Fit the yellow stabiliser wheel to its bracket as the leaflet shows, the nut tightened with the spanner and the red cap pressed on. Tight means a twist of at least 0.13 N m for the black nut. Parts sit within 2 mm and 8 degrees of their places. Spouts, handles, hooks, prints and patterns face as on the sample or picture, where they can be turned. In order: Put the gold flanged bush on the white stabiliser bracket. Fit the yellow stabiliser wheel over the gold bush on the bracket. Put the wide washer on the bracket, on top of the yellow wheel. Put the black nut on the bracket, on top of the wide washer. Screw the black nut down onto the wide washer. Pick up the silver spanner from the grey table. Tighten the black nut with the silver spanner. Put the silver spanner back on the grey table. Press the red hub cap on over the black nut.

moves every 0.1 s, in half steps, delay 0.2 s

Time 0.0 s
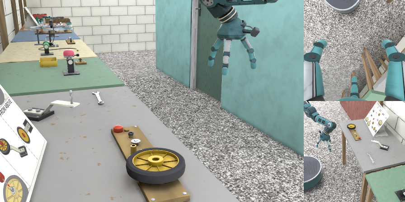C517 R561549529500600500401500485148t500416653i573542653m427542653e596479487

hold
R500494500
R500480500e500482500
R500464500e500464500
R500452500e500456500
R502454499e502458499
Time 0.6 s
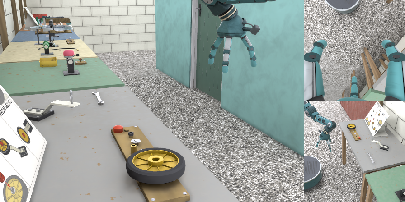C517 R561546529500600500401500485148t500416653i573542653m427542653e596478487

R502464499e498456501
R500482500e498470501
hold
hold
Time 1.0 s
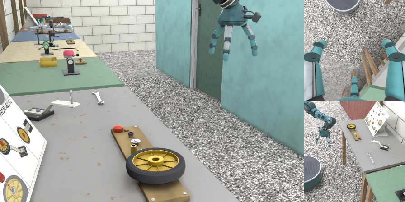C517 R562537529500600500401500485148t500416653i573542653m427542653e596469487

R500500500
hold
hold
B501500494
B502500483
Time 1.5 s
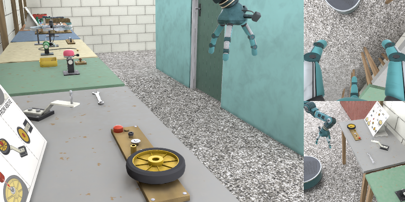C517 R561537529500600500401500485148t500416653i573542653m427542653e596468487

B504500467
B506500454
R500500504 B507500442
B508499433
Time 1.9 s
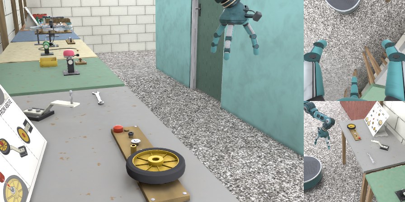C517 R564537533500600500401500490148t500416653i573542653m427542653e597468490

B509499427
R502500499 B510499425
R502500499 B510499425
B509499428
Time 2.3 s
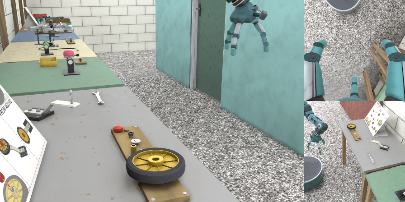C517 R579537552500600500400500509148t500416653i573542653m427542653e603467504

B508499433
B507500442
B506500453
R499498498 B504500467
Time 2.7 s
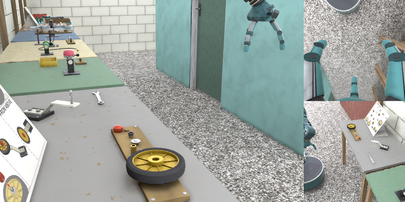C517 R599537569500600500404500530148t500416653i573542653m427542653e612468516

R496498498 B502500481
R496500498 B503500494
B508500500
R497500499 B517500501
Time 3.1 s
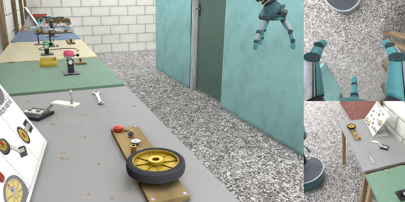C517 R610537576500600500408500540148t500416653i573542653m427542653e617468522

B528500501
B538500500
B546500500
B553500499
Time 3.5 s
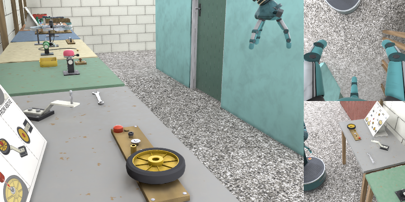C517 R606537577500600501408499540148t500416653i573542653m427542653e611468525

B559500499
B564500499
B568500499
B570500499
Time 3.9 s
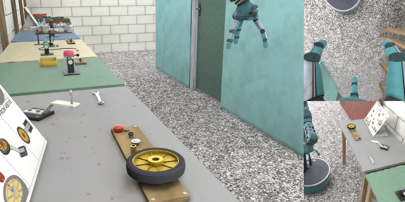C517 R584537587500600500408500540148t500416653i573542653m427542653e591468533

B571500499
B570500499
B568500499
B564500499
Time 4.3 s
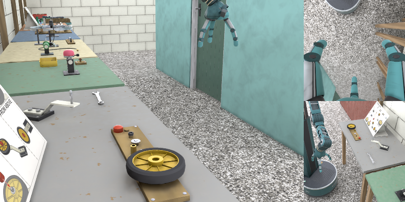C517 R557537599500600500408500540148t500416653i573542653m427542653e565468545

B558500500
B552500500
B544500499
B536500499
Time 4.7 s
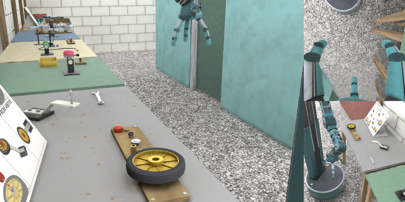C517 R532537610500600500408500540148t500416653i573542653m427542653e540467556

B526500500
B516500500
hold
hold
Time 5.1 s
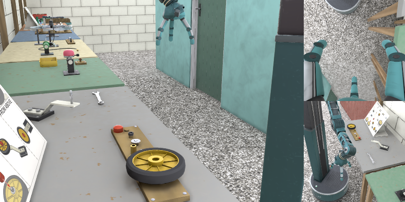C517 R519537616500600500408500540148t500416653i573542653m427542653e526467563

hold
hold
hold
hold
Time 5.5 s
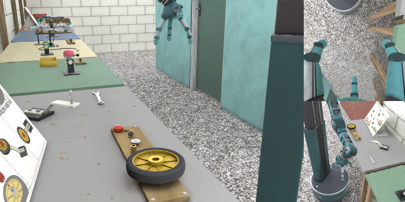C517 R517537617500600500409500540148t500416653i573542653m427542653e524467564

hold
hold
hold
hold
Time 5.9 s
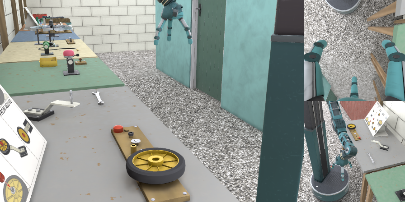C517 R517537617500600500408500540148t500416653i573542653m427542653e524468564

hold
hold
hold
hold
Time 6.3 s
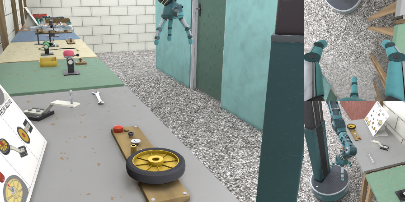C517 R517537617500600500409500540148t500416653i573542653m427542653e524468564

hold
hold
hold
hold
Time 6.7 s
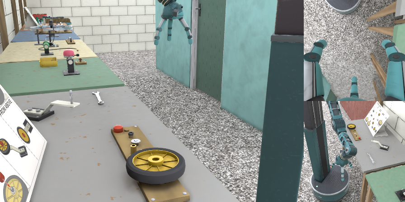C517 R517537617500600500409500540148t500416653i573542653m427542653e524468564

R492500495500494500500t500503500i498499500m502499500
R485500491498488501500t500508500i493496500m507496500
R473502484499478503500t500512500i490494500m510494500
R465502477499470503500t500510500i490494500m510494500
R457502468497464502500t500508500i491495500m509495500
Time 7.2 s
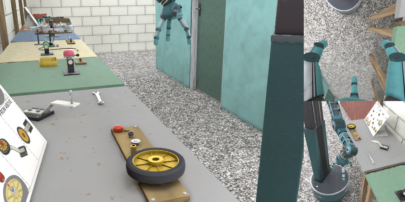C517 R516537617500600500407500538148t500418653i572541653m428541653e524469562

R455500465497462502500t500505500i491495500m509495500
R455500462498462501500t500505500i491495500m509495500
R456498459498462501500t500506500i491495500m509495500
R458496455497462499500t500507500i491495500m509495500
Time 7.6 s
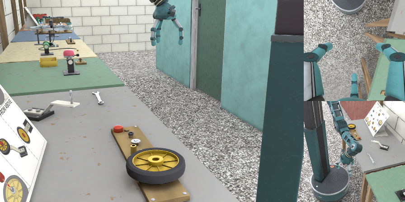C517 R507537610498600498401499513119t500431653i558533653m442533653e521474555

R459496453497462499500t500508500i490494500m510494500
R459496450497462499500t500508500i490494500m510494500
R460496447499462498500t500508500i490494498m510494498
R461494444499462498500t500508500i490494493m510494493
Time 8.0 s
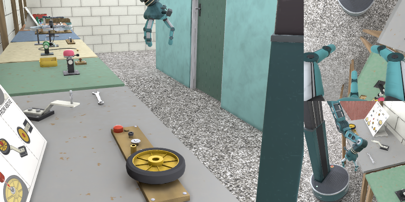C517 R498537601500600496401499485097t500439653i547527653m453527653e518481546

R461494442499462498500t500508500i490494488m510494488
R464492438499462498500t500509499i489494486m511494486
R464492435499462498500t500512493i490494490m510494490
R465492432501462497500t500512489i491495495m509495495
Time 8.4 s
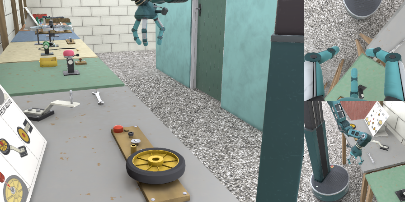C517 R491536591502600496408500461073t500448653i536520649m464521649e516486536

R466492430501462497500t500511486i492495498m508495498
R466492427501462497500t500512489i495497499m505497499
R468490426501462497500t500510494i496498500m504498500
R469490423501462497500t500507498
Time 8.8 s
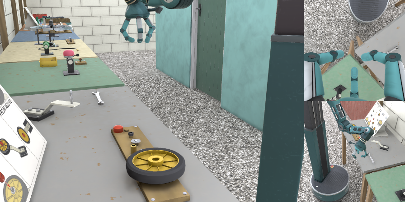C517 R482534575505600497425502434042t500464642i522513637m477513637e516490526

R468492418502462499500t500505500
R468492414503462501500t500504500
R470492410501462502500t500504500
R471494407501462502500
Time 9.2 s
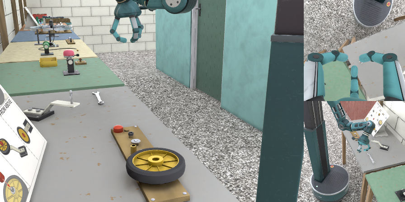C517 R476532561508600500443504418030t500474636i519511637m481511637e518493516

R473496404501464502500
R474496401499464503500
R475498395500464504500
R478500393499464506500
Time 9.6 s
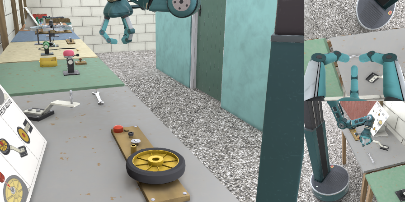C517 R469530540506600505471506404027t500478636i519511637m481511637e521496507

R483502393499466506500
R485504392497470507500
R489506391497472507500
R495508393494472506500
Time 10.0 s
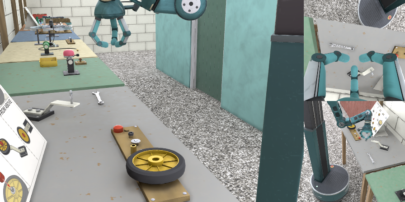C517 R464530517501600506497506400027t500478636i519511637m481511637e524497499

R497508393494474506500
R502510393494476506500
R505512394494478506500
R510514395493478504500
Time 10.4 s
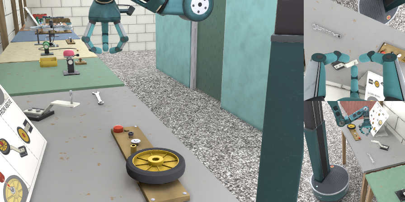C517 R462532494496600504517504402027t500478636i519511637m481511637e526497493

R515516394492480503500
R522518395492482503500
R526520397492484503500
R531522398492486503500
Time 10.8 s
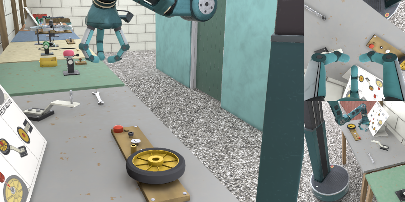C517 R463535471492600499532502405027t500478636i519511637m481511637e527497488

R535524401494486501500
R540526402494488499500
R544528407496490498500
R548532411498490497500
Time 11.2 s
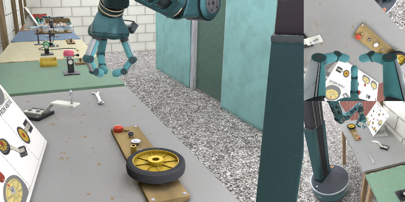C517 R469539449491599494543498410027t500478636i519511637m481511637e529496481

R553536415500492496500
R554542424503494493500
R552546440506496491500
R537542465511496491500
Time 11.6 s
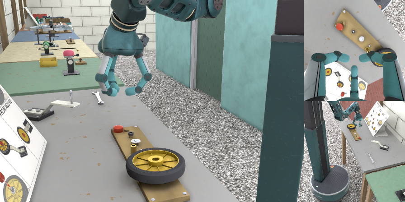C517 R478545432493599492548497413027t500478636i519511637m481511637e529494473

R520530487510498494500
R508516497507500496500
hold
hold
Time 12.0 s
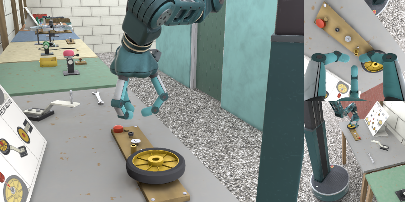C517 R488555421499600499551500414027t500478636i519511637m481511637e529490464

hold
hold
R498498489499490498500
R495496480499478498500
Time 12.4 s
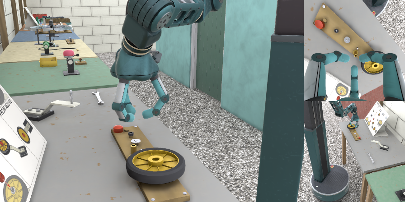C517 R488555421500600500551500414027t500478636i519511637m481511637e528490463

R493498478500468500500
R496502482500462500500
R498508485498460501500
R498512489498462501500
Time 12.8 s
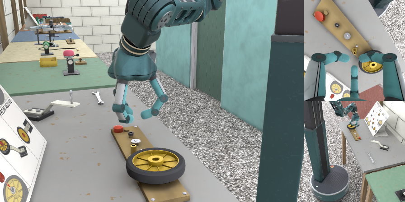C517 R487555418500600500562500421027t500478636i519511637m481511637e528489462

R499516494500460500500
R498518497500460500500
R498518497498460501500
R501516497498462501500
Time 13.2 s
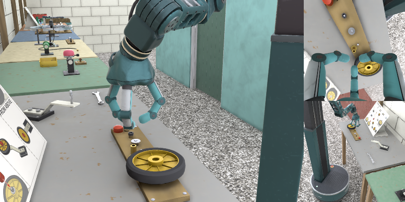C517 R487557416501600500582500443027t500478636i519511637m481511637e530490464

R501518497500462500500
R499518498500460500500
R500518500500460500500
R500518500497462499500
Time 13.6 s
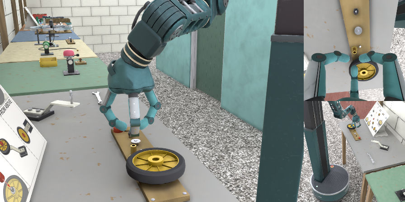C517 R486561415500600500595500468027t500478636i519511637m481511637e532492467

R500518500497462499500
R500520500498462501500
R500524500500470500500
R500528500500480500500
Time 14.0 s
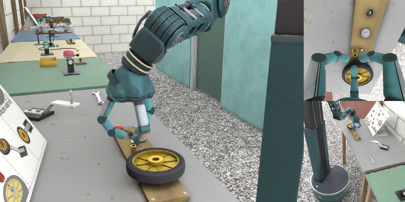C517 R486565415501600500600499497027t500478636i519511637m481511637e534494472

R499518498
hold
R500500500
hold
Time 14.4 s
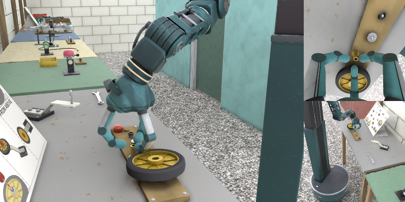C517 R486570415500600500599499513027t500478636i519511637m481511637e534495473

hold
R500498500500510500500
R500498500500522500500
R500498500500532500500
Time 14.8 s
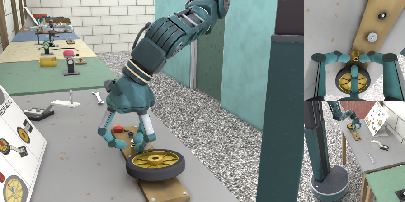C517 R486570415500600500599500513027t500478636i519511637m481511637e534495473

R501498502500536500500
R501498502500536500500
R500498500500532500500
R501500502500532500500
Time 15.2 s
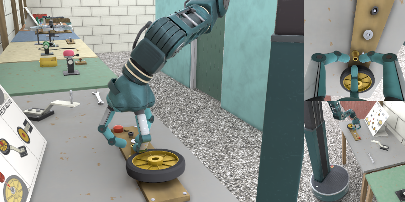C517 R486569415501600500600499492027t500478636i519511637m481511637e533494470

R500498500502532499500
R500498500502530499500
R500498500501530502500
R501500502501532502500
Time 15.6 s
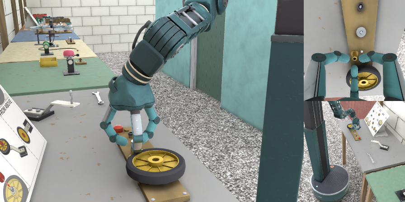C517 R486569415500600499595499469027t500478636i519511637m481511637e531492466

R501498502500532500500
R501496502500532500500
R501498502502534499500
R500498500502536499500
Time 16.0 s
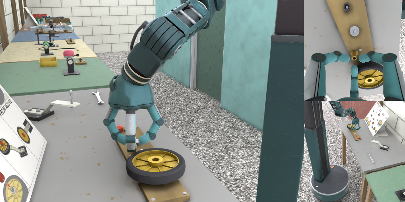C517 R487569415500600500585500448027t500478636i519511637m481511637e529489462

R498496501500534500500
R501494502500526500500
R502492503500516500500
R502494503500508500500
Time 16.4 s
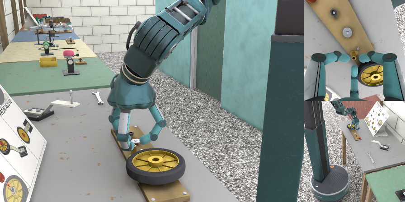C517 R487568415500600500570500428027t500478636i519511637m481511637e527486457

hold
hold
hold
hold
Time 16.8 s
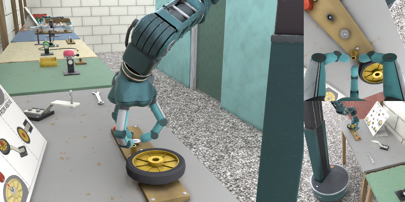C517 R487567416500600500564500423027t500478636i519511637m481511637e526486457

R500512500
R500524500
R500528500
R500526500
R500522500
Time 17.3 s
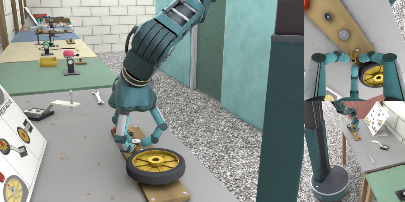C517 R487571416500600500564500423027t500478636i519511637m481511637e526484456

R500514500
hold
R500502500
hold
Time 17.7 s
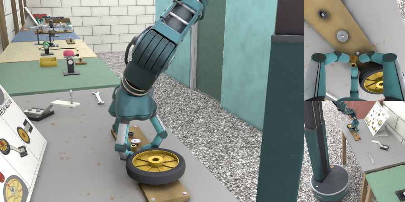C517 R487575416500600500564500423027t500478636i519511637m481511637e524481452

hold
Rt500502500i497498500m503498500
Rt500504500i495497500m505497500
Rt500504500
Rt500504500i495497500m505497500
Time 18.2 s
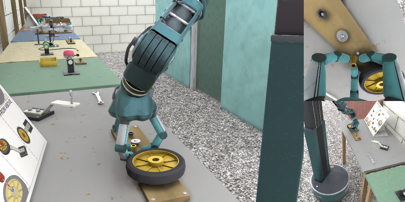C517 R487575416500600500564500423026t500478636i518511637m482511637e523481451

Rt500504500i495497500m505497500
Rt500504500i495497500m505497500
Rt500504500i495497500m505497500
Rt500500499i499499499m501499499
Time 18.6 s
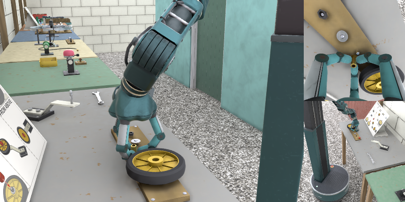C517 R487575416500600500564500423012t500484637i512507637m488507637e523481451

Rt500503497i495497495m506497495
Rt500507494i490494491m510494491
Rt500510493i488493489m512493489
Ri488493491m511493491
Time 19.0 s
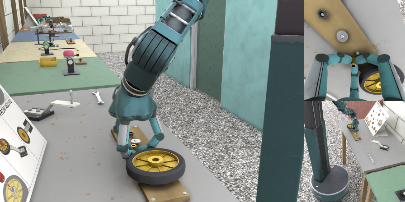C517 R487575416500600500564500423009t500485636i510506636m490506636e523481452

Rt500508495
hold
hold
R498488501
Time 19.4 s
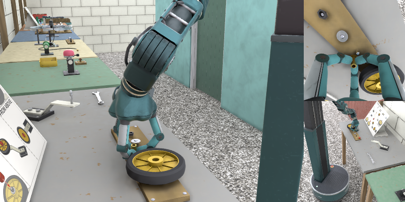C517 R487575416500600500564500423008t500486635i510506636m491505636e523481451

R498474501
R498456501
R498438504
R491420512499496498500
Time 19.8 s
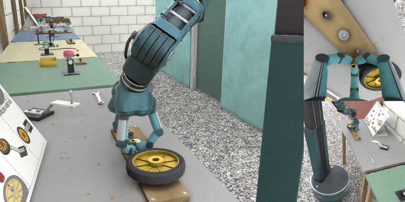C517 R487572416500600500564500423008t500485635i510506636m491505636e525483454

R483410525501494497500
R468412543502492499500
R456422558500490500500
R444440570500488500500
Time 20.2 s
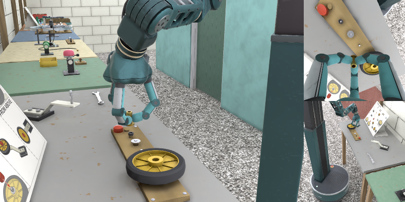C517 R484554419501600499566499425008t500485635i510506636m491505636e528489463

R438456578500488500500
R434472583501488502500
R434482583501488502500
R434492583501488502500
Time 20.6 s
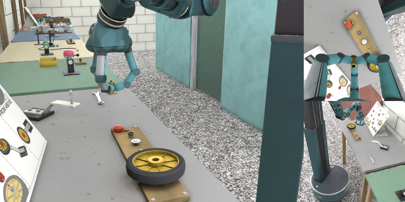C517 R472542435501600499572499430008t500485636i510506636m491505636e527493472

R432496584500488500500
R433500586500488500500
R433502586501490502500
R434502583501490502500
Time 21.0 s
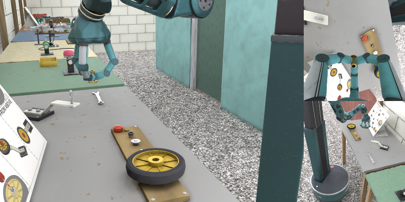C517 R458541453501600499578499437008t500485636i510506636m491505636e524495480

R435502581501490502500
R440504575501494502500
R450508564501496502500
R466510544
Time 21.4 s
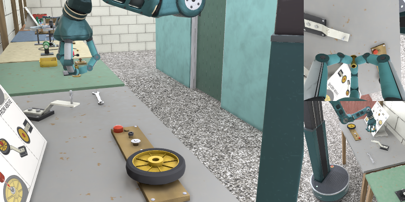C517 R445541471501600500582499443008t500485636i510506636m491505636e519494486

R483510525
R494506509i489492490m511493491
R498502501
Ri489492490m511493491
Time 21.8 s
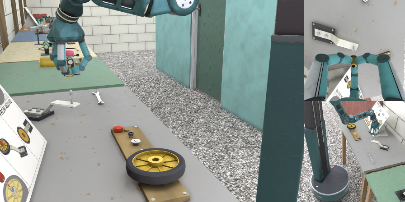C517 R438543479501600500583499444008t500485636i510506636m491505636e515493489

Ri489492490m511492491
Ri489492490m511492491
Ri489492490m511492491
Ri489492490m511492491
Ri489492490m510492491
R500502500i489492490m510492491
R500512500i489492490m510492491
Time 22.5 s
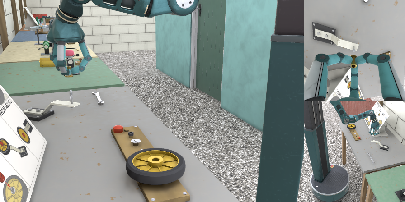C517 R438544479500600500583500444008t500485636i510506636m491505636e515493489

R500526500i489492490m510492491
R503534501i489492490m510492491
R503538501i489492490m510492491
R501540502i489492490m510492491
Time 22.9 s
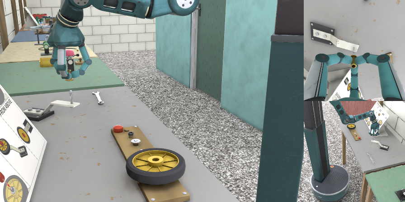C517 R438547479500600500583500444008t500485636i510506636m491505636e515493489

R500540500i489492490m510492491
R500538500i489492490m510492491
R500538500i489492491m510492491
R500538500i489492490m510492491
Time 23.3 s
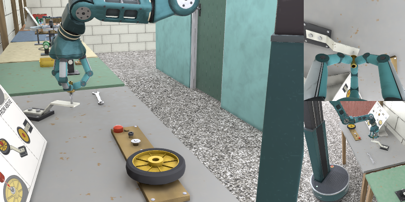C517 R439556479500600500583500444008t500485636i510505636m491505636e516493490

R500532500i489492490m510492491
R500522500i489492490m510492491
R500512500i489492490m510492491
R502506499i489491490m510492491
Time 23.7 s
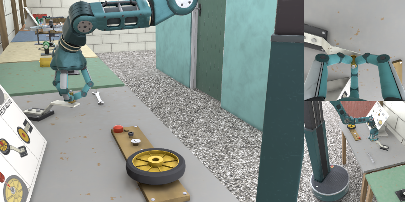C517 R439562479501600500583500444008t500485636i510505636m491505636e515493489

Ri490491490m510492491
Ri490491490m510492491
Ri490491490m510492491
Ri490491490m510492491
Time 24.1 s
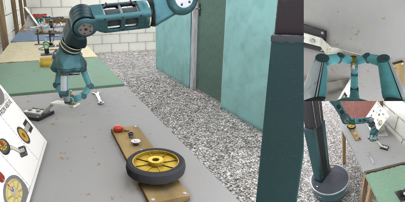C517 R439564479500600500583500444008t500485636i510506636m491505636e514493489

Ri490491490m510492491
Ri490491490m510492491
Ri490491491m510492492
Rt500507496i492493493m508493494
R500500500t500502499i497498498m503498498
R500496500t500499500i501500500m499500500
R500482500t500499500
R500464500t500498500i502501500m498501500
R500446500500498500500t500498499i502501499m498501499
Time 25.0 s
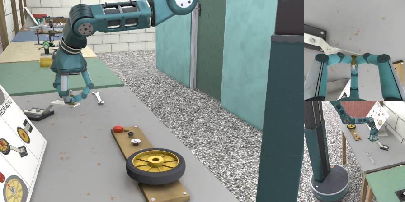C517 R439564479500600500583500444009t500484636i510506636m490506636e515493489

R502438499500496500500t500494500i507504500m493504500
R504450495500494500500t500489500i511506500m489506500
R509470488500494500500t500486502i515508501m485509501
R523486469499490498500t500486507i516509507m484509507
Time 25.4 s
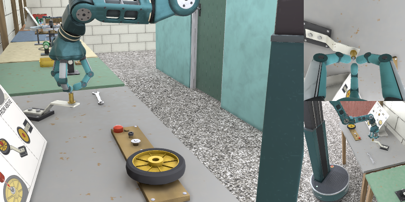C517 R439554479500600500584500445016t500481636i513507636m487507636e516494490

R539492445499486498500t500483515i513508512m486508512
R555494426500478500500t500482514i515509514m485509514
R564494413500472500500t500482509i517510510m483510510
R566496409500470500500t500484502i517510505m483510505
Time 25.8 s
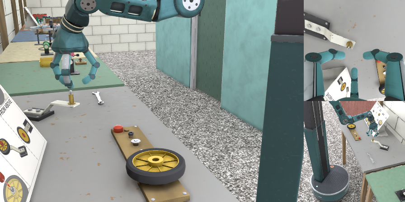C517 R443549472500600500587499451055t500463644i530517642m470517642e520495489

R566498409500470500500t500484500i517510502m483510502
R566500409499470498500t500481499i516509500m484509500
R566500409499468498500t500482500i515509500m485508500
R566500409499468498500t500489500
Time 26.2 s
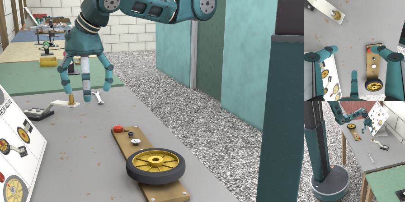C517 R455548456500600500595500468094t500444653i548527652m452528652e528497486

R566502409499470498500t500496500
R566502409499470498500
R566504409500470500500
R565508411500470500500
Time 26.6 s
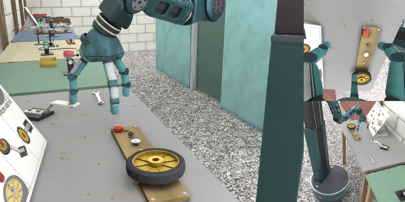C517 R471548434500600501600500493133t500425652i565537653m436537653e532497482

R565514411497470499500
R565520411497470499500
R563528412499474498500
R554542424499482498500
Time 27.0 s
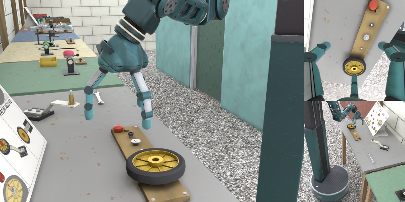C517 R485550415500600501599500515133t500425652i565537653m435537653e534495475

R545552439499488498500
R527550464
R510540486
R502522499498500501500
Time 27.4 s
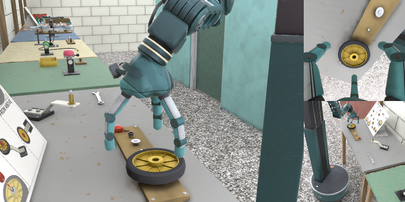C517 R496559398500600501595499530133t500425652i565537653m435537653e535492464

hold
hold
hold
hold
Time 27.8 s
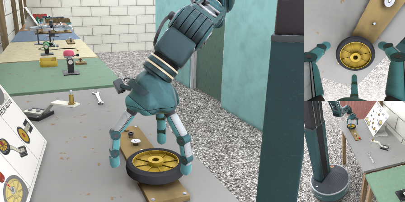C517 R498564396500600500595500531133t500425652i565537653m435537653e535490462

R501514502
R505526504
R505526504
R503518501
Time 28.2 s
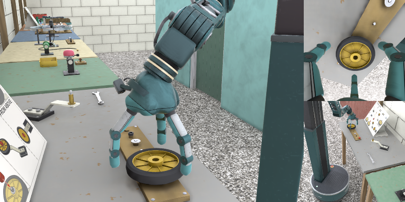C517 R498565396500600500595500531133t500425652i565537653m435537653e535490462

R502510499
hold
hold
hold
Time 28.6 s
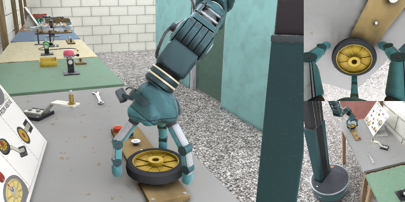C517 R498569397500600500595500531133t500425652i565537653m435537653e535490461

Rt500506500i496498500m504498500
hold
Ri496498500
Rt500502500i496498500m504498500
Ri496498500m504498500
Rt500501500i496498500m504498500
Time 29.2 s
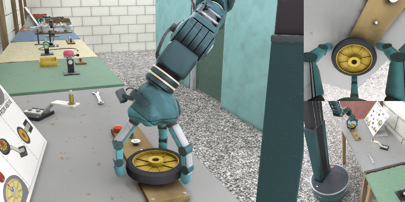C517 R498569397500600500595500531122t500431652i560535653m440535653e535490461

Rt500502500i496498500m504498500
Rt500503500i496498500m504498500
Rt500503500i496498500m504498500
Rt500504500i496498500m504498500
Rt500499500i499500500m501500500
Rt500505501i492495501m508495501
Rt500512501i483490500m517490500
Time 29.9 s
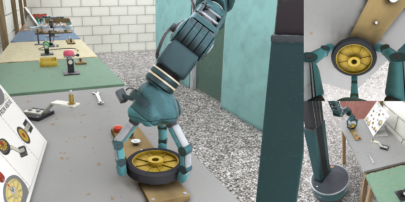C517 R498569397500600500595500531113t500434652i555532652m445532652e535490461

Rt500518500i477487499m523487499
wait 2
R500488500
R498474501
R498456504
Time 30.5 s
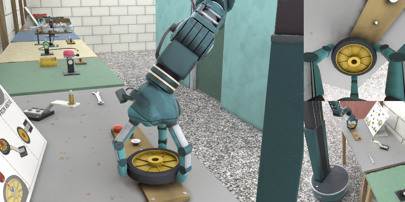C517 R498569397500600500595500531109t500436653i554531653m446531653e535490461

R495442508
R480434529500506500500
R461432550500512500500
R446444571500520500500
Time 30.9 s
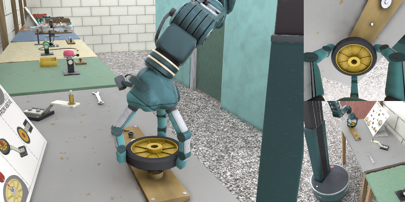C517 R498561397500600500595500531109t500436653i554531653m446531653e536492464

R440460582500526500500
R436474587502532499500
R433482589502534499500
R433490589500534500500
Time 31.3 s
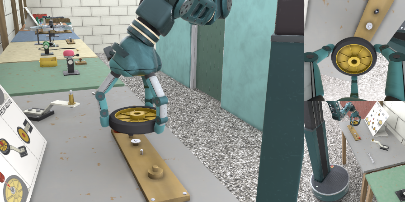C517 R488549411500600499598500518109t500436653i554531653m446531653e535495473

R433492589501534502500
R433496589503534501500
R433498589500532500500
R433500589500532500500
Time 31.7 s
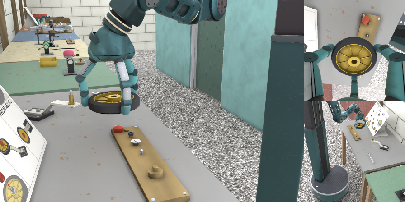C517 R474546430500600499600500492109t500436653i554531653m446531653e532497480

R433500589501534502500
R433500589503534501500
R433500589503534501500
R433502589501530502500
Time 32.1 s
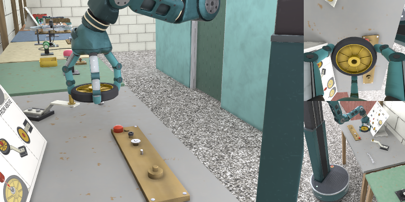C517 R460546449501600499595499469109t500436653i554531653m446531653e528497484

R434502588501526502500
R440504582500518500500
R450506567501512502500
R467508546
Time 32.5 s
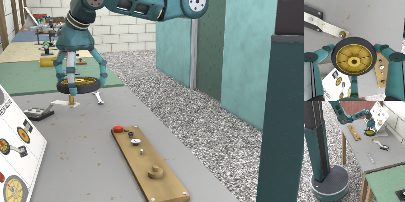C517 R446547468501600500586499448109t500436653i554531653m446531653e520495487

R483508525
R494506509
hold
R500500500
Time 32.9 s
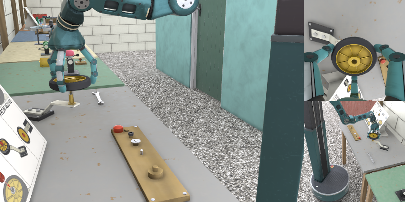C517 R438549479500600500583500444109t500436653i554531653m446531653e516493490

hold
hold
R502512499
R502524499
R502534499
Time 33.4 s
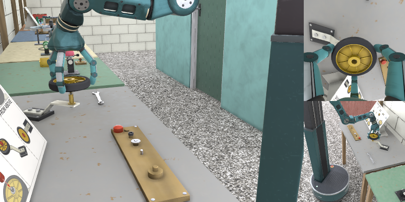C517 R438549479500600500583500444109t500436653i554531653m446531653e515493490

R500536500
R500534500
R500530500
R500522500
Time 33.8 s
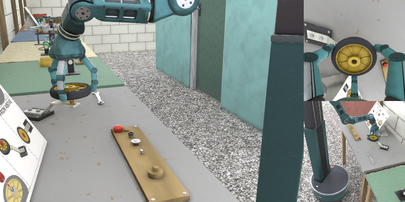C517 R438556479500600500583500444109t500436653i554531653m446531653e515493490

R500512500
R500504500
hold
hold
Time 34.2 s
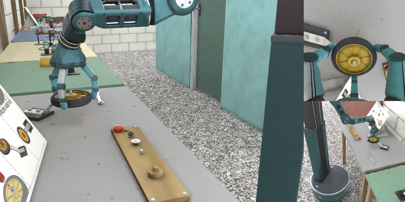C517 R438560479500600500583500444109t500436653i554531653m446531653e515493489

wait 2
R500500500t500508500i489493500m511494500
R500498500t500500501i500500501m500500501
R500492500t500499500i501500500m499500500
R500486500t500499500i501501500m499501500
R500476500t500498500i501501500m499501500
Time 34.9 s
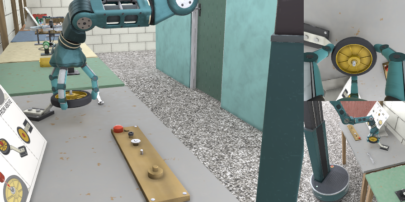C517 R438560479500600500583500444110t500435653i554531653m446531653e515493489

R500470500t500498500i502501500m498501500
R500468500t500495500i505503500m495503500
R502472499t500497500i504502500m496502500
R500480500
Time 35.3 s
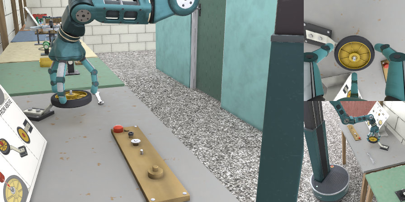C517 R438556479500600500583500444115t500433653i557533653m444532653e515493490

R500490500
Rt500501500
R500498500
hold
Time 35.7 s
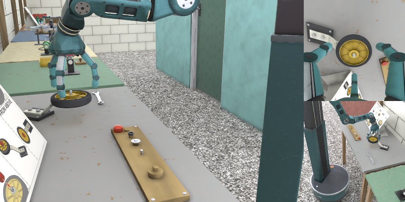C517 R438551479500600500583500444123t500430653i560535653m440534653e516493490

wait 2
R511496491t500505500i496498500m503498500
R524490478499498498500t500511500i492495500m508495500
R541490460500494500500t500511500i491495500m509495500
R553492448500488500500t500508500i491495500m509495500
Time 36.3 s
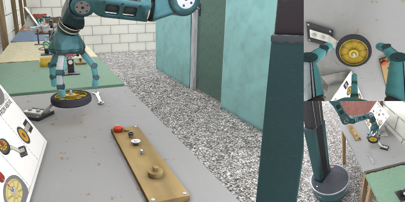C517 R439551478500600500583500444121t500431653i560534653m441534653e516494489

R561496443500482500500t500505500i491495500m509495500
R563496442499478498500t500504500i491495500m509495500
R563498442499476498500t500505500i490494500m510494500
R561500443500476500500t500506500i490494496m510494496
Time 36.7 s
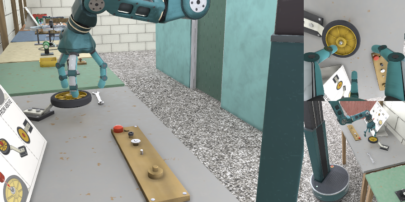C517 R449549469500600500587500451097t500443653i549528653m451528653e524496488

R561502443500476500500t500507500i490494491m510494491
R560502441499476498500t500510497i490494487m510494487
R562504440499476498500t500512492i490494487m510494487
R561510443499476498500t500512489i490494492m510494492
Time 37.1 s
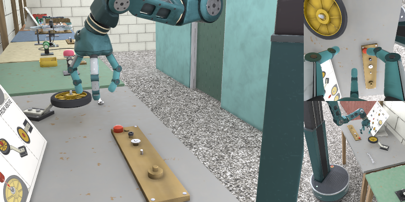C517 R460549458499600500593501464076t500448653i538522651m462522651e532498489

R560516444499476498500t500512487i491495496m509495496
R558524445499476498500t500511491i493496499
R555536449500476500500t500508495
R549546453500478500500t500505499
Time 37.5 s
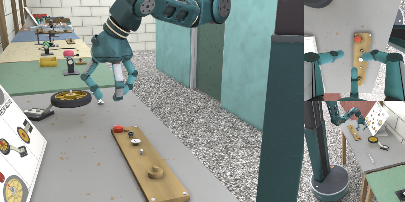C517 R475551444500600500599500484044t500465642i524514637m476514637e537499488

R537558465499482498500t500504500
R525564475497488499500t500502501
R513556487497494499500t500495501i497498498m504498498
R506540494t500502499i501500500m501500500
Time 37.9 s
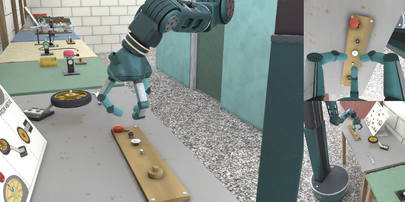C517 R485561434500600501600500500033t500473637i520512637m479512637e540499488

R502522499
hold
hold
hold
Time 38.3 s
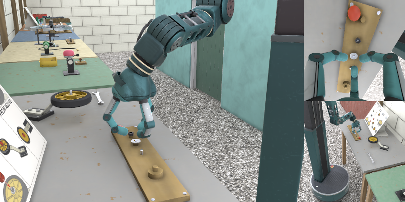C517 R487570432501600500600499503030t500475637i520511636m481511636e540499487

hold
R500512500
R500524500
R500524500501498502500
R500516500
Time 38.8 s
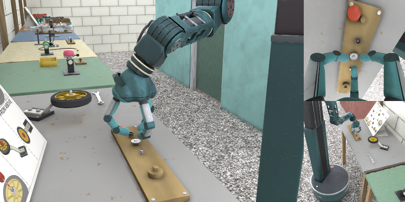C517 R487571432501600500600499502030t500476636i521512636m480511636e540499487

R500508500500500500500
hold
hold
R500500500
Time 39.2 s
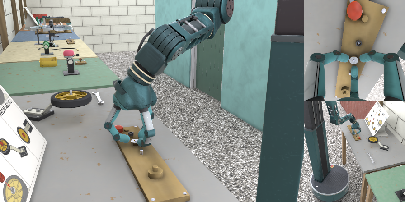C517 R487574432500600500600500503030t500476636i521512636m480511636e539499486

Rt500502500i498499500m502499500
Rt500505500i496498500m504498500
hold
Rt500504500i496497500m504498500
Rt500503500i496497500m504498500
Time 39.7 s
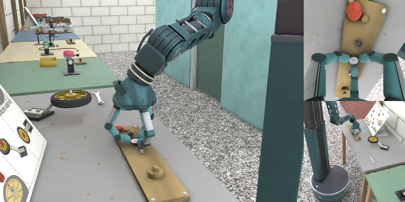C517 R487575432500600500600500503025t500479636i518511637m482510636e539499486

Rt500503500i496497500m504498500
Rt500504500i496497500m504497500
Rt500499500i496497500m501500500
Rt500501499i498499498m503499498
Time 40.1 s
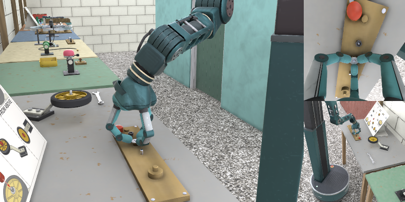C517 R487575432500600500600500503017t500483637i514508637m486508637e539499486

Rt500503497i495497496m505497496
Rt500506496i494496494m508496494
hold
hold
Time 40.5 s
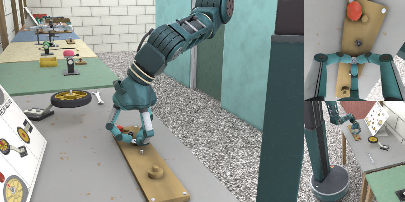C517 R487574432500600500600500503016t500482637i513508637m486508637e539499486

Rt500505497
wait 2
R500486500
R498466501
R491442508500504500500
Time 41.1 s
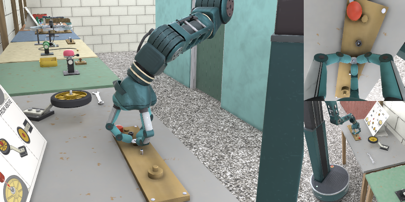C517 R487574432500600500600500503016t500482637i513508636m486508637e539499486

R481426519500510500500
R463424535500518500500
R446434550500524500500
R433452563500530500500
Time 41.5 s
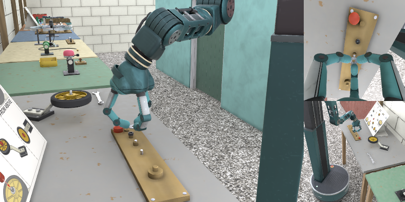C517 R485563434500600500600500499016t500482637i513508636m486508637e540499488

R427468569502530499500
R422482572502530499500
R420490573501530502500
R422496575501532502500
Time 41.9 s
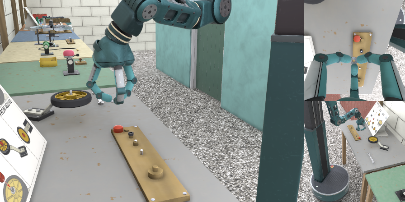C517 R472553447501600499598499480016t500482637i513508636m486508637e537499489

R423500574501532502500
R422502572501530502500
R422502572503528501500
R430504565502520499500
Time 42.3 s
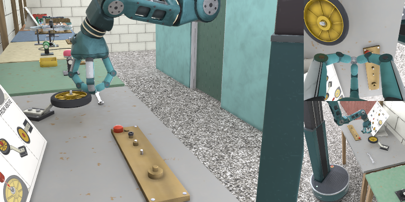C517 R456551462501600499591499458016t500482637i513508636m486508637e528497489

R440506556500512500500i494496496m507494495
R460510539501506502500i494496496m507494494
R480510522i494496496m507494494
R493508507m507495495
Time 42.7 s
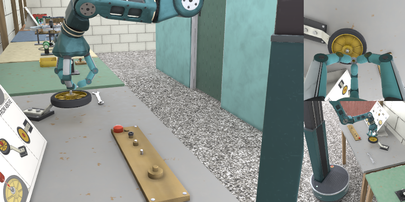C517 R441553476501600499583499445016t500482637i513508636m486508637e517494489

R498502501m506494495
Rm506494495
Rm506494495
Rm506494495
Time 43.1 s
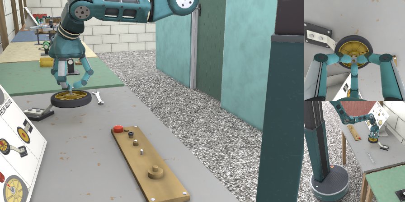C517 R438554479501600500583500444016t500482637i513508637m486508637e515493490

Rm506494495
Ri494496496m506494495
Ri494496496m506494495
Ri494496496m506494495
R500502500i494496496m506494495
R500504500i494496496m506494495
R500508500i494495496m506494495
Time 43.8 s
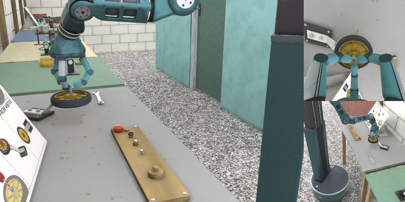C517 R438554479500600500583500444016t500482637i513508637m486508637e515493490

R500508500i494495496m506494495
R498510501i494495495m506494495
R498510501t500506496i494495495m506494495
R500510500i494495495m506494495
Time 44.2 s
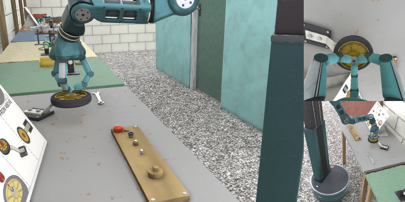C517 R438556479501600500583500444016t500482637i513508637m486508637e515493489

R500508500i494495495m506494495
R500508500i495495495m506494495
R500508500i495495495m506494495
R500506500i495495496m506494495
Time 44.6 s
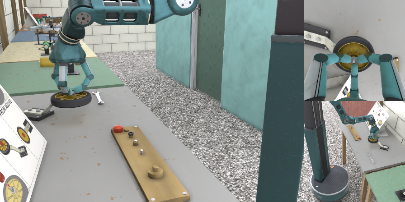C517 R438558479500600500583500444016t500482637i513508637m486508637e515493489

Ri495495496m506494495
Ri495495496m506494495
Ri495495496m506494495
Rt500504497i496496497m505495496
Rt500501499i499499499m502498499
R500498500t500499500i501500500m499500500
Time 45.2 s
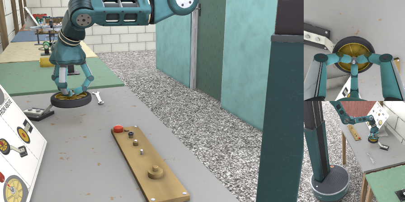C517 R438558479500600500583500444016t500482636i513508636m486508637e515493489

R500486500t500498500i501501500m499501500
R502472499t500497500i502501500m498501500
R514474492500498500500t500498500i503502500m497502500
R530482479500494500500
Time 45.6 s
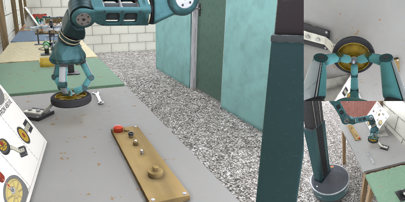C517 R438557479500600500583500444017t500482636i514508636m486508637e515493489

R554488457500486500500
R572492441500476500500
R585496433500468500500
R589498431499464498500t500501500
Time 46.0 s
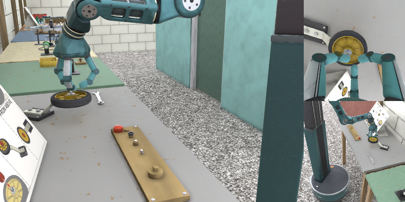C517 R444553474500600500585500448022t500480636i517510636m483510637e521495489

R591502430499462498500
R591508430499462498500
R589522431499464498500
R582536435499464498500
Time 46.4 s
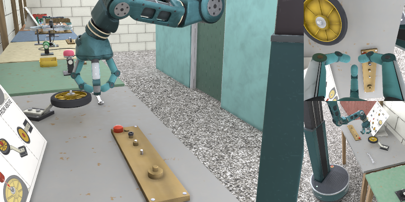C517 R463552460500600501596500471022t500480636i517510637m483510637e534499491

R568556446497470499500
R548568461497478499500
R527562479499488498500
R509546492
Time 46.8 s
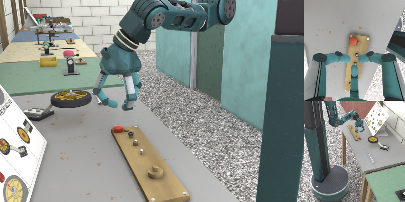C517 R480560446500600501600500496022t500481636i517510637m483510637e542500493

R502524499
R500508500498500501500
hold
hold
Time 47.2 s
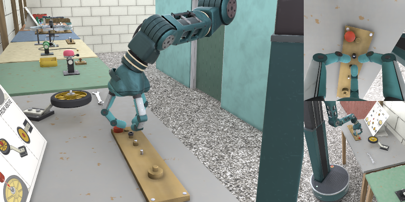C517 R483570443501600500600499501022t500481636i517510637m483510637e542500493

hold
hold
R498512501
R498524501
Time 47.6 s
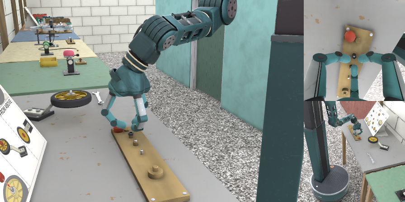C517 R483570443500600500600500502022t500481636i517510637m483510637e543500493

R500526500
R500518500
hold
hold
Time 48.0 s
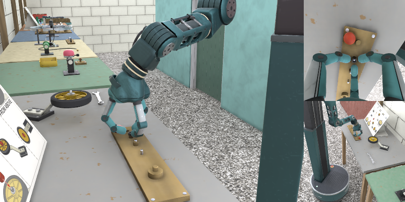C517 R483574443500600500600500501022t500481636i517510637m483510637e542500492

R500500500
hold
Rt500503500i498499500m503499500
Rt500505500i496497500m504497500
hold
Rt500504500i496497500m505497500
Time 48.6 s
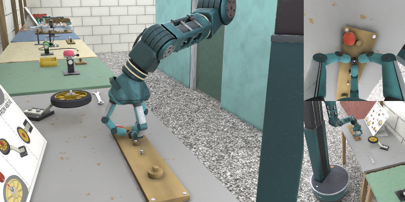C517 R483575443500600500600500502022t500481636i517510636m484510637e542500492

Rt500504500i496497500m505497500
Rt500504500i496497500m505497500
Rt500499500i499500499m501500499
Rt500501498i497498497m503498497
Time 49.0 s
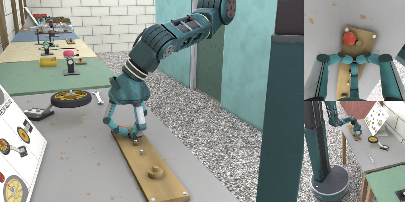C517 R483575443500600500600500502010t500487636i512507637m489507637e542500492

Rt500503497i495497495m505497495
hold
Ri495497497
hold
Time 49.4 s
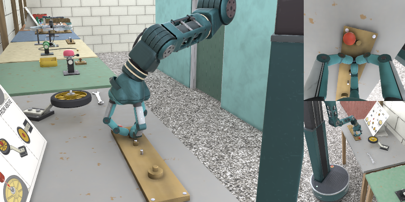C517 R483575443500600500600500502008t500487636i511506636m490506636e542500492

hold
R500486500
R498468501
R493444504
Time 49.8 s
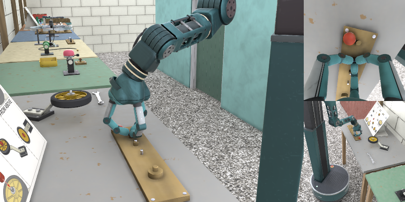C517 R483575443500600500600500502008t500488636i510506636m490506636e542500492

R484424512
R466420528
R444428546
R427446557
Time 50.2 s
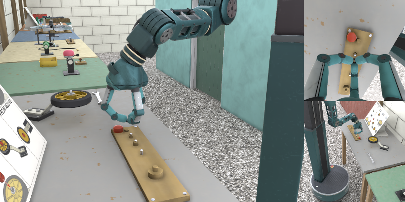C517 R481564444500600500600500501008t500488636i510506636m490506636e543500494

R417466563502502499500
R413484568
R411494569
R413500568
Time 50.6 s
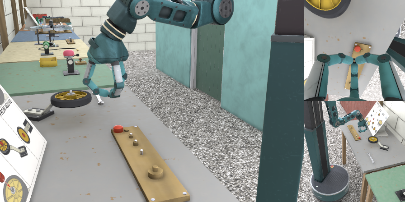C517 R468552456500600500600500501008t500488636i510506636m490506636e539500494

R413502568
R420504564499502503500
R431506555
R452510537
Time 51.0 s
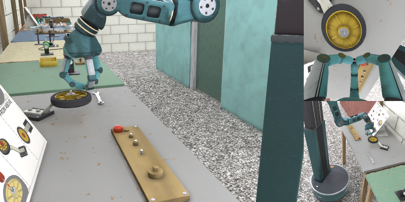C517 R451552469501600500600499500008t500488636i510506636m490506636e528498493

R474512519
R491508508
hold
hold
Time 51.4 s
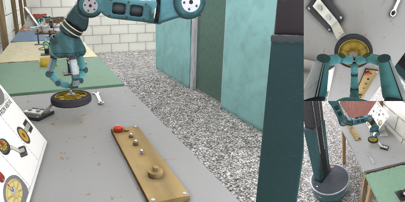C517 R438554479500600500600500500008t500488636i510506636m490506636e520496494

hold
hold
hold
R499502498
R499506498
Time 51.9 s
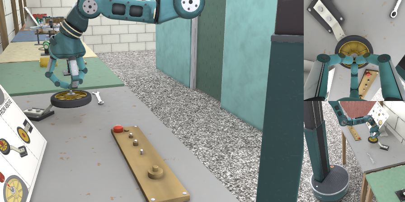C517 R438554479500600500600500500008t500488636i510506636m490506636e520496494

R498510501
R498510501
R500510500
R500508500
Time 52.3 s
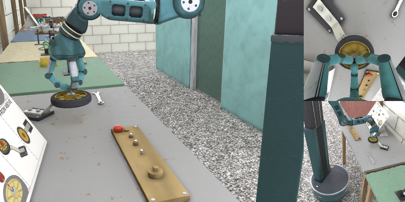C517 R438555479500600500600500500008t500488636i510506636m490506636e520495494

hold
R500500500
hold
hold
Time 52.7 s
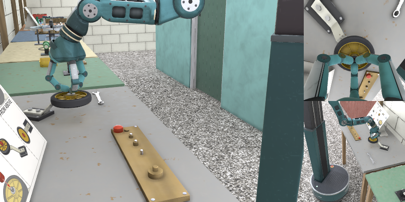C517 R438556479500600500600500500007t500488635i510506636m490506636e520495494

hold
hold
hold
R498500501500506500500
R498500501500520500500t500503498i494496495m505496496
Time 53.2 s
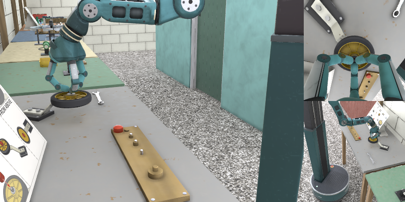C517 R438556479500600500600500500007t500488635i510506636m490506636e520496494

R500502500502550499500i494496495m506496496
R500502500501582497500i494496495m506495496
R500502500499602498500i494496495m506495496
R500502500500610500500i494496495m506495496
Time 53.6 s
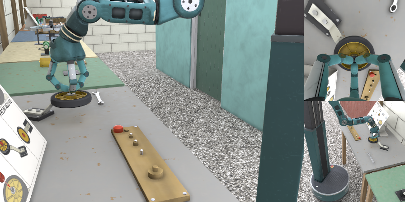C517 R438556479500600500598500482007t500488635i510506636m490506636e519495493

R500502500502612499500i494496495m506495496
R498500501502612499500
R498500501502612499500
R498500501500610500500
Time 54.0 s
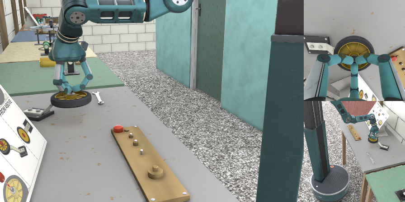C517 R438556479500600499558499419007t500488635i510506636m490506636e510490487

R498500501500608500500
R498500501500604500500
R501500502500576500500
R501500502499536498500
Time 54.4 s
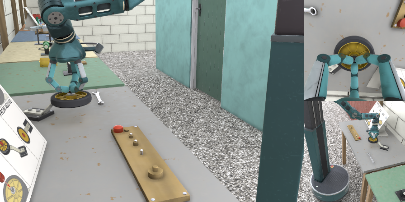C517 R438557479500600500482500402007t500488635i510506636m490506636e495479482

R501500502499510498500i494496495m506495496
Ri494496495m506495496
Ri494496495m505496496
R501500502498496501500t500502499i497498498m503498498
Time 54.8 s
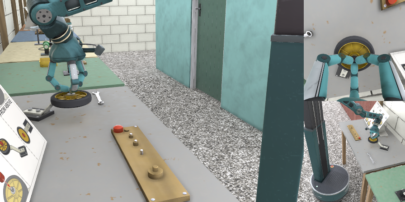C517 R438557479500600500449500414007t500488635i510506636m490506636e486471481

R501500502500490500500t500499500i501500500m500500499
R500500500500462500500m499501500
R500502500497422499500t500497500i502501500m498501500
R500502500496396500500t500497500i502501500m497501500
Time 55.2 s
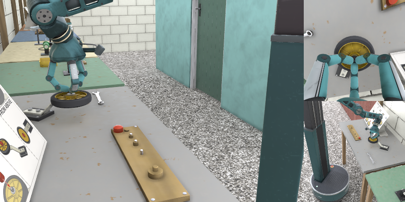C517 R438556479500600500450500413007t500488635i510506636m490506636e487471481

R500500500498388501500i502501500
R502500499499388503500i502501500
R502502499499386503500t500499500m498501500
R500502500501386502500t500499501
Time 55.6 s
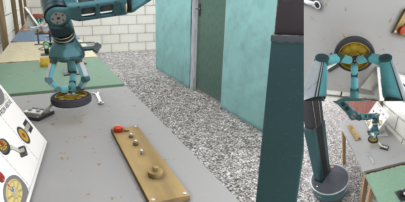C517 R438556479501600499515499401013t500485635i513507636m488507636e501484484

R501500502500386500500
R501500502498390501500t500499501
R501500502498394501500
R498500501499416503500
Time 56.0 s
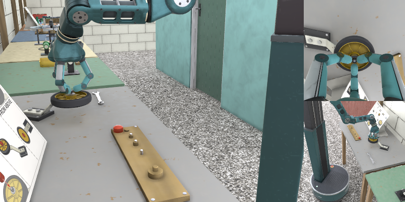C517 R438557479501600500583499445016t500484636i514508636m486508636e515493489

R498504501499456503500
R500508500
hold
R501502502502500499500
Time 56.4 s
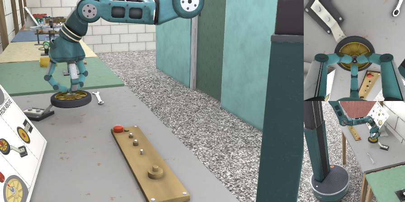C517 R438557479500600500600500499016t500484636i514508636m486508636e520495494

hold
hold
R500500500500506500500t500505500i496498500m504498500
R500500500500520500500
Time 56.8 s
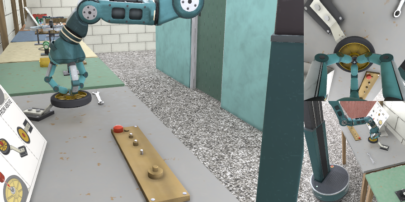C517 R438558479500600500600500500016t500483636i514508636m486508636e520495494

R502500499500552500500t500505500i496498500
R502500499500582500500t500499500i496498500m499500500
R500500500500600500500t500502498i498499498m502499498
R500500500500608500500t500504497i496498497m505497497
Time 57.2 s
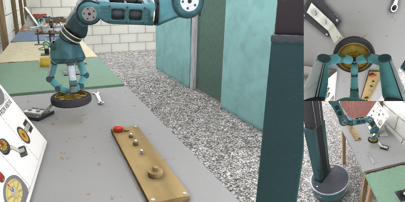C517 R438557479500600500598500482010t500487637i511507637m488507637e519495493

R499500498502612499500t500506496i494497495m507496495
R497500499502612499500
R499498498500612500500
R499498498500612500500
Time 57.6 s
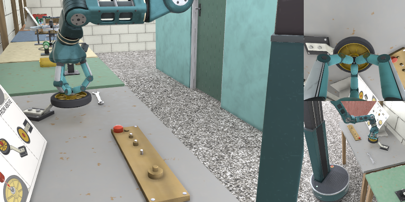C517 R438558479500600499567499425008t500487636i510506636m489507636e510490487

R498498501500606500500
R498498501502596499500
R498498501501578497500
R498498501499544498500
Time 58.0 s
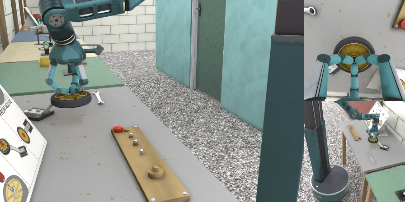C517 R438558479499600500483499401007t500488636i510506636m489506635e495479482

hold
hold
R500498500498494501500t500503498i495497497m505497497
R498498501498484501500t500501500i498499499m502499499
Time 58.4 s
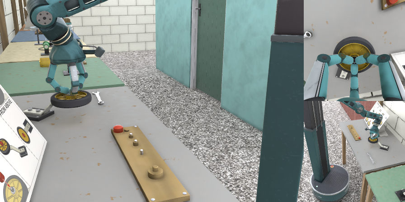C517 R438558479500600500449500414007t500488636i510506636m489506635e484468481

R498498501500452500500t500499500i500500499m500500499
R500500500500418500500t500499500i501500500m499501500
R500502500498398501500t500498499i501501499m498501500
R500502500498390501500t500498499i502501499m497502500
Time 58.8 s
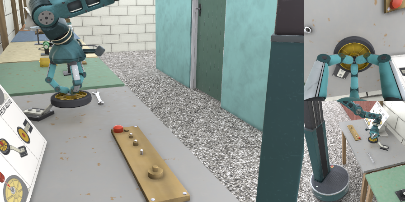C517 R438557479500600500464500407009t500487636i511506637m489506636e489474482

R502500499501388502500m498501500
R503500501501386502500
R501500502498386501500
R501500502498388501500
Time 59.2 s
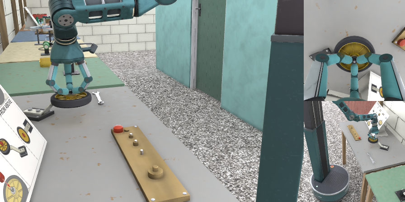C517 R438557479500600500539499408014t500485635i513508636m487508636e505487485

R501500502500390500500t500499501i501500501
R501500502500396500500m499500501
R498500501499424503500
R498500501499464503500
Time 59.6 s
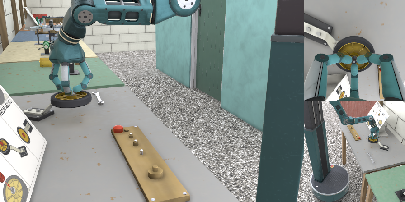C517 R438557479501600500594499466014t500485636i513508636m487508636e517494491

hold
hold
R500500500500500500500
hold
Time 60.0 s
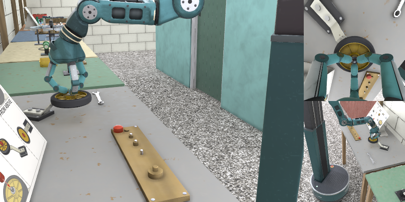C517 R438557479500600500600500500016t500484636i514508636m486508636e520495494

R501500502500502500500t500503500i497498500m503498500
R501500502500508500500t500505500i496498500m504497500
R500502500500520500500t500505500i496498500
R502502499499554498500t500499500i498499500m500500499
R502502499501586497500t500501499i497498498m503498498
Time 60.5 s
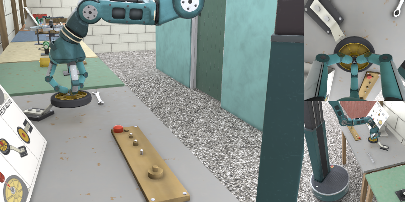C517 R438557479500600500600500497012t500486636i512507637m488507637e520495494

R500502500502602499500t500503497i495497496m506497496
R499500498502608499500t500506496i494496495m507496495
R499500498500612500500
R497500499501614502500
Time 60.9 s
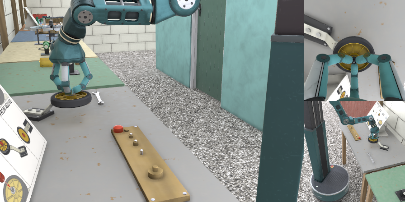C517 R438558479501600500585499447010t500486636i511506636m488507636e515493490

R498500501502612499500
R498498501502610499500
R498498501502604499500
R498498501500596500500
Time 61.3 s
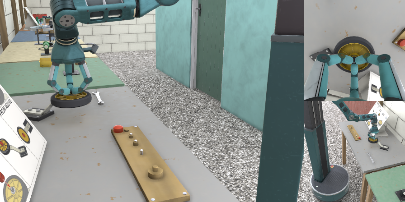C517 R438558479500600500529500404008t500487635i510506635m489506636e502485484

R498498501500574500500
R499498503500540500500
hold
R500500500t500503498
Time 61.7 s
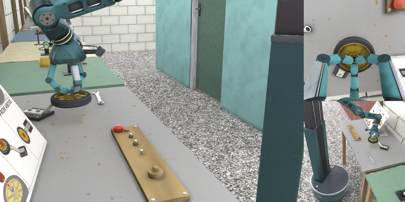C517 R438558479500600500454500411008t500488635i510506636m489506636e487471481

hold
Rt500502499i495497496m504497497
R500500500497496499500t500501499i497498498m502498498
R500500500497492499500t500500499i499500500m501500500
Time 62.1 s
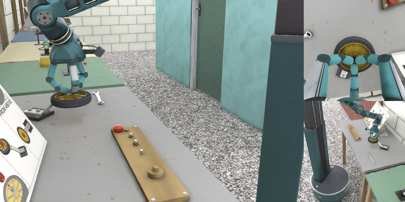C517 R438557479500600501449500414008t500488635i511506636m489506636e485469481

R500500500500474500500t500499500i501500500m499500500
R500500500500438500500t500498500i502501500m499501500
R500502500498408501500t500498500m498501500
R500502500498394501500t500498500i502501500m498501500
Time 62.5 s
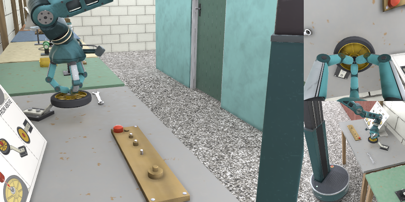C517 R438557479500600500457500410009t500487635i511507637m489506636e487472481

R500502500501388502500
R500500500501386502500
R501500502498388501500
R501500502498388501500t500499501
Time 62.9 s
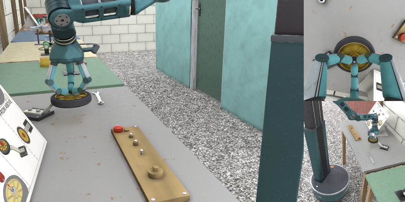C517 R438558479501600499518499402013t500485635i513508636m487507636e503486484

R503500501498388501500m499500500
R501500502501392502500i501500500
R499500503499402503500
R498500501499440503500
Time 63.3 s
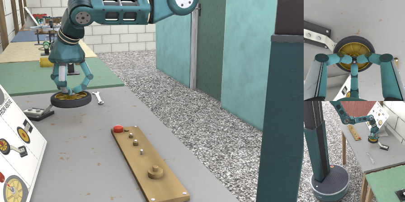C517 R438558479501600500584499446015t500484636i514508637m487508636e516494490

hold
R500500500500496500500
hold
hold
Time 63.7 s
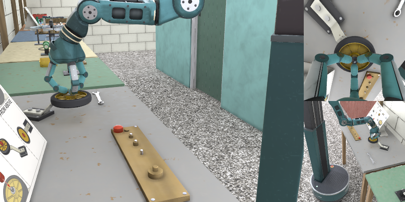C517 R438557479500600500600500499016t500484636i514508637m486508636e520495494

hold
hold
R501502502
R503502501
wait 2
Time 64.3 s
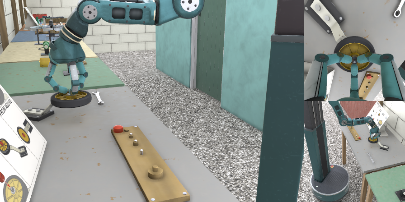C517 R438557479500600500600500499016t500484636i514508637m486508636e520495494

hold
R500500500500506500500t500505500i496497500m504498500
R500500500500518500500
R500500500501550497500t500505500i495497500
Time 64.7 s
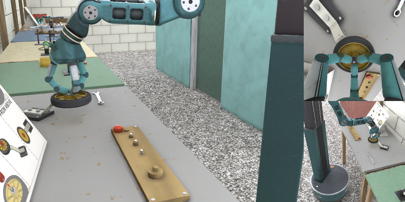C517 R438558479500600500600500499016t500484636i514508637m486508636e520496494

R500500500501582497500t500499500i495497500m500500501
R500500500502602499500t500501498i498499498m502499498
R500500500501610502500t500504497i496498496m505497496
R499500498501612502500t500506496i495497494m507496494
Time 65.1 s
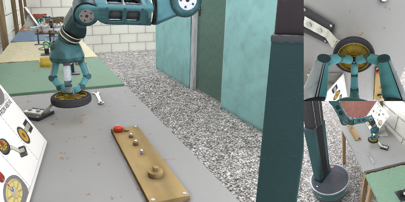C517 R438558479501600500590499457009t500486637i510506638m488507637e517494492

R497500499500612500500m507496495
R500498500502612499500i495497496
R500498500502612499500m506496496
R498498501500606500500
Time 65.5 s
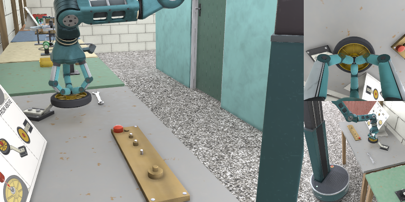C517 R438558479500600499532499405008t500488636i510506636m489506635e507488485

R498498501500598500500m506496496
R499498503500578500500
R499498503499542498500
hold
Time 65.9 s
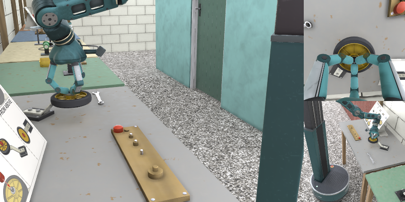C517 R438558479499600500459500409008t500488636i510506636m489506636e491475482

hold
hold
R501500502500494500500t500502499i497498498m504498498
R501500502500484500500t500501500i499500500m501500500
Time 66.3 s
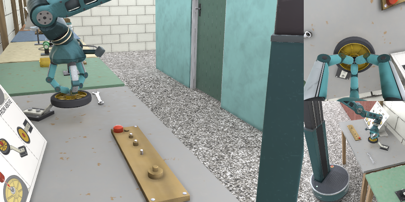C517 R438558479500600500449500414008t500488636i510506636m489506636e485470481

R500500500498450501500t500499500i501500500m499500500
R500500500498414501500t500498500i501501500m499501500
R500500500498392501500t500497499i502501499m498501499
R501502502498388501500m498501499
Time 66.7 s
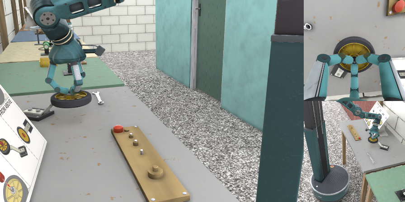C517 R438558479500600500463500407009t500488636i511506637m489507637e489474482

R501502502499386503500i502501499
R500502500501386502500t500499500
R502500499501388502500
R503500501498388501500t500499501i501500501m499500501
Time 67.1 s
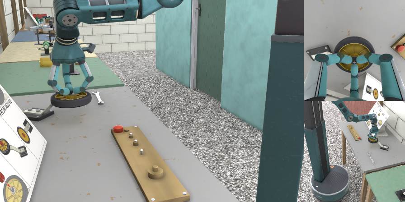C517 R438558479500600499550499414014t500485635i513508636m487508635e506488485

R501500502498392501500
R499500503498396501500
R498500501499426503500
R498500501501466502500
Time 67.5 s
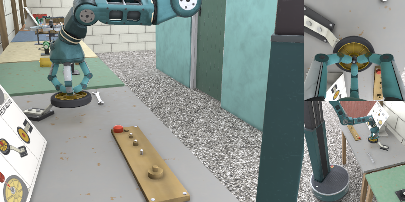C517 R438557479501600500597499476016t500484636i514508636m486508636e518494492

hold
R501500502500500500500
hold
Rt500501500i499499500m501500500
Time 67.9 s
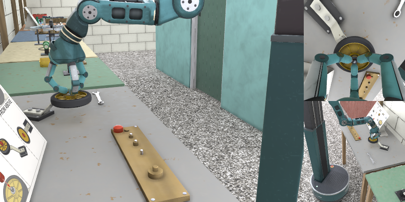C517 R438557479500600500600500500016t500484636i514508637m486508636e520495494

R500500500500506500500t500505500i495497500m504498500
R500500500500512500500
R502500499500540500500t500504500i495497500m504498500
R502502499501574497500t500500499i499499499m501499499
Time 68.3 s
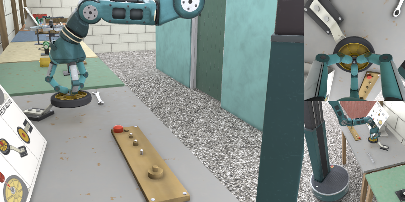C517 R438557480500600500600500498014t500485636i513508637m487508636e520495494

R502502499501598497500t500502498i497498497m503498497
R500502500502608499500t500504497i494497495m506497496
R500500500503610501500t500506497i494496495m507496495
R500500500500612500500t500505497
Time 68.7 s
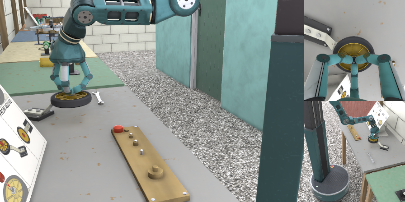C517 R438557479501600499589499454010t500486636i511506637m488507636e516494491

R500500500500612500500
R498500501502612499500
R498500501502608499500
R498500501500600500500
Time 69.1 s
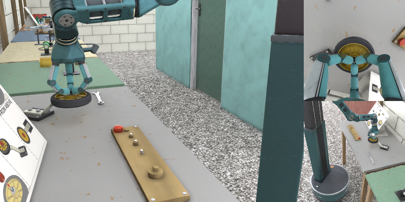C517 R438558479500600499518499402008t500488636i510506636m489507636e504486485

R498498501500586500500
R499498503499552498500
R499498503499520498500
hold
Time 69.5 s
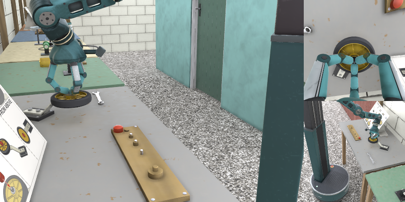C517 R438558479500600500453500412008t500488635i510506636m489506636e488473481

R501500502
Rt500502499i496497497m504497497
R501500502500494500500t500501500i499499499m501499499
R500500500498480501500t500499500i501500500m499500500
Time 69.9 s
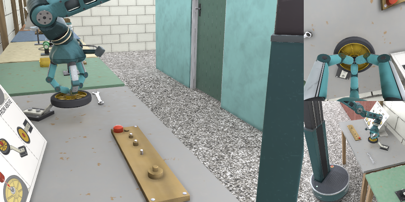C517 R438558479500600500449500414008t500488635i510506636m489506636e485469481

R500502500498444501500t500498500i501501500m499501500
R500502500498410501500t500497500i502501500m498501500
R500502500498392501500t500497500i502501500m497501500
R500502500499388503500i502501500
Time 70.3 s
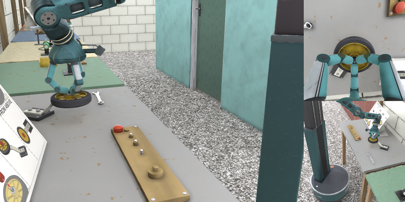C517 R438557479500600500474500403010t500487635i512507637m488507636e490475482

R500502500499386503500
R501500502501388502500i501501500
R501500502500388500500t500499501
R503500501500388500500
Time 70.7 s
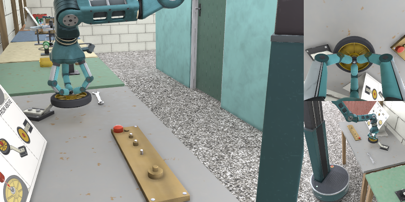C517 R438558479500600499552499415015t500485635i514508637m486508636e507488485

R501500502498390501500
R501500502498398501500
R498500501499432503500
R498500501499472503500
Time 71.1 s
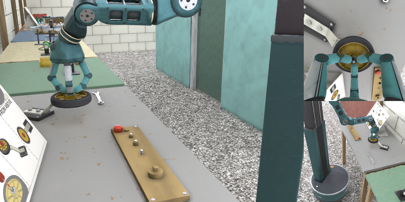C517 R438558479501600500598499478016t500484636i514508637m486508636e518494492

hold
R501500502500500500500
hold
Rt500502500i498499500m501499500
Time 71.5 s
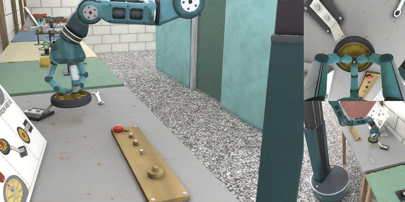C517 R438558479500600500600500499016t500484636i514508637m486508636e520496494

R500500500500506500500t500505500i495497500m504498500
R500500500500514500500
R500500500501542497500t500505500i495497500m504498500
R502502499501576497500t500500499i499499499m501500499
R502502499502600499500t500502498i497498497m503498497
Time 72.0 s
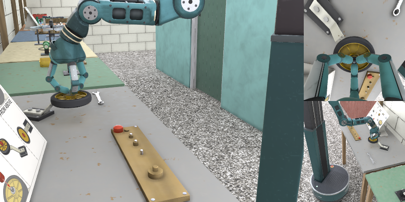C517 R438557480500600500600500495010t500487637i511506637m488507637e520495494

R502502499500610500500t500504497i494497495m506497496
R499500498500612500500t500506496i494496495m507496495
R499500498502612499500
R500500500502612499500
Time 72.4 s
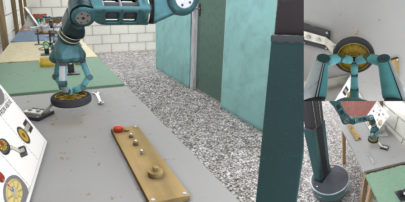C517 R438558479501600499576499435008t500487636i510506636m489507636e514492489

R498500501502610499500
R498500501502606499500
R498500501500600500500
R498498501500584500500
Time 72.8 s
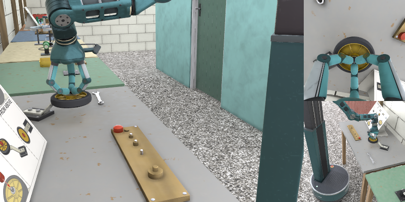C517 R438558479500600499506499400008t500488636i510506636m489506636e499483483

R499498503500548500500
R499498503500516500500
R501500502
hold
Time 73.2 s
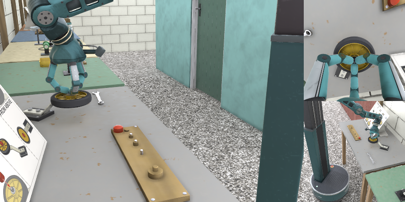C517 R438558479500600500451500413007t500488635i510506636m489506636e486470481

Rt500502499i495497497m504497497
R501500502500494500500t500501500i499499499m501499499
R500500500500478500500t500499500i501500500m499500500
R500502500497440499500t500498500i501501500m499501500
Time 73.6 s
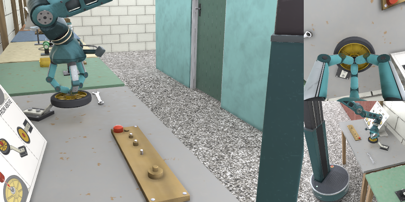C517 R438557479500600500449500414007t500489635i510506636m489506636e486470481

R500504500497408499500t500497500i502501500m498501500
R500502500498392501500t500497500i503501500m497502500
R500502500499386503500t500497500
R500502500499386503500t500499500
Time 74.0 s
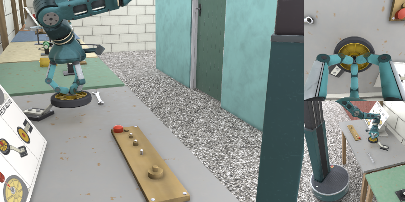C517 R438557479501600499485500401010t500487635i512507637m488507636e494479482

R501500502499386503500t500499501i501501500
R501500502498386501500
R501500502500388500500t500499501m500500501
R500500500499394503500
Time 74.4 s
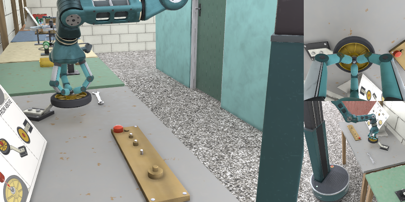C517 R438558479501600500562499422015t500485636i514508637m486508636e510491487

R500500500499400503500
R498500501499434503500
hold
R501500502500496500500
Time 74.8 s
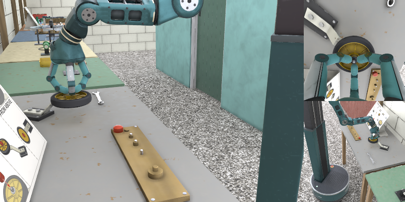C517 R438558479501600500599499488016t500484637i514508637m486508637e519495493

hold
Rt500502500i498499500m502499500
R501500502500506500500t500505500i495497500m505497500
R501500502500516500500t500505500
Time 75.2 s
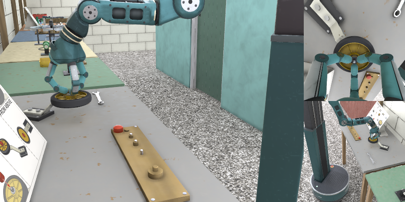C517 R438557479500600500600500500016t500484637i514508637m486508637e520496494

R500500500499546498500t500505500i495497500m505497500
R502502499501580497500t500500499i499500499m501499499
R502502499502602499500t500502498i497498497m504498497
R500502500502610499500t500504496i495497495m506496494
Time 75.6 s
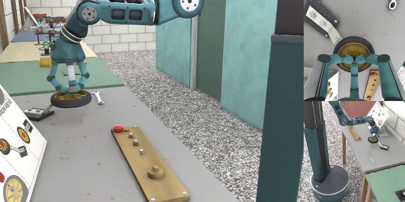C517 R438557479500600499597499476008t500488637i510506637m489506638e519495493

R498500501500610500500t500506496i493496495m508496494
R498500501500612500500
R500500500502612499500
R498500501502612499500
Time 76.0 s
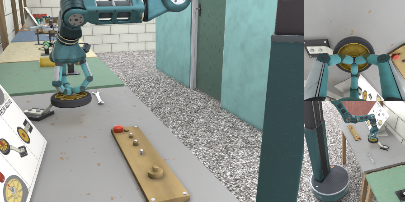C517 R438558479500600499552499415007t500488636i510506636m489506637e510491487

R498500501502606499500
R498500501500598500500
R499500503500580500500
R499498503499546498500
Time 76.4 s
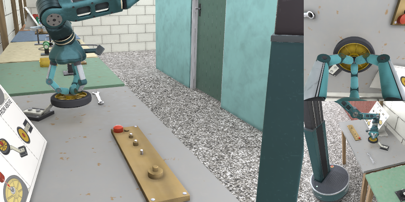C517 R438558479500600500476500403007t500488636i510506636m489506637e495479482

hold
R501500502
hold
hold
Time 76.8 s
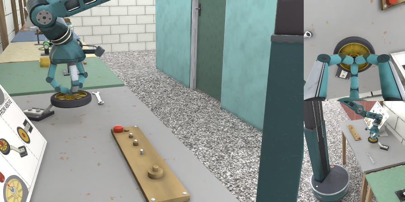C517 R438557479500600500449500414007t500488636i510506637m490506637e485469481

R501500502500494500500t500502499i496498497m505497497
R501502502498484501500t500501500i499500500m501499500
R501502502498450501500t500499500i501500500m499500500
R500502500498414501500t500498500i501501500m498501500
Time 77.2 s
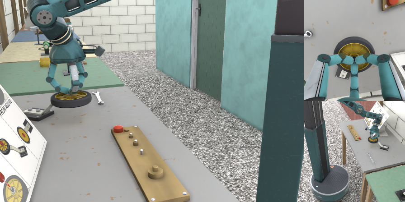C517 R438557479500600500452501413007t500489636i510506637m489506637e485470481

R500504500498392501500t500497500i502501500m498501500
R500504500498384501500t500496500i503501500m497502500
R500502500498384501500
R501500502499384503500i502501500m498501500
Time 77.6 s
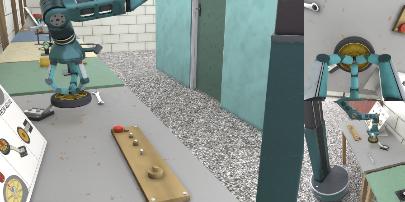C517 R438557479501600500510499401011t500486636i512507637m488507637e498482483

R501500502499386503500
R501500502499386503500
R500500500499390503500t500500501
R500500500499396503500
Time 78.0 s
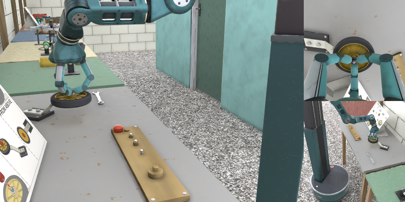C517 R438558479501600500581499441016t500484636i514508637m486508637e513492488

R498498501499428503500
R497498502499468503500
R500500500500492500500
hold
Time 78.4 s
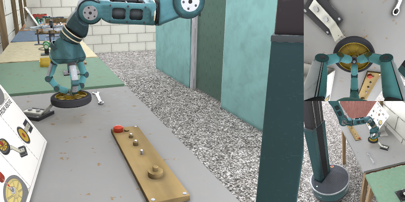C517 R438557479500600500600500498016t500484637i514508637m486508637e520495494

Rt500501500i499499500m502499500
R501500502500506500500t500505500i495497500m505497500
R501500502500512500500
R500502500499540498500t500505500i495497500m505497500
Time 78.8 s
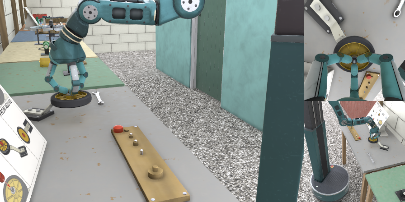C517 R438557479500600500600500500016t500484637i514508637m486508637e520496494

R500502500501574497500t500500499i499499499m501499499
R502502499502598499500t500502498i497498497m504498497
R500502500502608499500t500504497i494497495m506496495
R500502500500610500500t500506496i493496494m508496494
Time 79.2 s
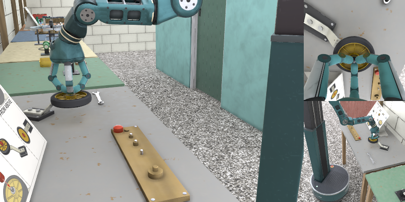C517 R438557479501600500596499471008t500487637i510506638m489506638e518495492

R500500500500612500500i494496496
R500500500502612499500t500505497
R498500501502612499500
R498500501502608499500
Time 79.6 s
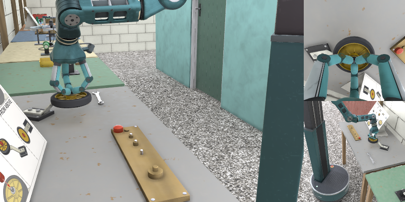C517 R438558479500600499537499407007t500488636i510506636m489506637e508489486

R499500503502602499500
R499500503500588500500
R501500502500552500500
hold
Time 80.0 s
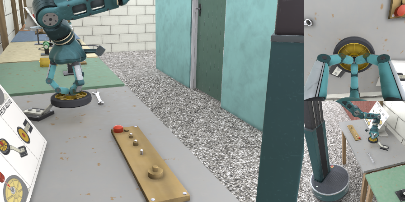C517 R438558479500600500463500407007t500488636i510506637m489506637e491476482

R501500502
hold
Rt500503498i495497496m505497496
R501500502500494500500t500501500i498499499m502499499
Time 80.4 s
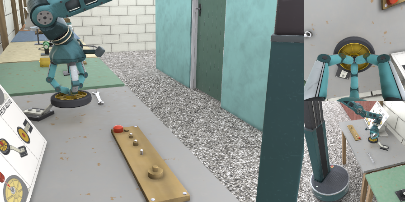C517 R438558479500600500449500414007t500488636i510506637m489506637e486470481

R501500502498482501500t500499500i501500500m499500500
R500502500497446499500t500498500i501501500m499501500
R500504500497410499500t500497500i502501500m498501500
R500502500498392501500t500496500i503501500m497502500
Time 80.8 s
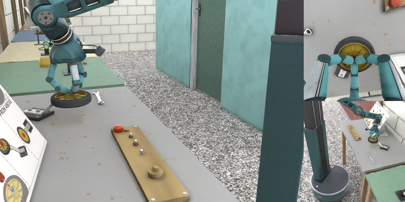C517 R438557479500600500454500411007t500489636i510506637m489506637e487472481

R501502502499386503500t500496500i503502500m497502500
R500502500499386503500t500498500
R500500500501386502500
R501500502499386503500
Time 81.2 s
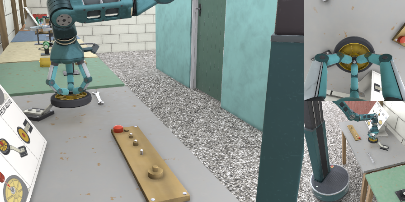C517 R438558479501600499533499406015t500484636i513508637m486508637e502485484

R501500502498388501500
R501500502498392501500
R500500500499398503500
R498500501499430503500
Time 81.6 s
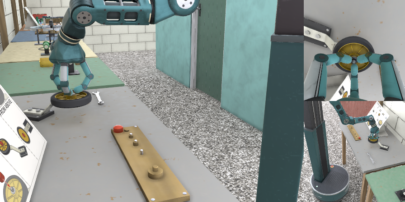C517 R438558479501600500591499460017t500484636i514508637m485508637e516493490

R498498501501470502500
hold
R501502502500500500500
hold
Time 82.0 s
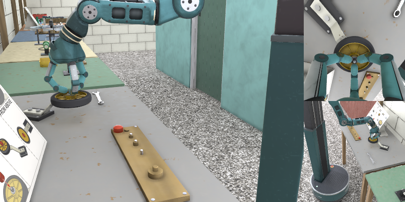C517 R438557479500600500600500500017t500484636i514508637m485508637e520495494

Rt500502501i498499500m502499500
R500500500500506500500t500505501i495497500m505497500
R500500500500514500500
R502500499499544498500t500505500i495497500m505497500
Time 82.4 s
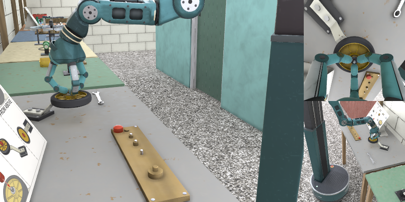C517 R438558480500600500600500499015t500485636i514508637m486508637e520495494

R502500499501578497500t500500499i499499499m501499499
R502502499502598499500t500502498i497498497m504498497
R500502500502608499500t500505496i494497495m506496495
R500500500500612500500t500506496i493496495m507496494
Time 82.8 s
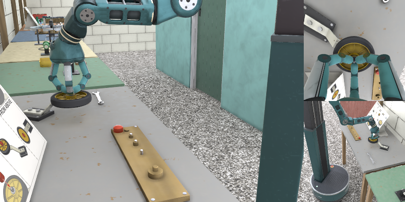C517 R438557479501600500592499461009t500487637i510506637m489506638e518495492

R500500500500612500500
R500500500502612499500
R498498501502612499500
R498498501502606499500
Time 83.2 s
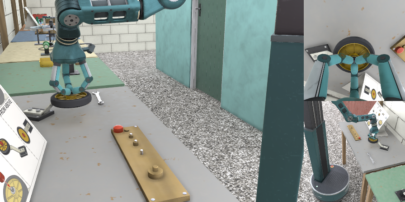C517 R438558479500600499535499406007t500488636i510506636m489506637e507489486

R498498501502600499500
R499498503500584500500
R499498503500548500500
R501500502500516500500
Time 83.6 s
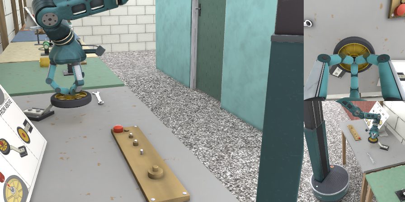C517 R438558479500600500462500408007t500488636i510506637m489506636e491476482

R501500502
hold
Rt500502499i496497497m505497497
R501500502500494500500t500500499i499499499m501499499
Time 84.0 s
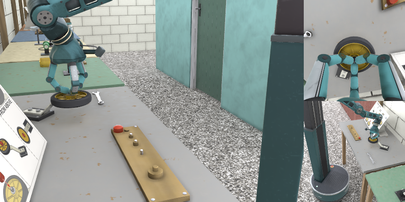C517 R438558479500600500450500414007t500489636i510506637m489506636e486470481

R501500502500478500500t500499500i501500500m499500500
R500502500497442499500t500498500i501501500m498501500
R500502500497408499500t500497500i502501500
R500502500498392501500t500497500i503502500m497502500
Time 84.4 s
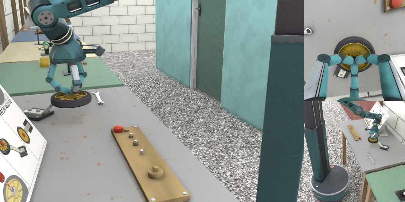C517 R438557479500600500459500409008t500488636i511506637m489506636e487472481

R501502502499386503500t500497500i503502500
R500500500499386503500
R500500500501386502500
R500500500501388502500t500499501
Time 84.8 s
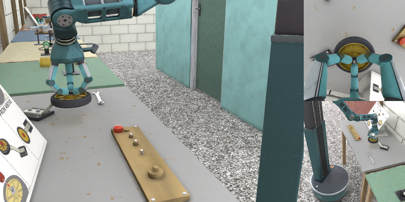C517 R438558479501600499535499407015t500485636i514508637m486508636e503486484

R503502501498388501500
R501500502498392501500
R499500503498400501500
R498500501499434503500
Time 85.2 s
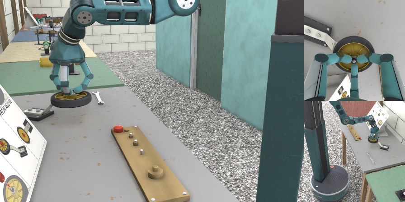C517 R438558479501600500588499453016t500483636i514508637m486508636e516494490

R498500501
hold
hold
R501500502500506500500t500505500i495497500m504498500
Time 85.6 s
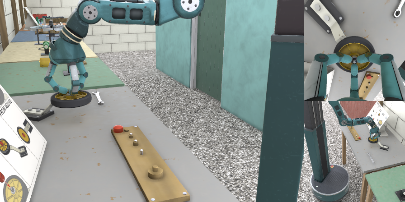C517 R438558479500600500600500500017t500483637i514508637m486508636e520495494

R501500502502518499500
R503500501501550497500t500505500m504498500
R502500499499584498500t500500499i495497499m504497500
R500502500500602500500t500501499i499499499m501499499
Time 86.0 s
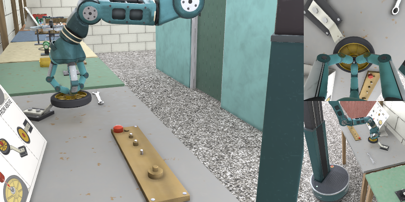C517 R438558480500600500599500490009t500487637i511506637m488507637e520495494

R500502500502610499500t500503498i497498497m503498497
R499500498502612499500t500504498i496498496m504497496
R497500499502612499500
R498500501502612499500
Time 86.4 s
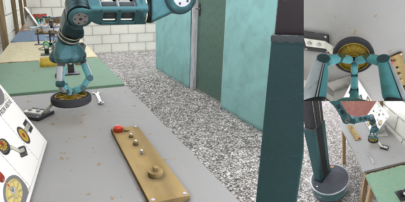C517 R438558479501600499566499425008t500487637i509505636m489506637e513492489

R498500501500612500500m505497497
R498500501500606500500t500504498i495497497m506496496
R498500501500598500500
R499498503502578499500t500505497i493496496m507496495
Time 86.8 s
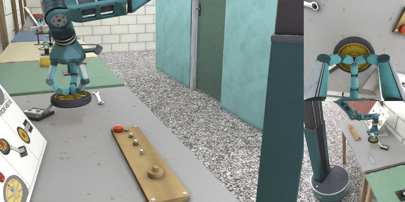C517 R438558479500600499502499400008t500488636i510506636m489506636e499482483

R499498503499542498500
hold
hold
R501502502498494501500t500503498i494496495m505497496
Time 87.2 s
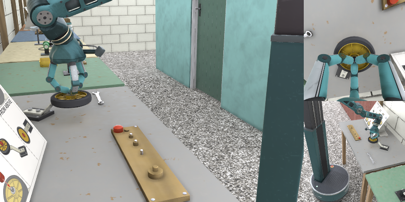C517 R438557479500600500449500414007t500489636i510506637m490506636e486470481

R501502502498484501500t500501499i498499498m502499498
R500502500497450499500t500499500i501500500m499500500
R500502500497414499500t500498500i501501500m499501500
R500502500498392501500t500497500i502501500m498501500
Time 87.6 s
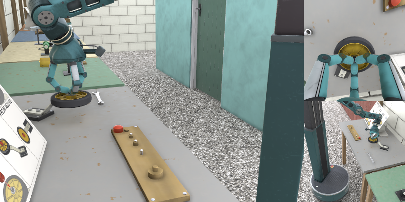C517 R438557479500600500457500410007t500489636i510506637m489506636e487472481

R501502502498386501500t500497500i502501500m497502500
R500502500498384501500t500497500i503502500m497502500
R500502500499386503500m497502500
R500500500499386503500m499501500
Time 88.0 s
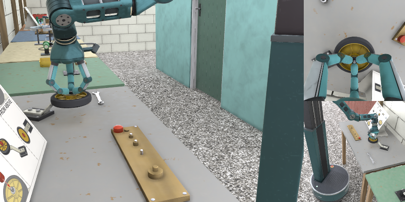C517 R438558480501600499531499405012t500486636i512507637m487507636e502485484

R500500500499386503500
R500500500498390501500
R501500502498396501500
R498498501499428503500t500499501
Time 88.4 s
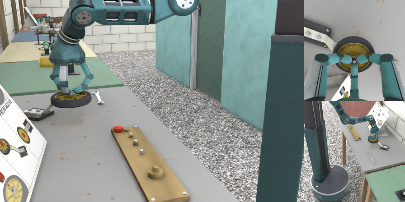C517 R438558479501600500591499459016t500484636i514508637m485508636e516493490

R498498501499468503500
hold
hold
Rt500501500i499499500
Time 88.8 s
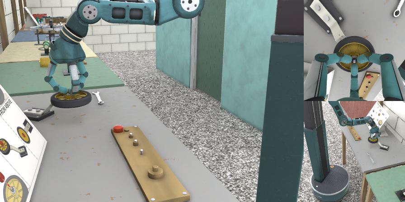C517 R438557479500600500600500499017t500484637i515508637m485508636e520495494

Rt500505500i495497500m504498501
hold
Rt500505500i495497500m504498500
Rt500500499i495497499m505497499
Rt500499499i499500499m505497499
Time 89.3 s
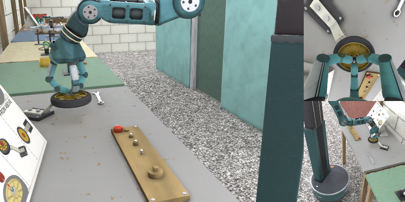C517 R438557479500600500600500499010t500487637i511507637m488507637e520495494

R500502500t500502498i497498497m502499498
Rt500504498i495497496m504498496
Rm503498497
R500502500500504500500
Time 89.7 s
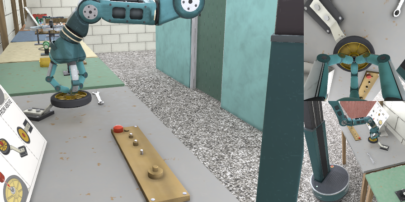C517 R438557479500600500600500499008t500487636i510506637m490506637e520495494

R500502500500512500500
R500502500500538500500
R500502500502568499500
R500502500502588499500
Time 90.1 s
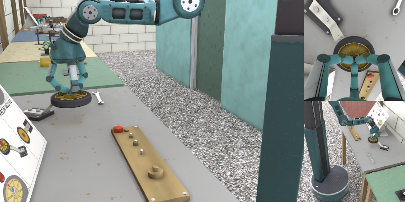C517 R438557479500600500600500492007t500488636i510506637m490506637e520495494

R500502500500592500500
R500502500500594500500
R500502500502594499500
R500502500502594499500
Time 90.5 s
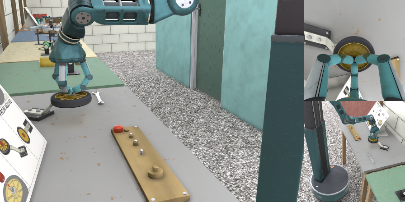C517 R438557479500600500577500436007t500488636i510506637m490506637e515493490

R501502502500594500500
R501502502499594498500
R501502502499592498500
R501500502502566499500
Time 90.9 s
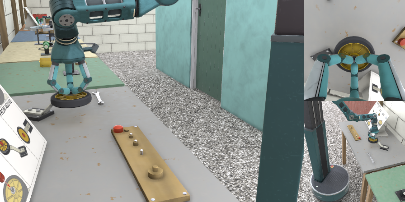C517 R438557479499600500519500402007t500488636i510506637m489506637e504486484

R501500502502530499500
hold
hold
Rt500502499i497499498m502499499
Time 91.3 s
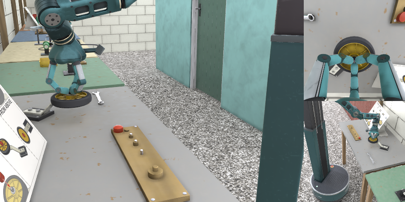C517 R438557479500600501480501402007t500488636i510506637m489506637e494478482

Rt500501500i499500500m501500500
Rt500499500i501500500m499500500
Rt500498500i502501500
Rt500497500i503501500m498501500
Rt500496500i503502500m498501500
Ri503502500m496502500
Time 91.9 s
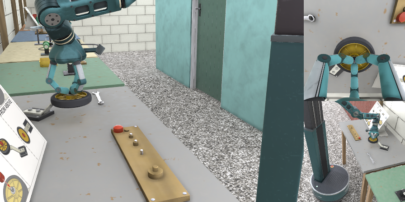C517 R438557479500600501480501402009t500488636i510506637m488507637e494478482

hold
Rt500499500i502501500m498501500
hold
Rm501500500
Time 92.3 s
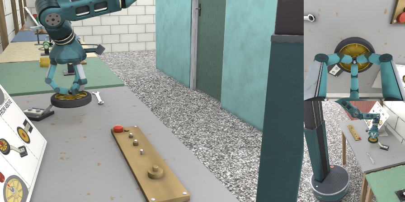C517 R438557480500600500481500402016t500484636i514508637m485509637e494478482

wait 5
R497500499
hold
R499500498
hold
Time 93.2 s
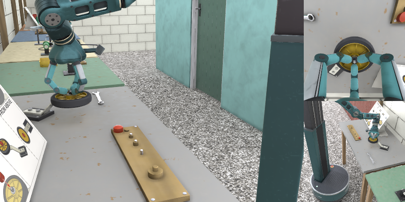C517 R438557479500600500481500402017t500484636i515509637m485509637e494478482

hold
R500500500498460501500
R500500500498422501500
R503500501500406500500
R501500502500404500500
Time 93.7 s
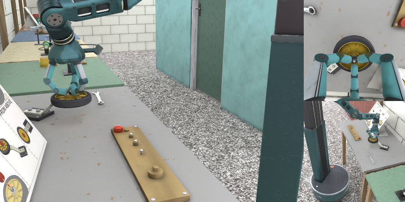C517 R438558479500600499500499400017t500484636i515509637m485509637e496480482

R501502502500404500500
R501502502501412502500
R499500503501444502500
hold
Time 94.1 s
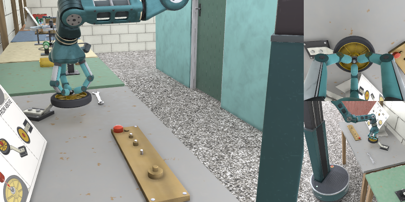C517 R438558479501600500564499423017t500484636i515509637m485509637e509490486

R500500500498496501500
R502500499
hold
R500500500t500502501i497498500m503498500
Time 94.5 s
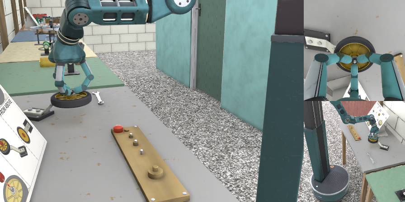C517 R438557479500600500576500435017t500484636i515509637m485509637e513492489

Rt500505501i495497500m505497500
Rt500505500
Rt500505499i495497499m505497499
Rt500505499i499500499m505497499
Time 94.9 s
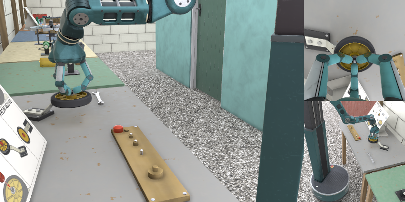C517 R438557479500600500576500435011t500487637i512507637m488507637e513492489

Rt500501499i497498498m503499498
R500502500500502500500t500501498i496498497m503498497
R500502500500508500500i495497497
R500502500502516499500i496498497
R500502500499540498500i497498498
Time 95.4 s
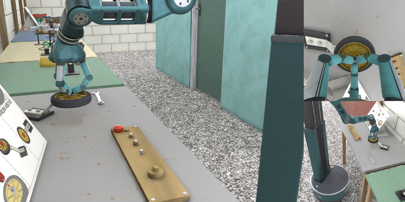C517 R438557479500600500575500434007t500489636i511506637m490506637e513492489

R500500500499564498500i496498498
R500500500500576500500t500501500i497498498
R500500500502576499500
R500502500502576499500
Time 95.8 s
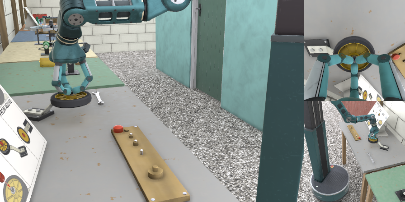C517 R438557479500600499555499416008t500488636i511506637m489506637e509490486

R500502500500572500500t500502499
R500502500500546500500i496498497
Rm504498497
Ri496498498
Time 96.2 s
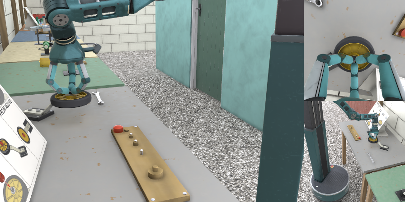C517 R438557479500600500503500400008t500487637i511506637m489506637e499482483

R500502500500500500500
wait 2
Ri497498498m503498498
Rt500501499i499499499m501499499
Rt500499500i501500500m499500500
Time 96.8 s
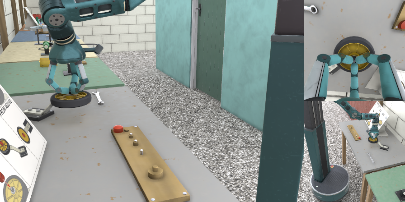C517 R438557479500600500495500400009t500487636i511506637m489506636e497481482

Rt500498500i501501500m499501500
Rt500497500i502501500m498501500
Rt500497500i503502500m497502500
Rt500497500i503502500m497502500
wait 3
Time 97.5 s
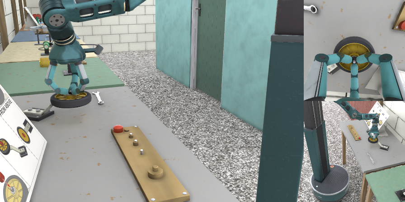C517 R438558479500600500495500400015t500484636i514508637m487508636e497481482

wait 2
R500490500
R500480500
R500466500
R500458500
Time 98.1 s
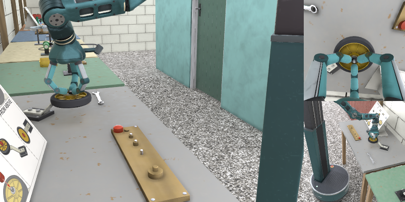C517 R438557479500600500495500400017t500483636i515508637m485508637e497481483

R501462502
R501474502
R500486500
hold
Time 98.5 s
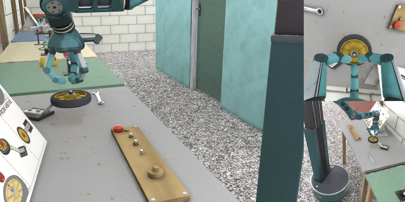C517 R438549479499600500496500400017t500483636i515508637m485508637e499483483

hold
hold
hold
B509500500
B524500500
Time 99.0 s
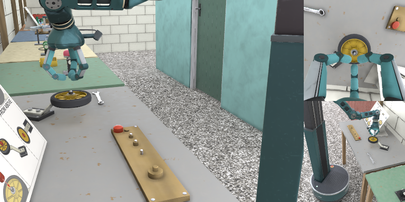C517 R438547479500600500495500400017t500483636i515508637m485508637e499483483

B540500501
B550500501
B556500501
R495504503499500498500 B554500501
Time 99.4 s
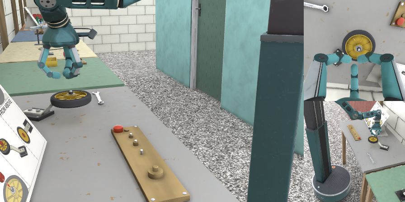C517 R431547482499600500495500400017t500483636i515508637m485508637e491483487

B547500501
B533500501
B517500500
hold
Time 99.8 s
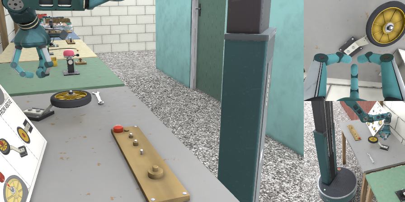C517 R409548492501600499496499400017t500483636i515508637m485508637e471483496

hold
hold
hold
hold
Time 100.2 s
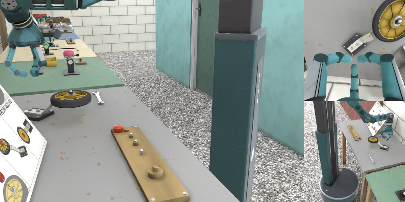C517 R406548493500600500496500400017t500483636i515508637m485508637e467483497

hold
hold
hold
R514494510t500499500i501500500m499500500
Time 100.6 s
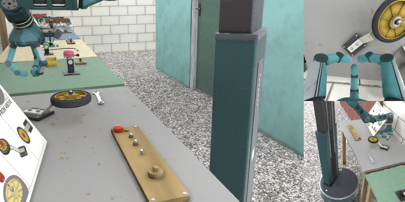C517 R406548493500600500496500400017t500483636i515508637m485508637e467483497

R523490526500496500500t500496500i504502500m496502500
R539490548500490500500
R553492566500482500500
R564496576500472500500
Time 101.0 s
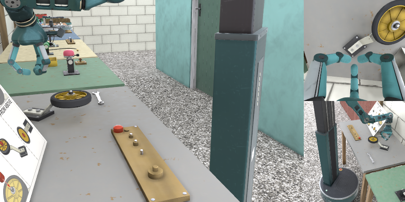C517 R408547496500600500497500400020t500482636i516509637m485509636e470485499

R564498576500466500500
R563500574500462500500
R561502572500462500500
R561512572501462502500
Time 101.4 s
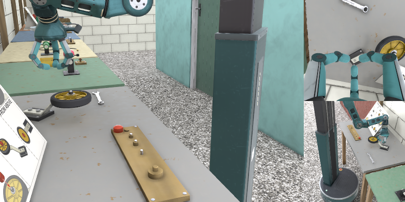C517 R420545510500600499515499401026t500479636i518511637m482511637e487495508

R560522571501462502500
R558538567502464499500
R551552560502464499500
R541570547501462502500
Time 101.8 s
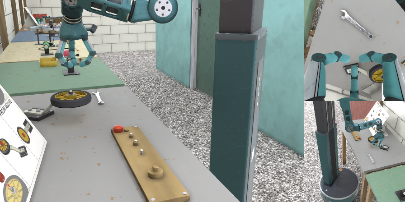C517 R433548525500600499542499409026t500479636i518511637m482511637e506500514

R532582537501464502500
R522590524501472502500
R511588514500480500500
R504568507500488500500
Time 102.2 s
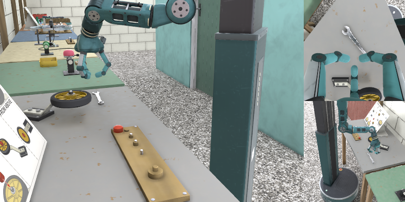C517 R443561536500600500565500424026t500479636i518511637m482511637e519501514

R499544503
R500522500
hold
hold
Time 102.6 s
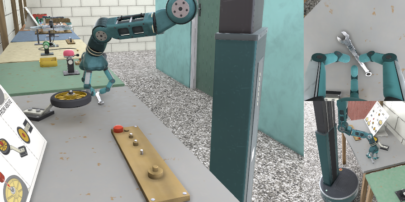C517 R444576538501600500572499431026t500479636i518511637m482511637e519501514

hold
hold
R502506496500496500500
R505512492501494502500
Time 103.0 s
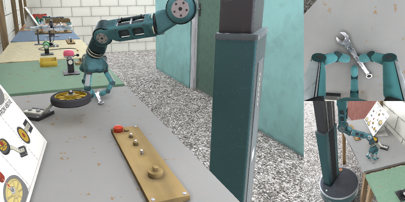C517 R445577538500600500572500430026t500479636i518511637m482511637e519501514

R506514494
R503510498500498500500
R500506500
hold
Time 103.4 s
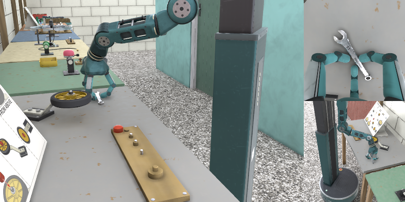C517 R445579537499600500574501432026t500479636i518511637m482511637e520501514

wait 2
Rt500506500i496498500m504498500
hold
R500502500i496498500m504498500
Rt500504500i496498500m504498500
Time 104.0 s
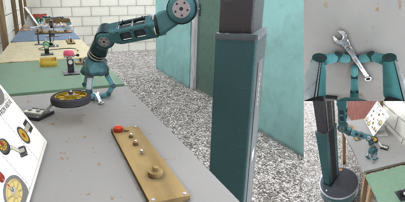C517 R445580537500600500574500433024t500480636i518510636m482510636e520501514

Ri501500500m504498500
Rt500504500m504497500
Rt500504500m505497500
Rt500504500m505497500
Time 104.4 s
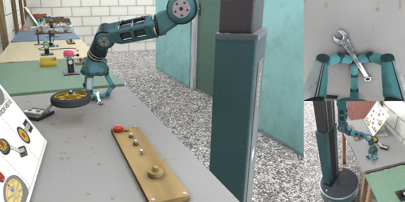C517 R445579537500600500574500433015t500486637i515509637m486508637e520501514

Rt500504500m505497500
Rt500505500m505497500
Rt500505500m505497500
Rt500501499m501499499
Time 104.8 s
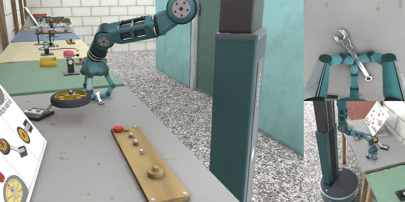C517 R445579537500600500574500433010t500490637i518510637m491505637e520501514

Rt500501498i496498498m503498497
Rt500502497i494497497m504497496
hold
Rt500503498
hold
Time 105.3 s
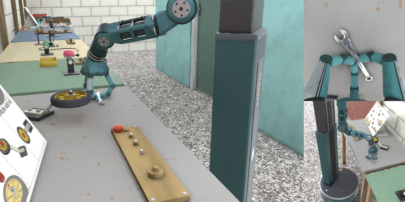C517 R445579537500600500574500433008t500492636i518510637m493504637e520501514

hold
R500488500
R502472499
R501444494500496500500
R502422485500492500500
R506412461503486498500i495497497
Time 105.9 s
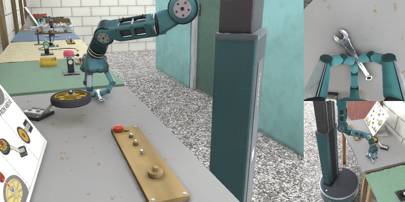C517 R445576537500600500574500433008t500492636i517510637m493504637e521501514

R512418436505480497500
R514436413504476495500
R515454399503472493500
R517472391503472493500
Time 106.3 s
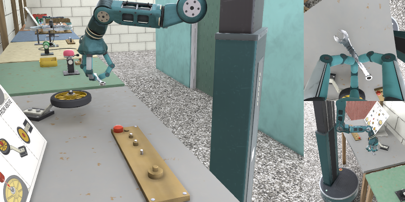C517 R447560529500600502580501440008t500492636i517510637m493504637e526500514

R518484388503472493500
R518494385503472493500
R518500385503472493500
R518502385501474494500
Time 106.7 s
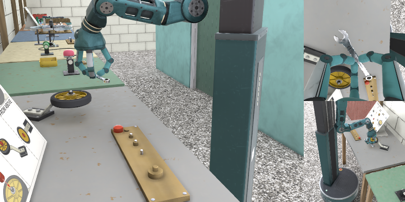C517 R450552504504600507591499460008t500492636i517510637m493504637e526500518

R516504386501474494500
R516506386501476494500
R516506396501482494500
R511508420500490496500
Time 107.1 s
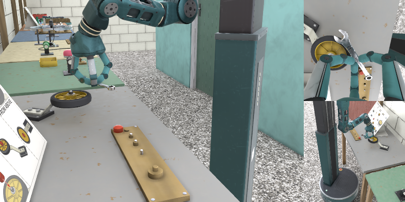C517 R454553480506599510598497478008t500492636i517510637m493504637e518501516

R508512445499494498500
R505516474
R502516492
hold
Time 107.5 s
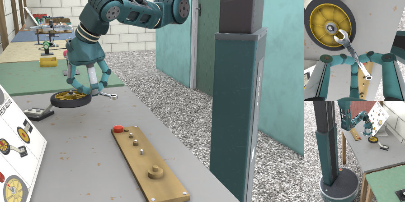C517 R456555465507599511599495485008t500492636i517510637m493504637e511500508

R498502501499500498500
R498500501
hold
hold
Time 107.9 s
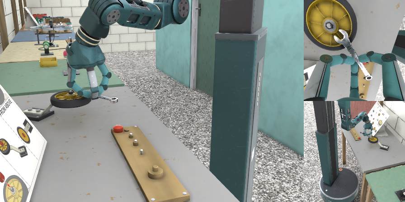C517 R456556465507599511599494485008t500492636i517510637m493504637e511500508

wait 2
R498500501498500501500
R494502501498500504500
R492504503496502505500
R492504505493502504500
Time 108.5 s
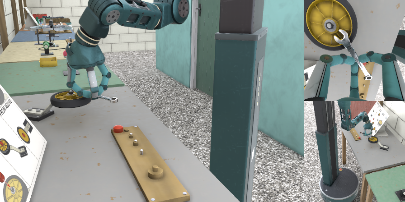C517 R456557465507599510599494485008t500492636i517510637m493504637e511500508

R492502505493500504500
R490502504
R490500504498500501500
R490500504
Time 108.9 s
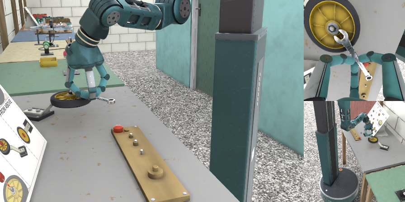C517 R454557466504600506599497485008t500492636i517510637m493504637e512500510

R490500504
R489500505
R489498505
R490498504
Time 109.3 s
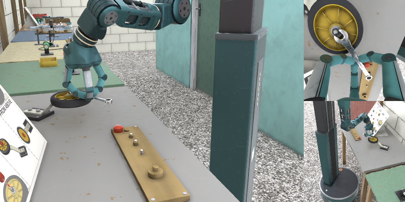C517 R452558466504600506599497485008t500492636i517510637m493504637e512500509

R493500504
R503500498
hold
hold
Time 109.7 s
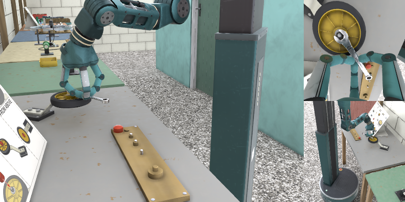C517 R450557467504600506599497485008t500492636i517510637m493504637e511500509

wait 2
R498500501
hold
R499500503
R499500503
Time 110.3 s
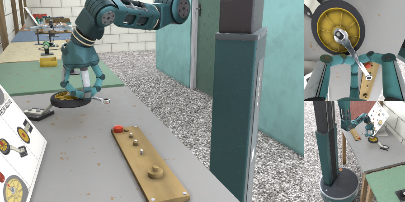C517 R451557467504600506599497485008t500492636i517510637m493504637e511500509

R497500502
R495500503
hold
hold
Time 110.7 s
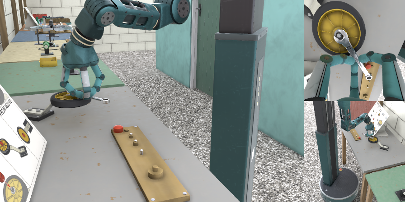C517 R450558467504600506599497485008t500492636i517510637m493504637e511500509

hold
R499498498500504500500
R495498496500510500500
R493500493500518500500
R489500490500526500500
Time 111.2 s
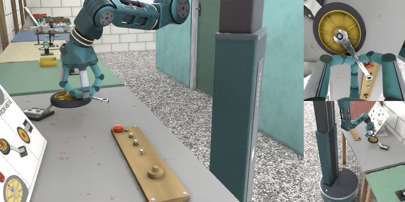C517 R450557467504600506599497483008t500492636i517510637m493504637e511500509

R485500488500532500500
R483500487500536500500
R480500487500536500500
R479498489502536499500
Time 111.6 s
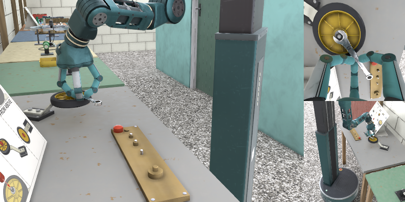C517 R448558465505600505593497464008t500492636i517510637m493504637e507500505

R479498492502536499500
R479500492500538500500
R477500493501538502500
R475498494500536500500
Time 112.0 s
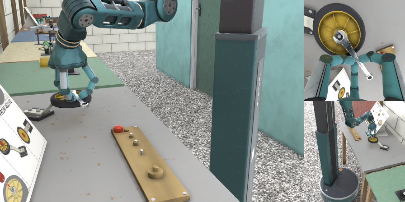C517 R444557464506600504582497443008t500492636i517510637m493504637e501498499

R475498497500536500500
R475498497500536500500
R476500499500534500500
R477500500500530500500
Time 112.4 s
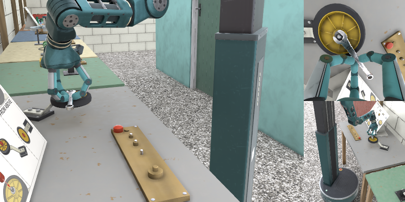C517 R439558463507600502562497421008t500492636i518510637m493504637e495495493

R481498500500522500500
R487498501500514500500
R490500499
R493500500498502501500
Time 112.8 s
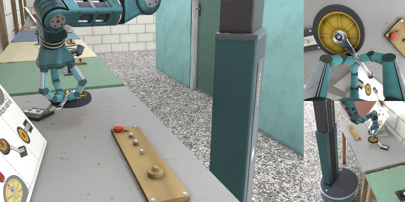C517 R436557463508600501546497411009t500492636i518511638m493504637e489492490

hold
hold
hold
R497500499500500500500
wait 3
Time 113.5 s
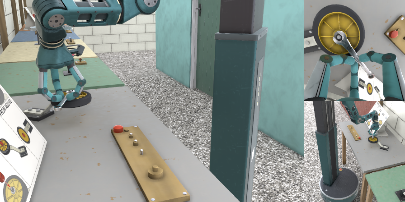C517 R436557463507600500544497410009t500492636i518511638m493504637e489492490

hold
R506500499500484500500t500502499i495497497m503498498
R513500499500472500500
R512502497500476500500t500503498m504498497
R508502495i494497496
R508500490i495497497
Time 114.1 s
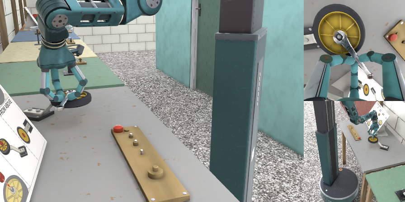C517 R437557462507600501552497415008t500491637i518510637m493504637e491493491

R507498484
R507498481
R507496481
R506488487
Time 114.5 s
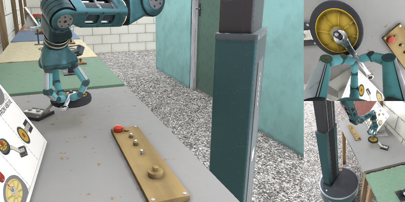C517 R439557460507600502556497417008t500492637i518510637m493504637e492493491

R502480499
R500480523
R503486550
R506490578498496501500i494497496
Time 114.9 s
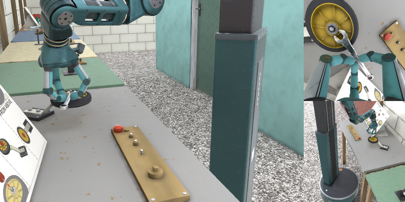C517 R440555458507600502556497417008t500492637i518510637m493504637e492493489

R506492600498494501500i493496496m505497496
R506496612499494503500t500504497
R507498613499492503500
R507500613499492503500
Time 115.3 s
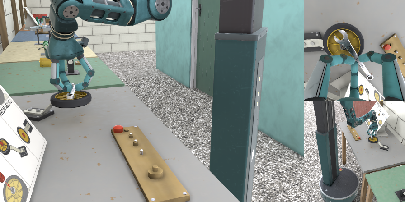C517 R441553473507600501558497418008t500492637i518510637m493504637e498497500

R507500613499492503500
R507504613500492504500
R507508613500492504500
R506516612500492504500
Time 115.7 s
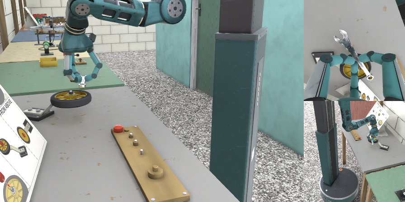C517 R442552497505600500562497422008t500492636i518510638m493504637e510500511

R506526609500492504500
R505542603500492504500
R504560594502492503500i493496495
R504578571501494502500
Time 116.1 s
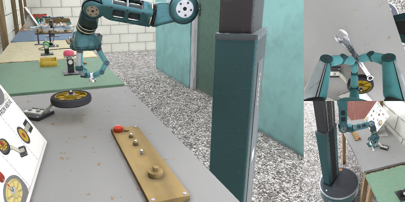C517 R444556521502600499567498426008t500492636i518510638m493504636e520501515

R502586546501496502500
R499572522
R500552507
R499530498
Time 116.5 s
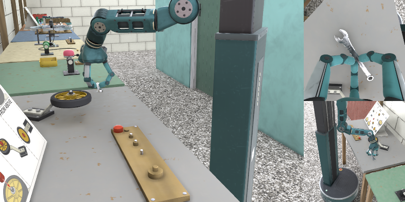C517 R445571536501600499570499429008t500492636i518510638m493504636e521501514

R499518498
hold
hold
Rt500502499i495497497m503498498
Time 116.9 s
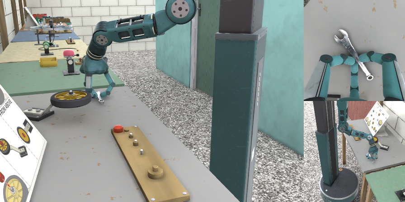C517 R445578537501600500570500429008t500492636i518510638m493504636e519501514

hold
hold
Rt500497499i497498497m498501499
R500496500t500488501i501501498m490506500
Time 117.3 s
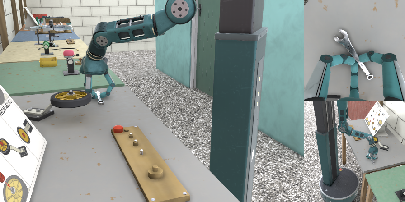C517 R445579537500600500570500429008t500492636i518510637m493504636e519501514

R502482499t500483501i504503499m485509500
R501468494500498500500t500485502m486508501
R509460473500496500500t500492500
R518462446500492500500t500497499
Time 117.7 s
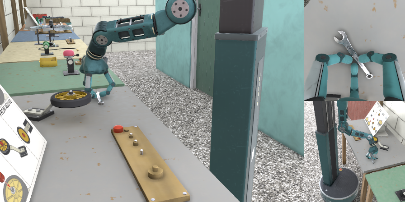C517 R445577537501600500570500429021t500482637i519511636m486508636e519501514

R530470420500484500500
R534480403498476501500
R537488397500472500500
R538492394499472498500
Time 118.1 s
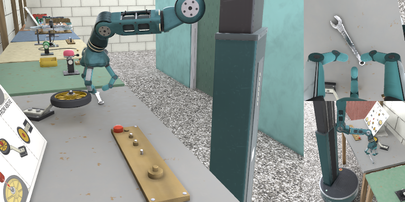C517 R448570527500600501575500434035t500474636i522513636m477513637e526500515

R538496394497470499500
R537498392497470499500
R537500392499470498500
R536500391499470498500
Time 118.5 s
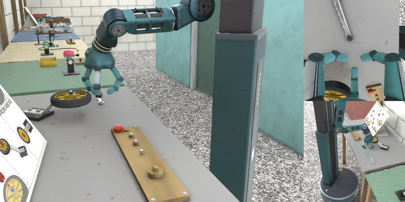C517 R455567508500600501585501448036t500474636i522513636m477513637e531499521

R538502391497470499500
R538502391497470499500
R530502382496468498500
R526508387500472496500t500496502
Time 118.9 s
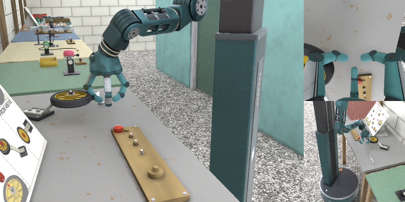C517 R465567484500600502595501470034t500476635i522513636m477513637e526500525

R526510402500482496500t500499501
R525510423499490498500
R519510455
R512510481
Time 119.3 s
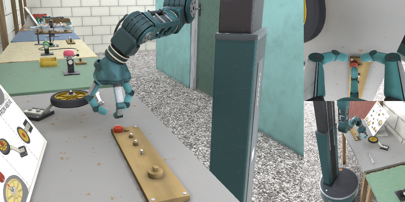C517 R471568460500600501599500488036t500473637i522513636m477513637e517501517

R504508495499500498500
R498504497
hold
hold
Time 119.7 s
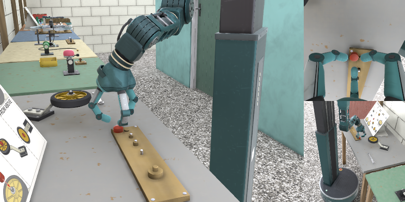C517 R474570454500600500599500490036t500474637i522513636m477513637e515501512

hold
hold
hold
R501510502500496500500
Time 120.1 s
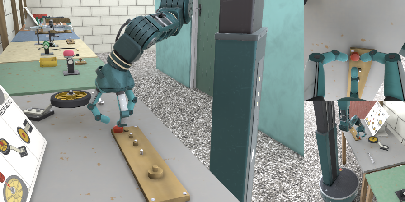C517 R473571454500600500599500490036t500474637i522513636m477513637e515501512

R503520501500492500500
R503524501500492500500
R502522499
R502516499498498501500
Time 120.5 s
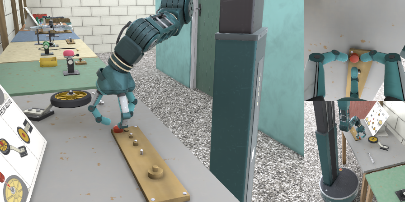C517 R474573454500600500600500493036t500474637i522513636m477513637e516501512

R500512500
hold
hold
hold
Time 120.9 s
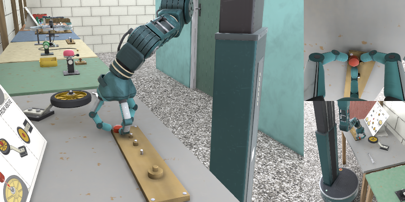C517 R474576454500600500600500495036t500474637i522513636m477513637e515501512

Rt500503500i498499500m503498500
Rt500506500i496498500m505497500
hold
Rt500504500i496498500m505497500
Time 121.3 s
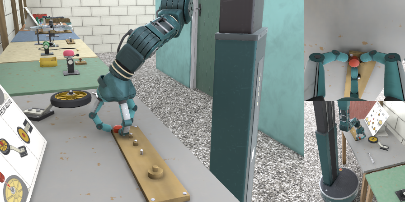C517 R474577454500600500600500495034t500475637i522512636m478513637e515501512

Rt500503500i496498500m505497500
Rt500503500i496498500
Rt500499499i499500500m501499499
Rt500502497i496498497m505497496
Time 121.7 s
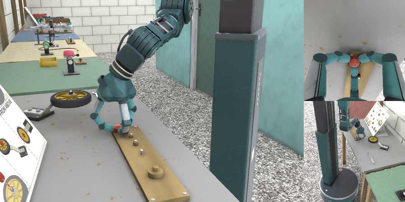C517 R474577454500600500600500495024t500480637i518510637m483510637e515501512

Rt500505495i492495494m508495493
Rt500508495i490494492m510494492
Ri491494494m509494494
Rt500506497
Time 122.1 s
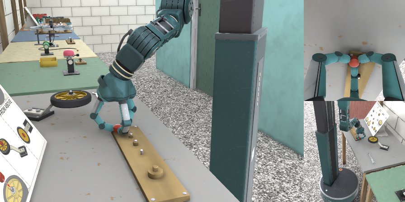C517 R474577454500600500600500495022t500480636i517510636m484509636e515501512

hold
hold
R500484500
R500466500
R495442503500504500500
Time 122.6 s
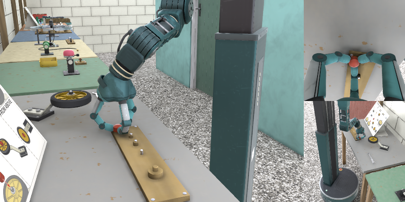C517 R474576454500600500600500495021t500481635i516509635m484509635e515501512

R486422508500508500500
R469412522500514500500
R449418536502518499500
R431440548502520499500
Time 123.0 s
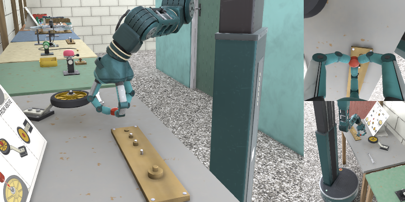C517 R472563455500600499600500491021t500481635i516509635m484509635e516501514

R417462556500522500500
R411484562500522500500
R410496563500520500500
R415504557501516502500
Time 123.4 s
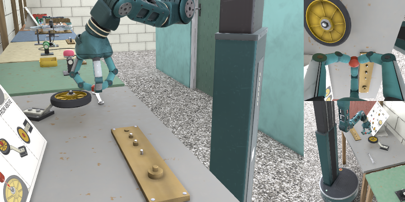C517 R457551466500600499597499476021t500481635i516509635m484509635e516501513

R427508550501512502500
R448512534
R470514521501502502500
R488510507
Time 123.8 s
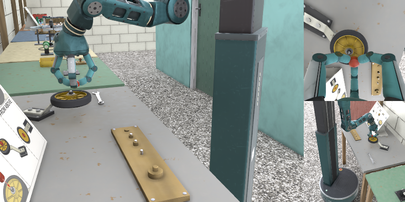C517 R441552478501600499594499465021t500481635i516509635m484509635e511500510

hold
hold
hold
Ri492494494m509493494
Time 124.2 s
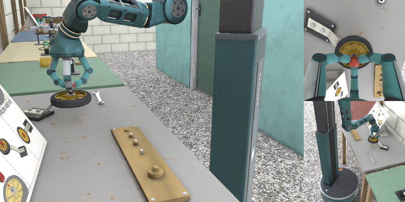C517 R438554479500600499594500465021t500481635i516509635m484509635e509500510

Ri492494494m509493494
Ri492494494m509493494
Ri492494494m509493494
Ri492494494m509493494
R500502500i492494494m509493494
R500504500i492494495m509493494
R500506500i492494495m509493494
R500508500i492494494m509493494
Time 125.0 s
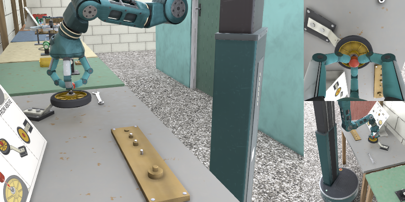C517 R438554479500600500594500465021t500481635i516509635m484509636e510500510

R500510500i492494494m508493494
R500510500i492494494m508493494
R500510500i492494494m508493494
R500510500t500506497i492494494m508493494
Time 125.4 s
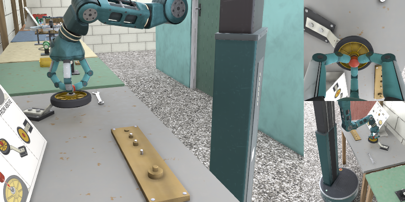C517 R438556479500600500594500465021t500481635i516509635m484509636e510500510

R500508500i492494494m508493494
R500508500i492494495m508493494
R500506500i492494495m508493494
R500500500i492494495m508493494
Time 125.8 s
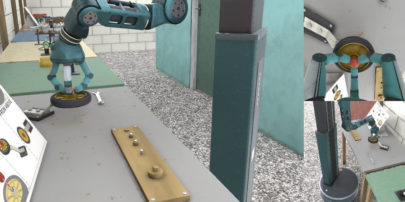C517 R438558479500600500594500465021t500481635i516509635m484509636e510500510

Ri492493495m508493494
Ri492493494m508493494
Ri492493494m508493494
Ri492493494m508493494
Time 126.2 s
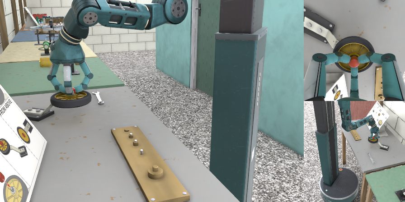C517 R438558479500600500594500465021t500481635i516509635m484509635e510500510

Ri492493494m508492494
Ri492493494m509492494
R500502500t500508496i489492492m511491492
R500506500i489491492m511491492
R500510500i489491492m511491491
R500512500i489491492m511490491
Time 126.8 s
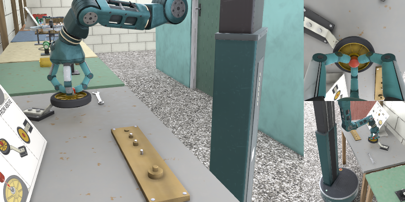C517 R438558479500600499594500465021t500481635i516509635m484509635e510500510

R501514502i489491492m511490491
R501516502i489491493m511490492
R501518502i489491493m511490492
R500520500i490492493m511491492
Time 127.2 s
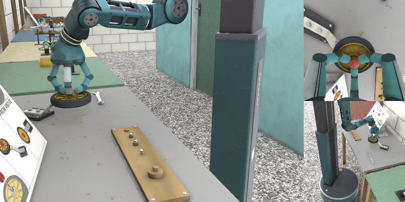C517 R438559479499600499594500465020t500481635i516509634m484509635e509500510

R501518502i490492494m510491494
hold
hold
R501512502
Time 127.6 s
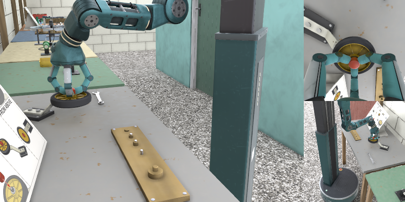C517 R438559479499600499594501465019t500482634i515509633m485509633e509500510

R501508502
R501504502
R501502502
R501498502t500508496m512493493
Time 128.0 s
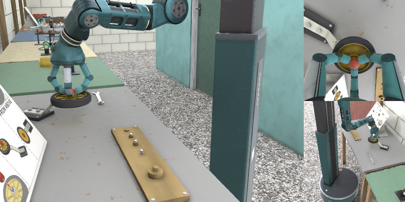C517 R438559479499600499594500465019t500481634i515509634m485509634e510500510

R501494502
hold
hold
hold
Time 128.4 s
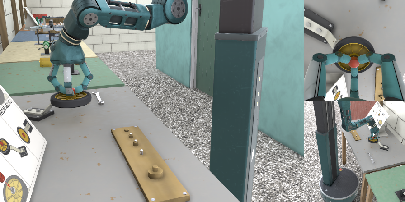C517 R438558479500600500594500465020t500481635i515509635m485509635e510500510

R500496500t500504497i494496496m507496496
R500492500t500500499i499500500m501500500
R500480500t500499500i501500500m499500500
R501466502t500499499i501501499m499501499
R503444501t500498500i501501499m499501499
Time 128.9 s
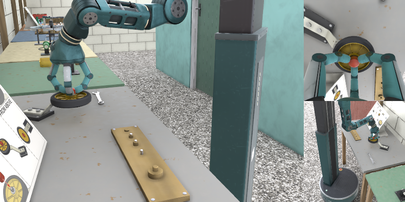C517 R438558479500600500594500465022t500480636i516509636m484509636e510500510

R507430503t500494500i506503500m494503500
R516422507502500499500t500494501i506504501m494504501
R523426511
R523444511t500498501i503502501m497502501
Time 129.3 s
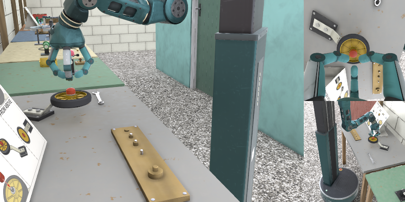C517 R439545480500600499594500465029t500476635i519511635m481511635e509500510

R520464509
R513482506
hold
hold
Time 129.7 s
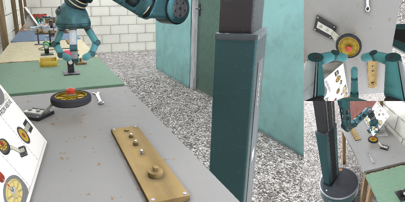C517 R444534482500600500594500465037t500473636i523513636m477513636e511500511

hold
hold
hold
hold
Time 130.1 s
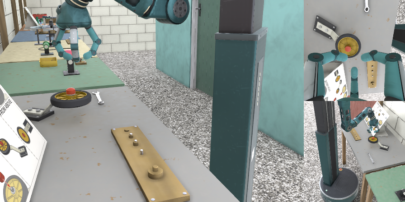C517 R444534482500600500594500465037t500473637i523513636m477513636e511500511

hold
hold
hold
hold
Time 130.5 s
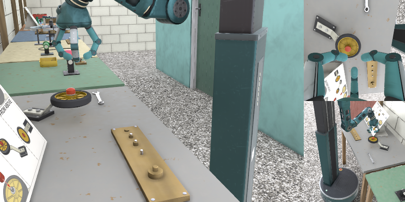C517 R444534482500600500594500465037t500473637i523513636m477513636e511500511

hold
hold
hold
hold
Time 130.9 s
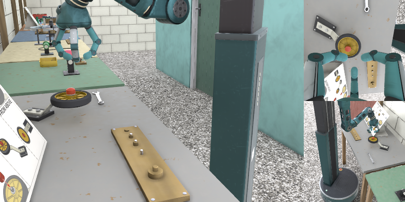C517 R444534482500600500594500465037t500473637i523513636m477513636e511500511

done
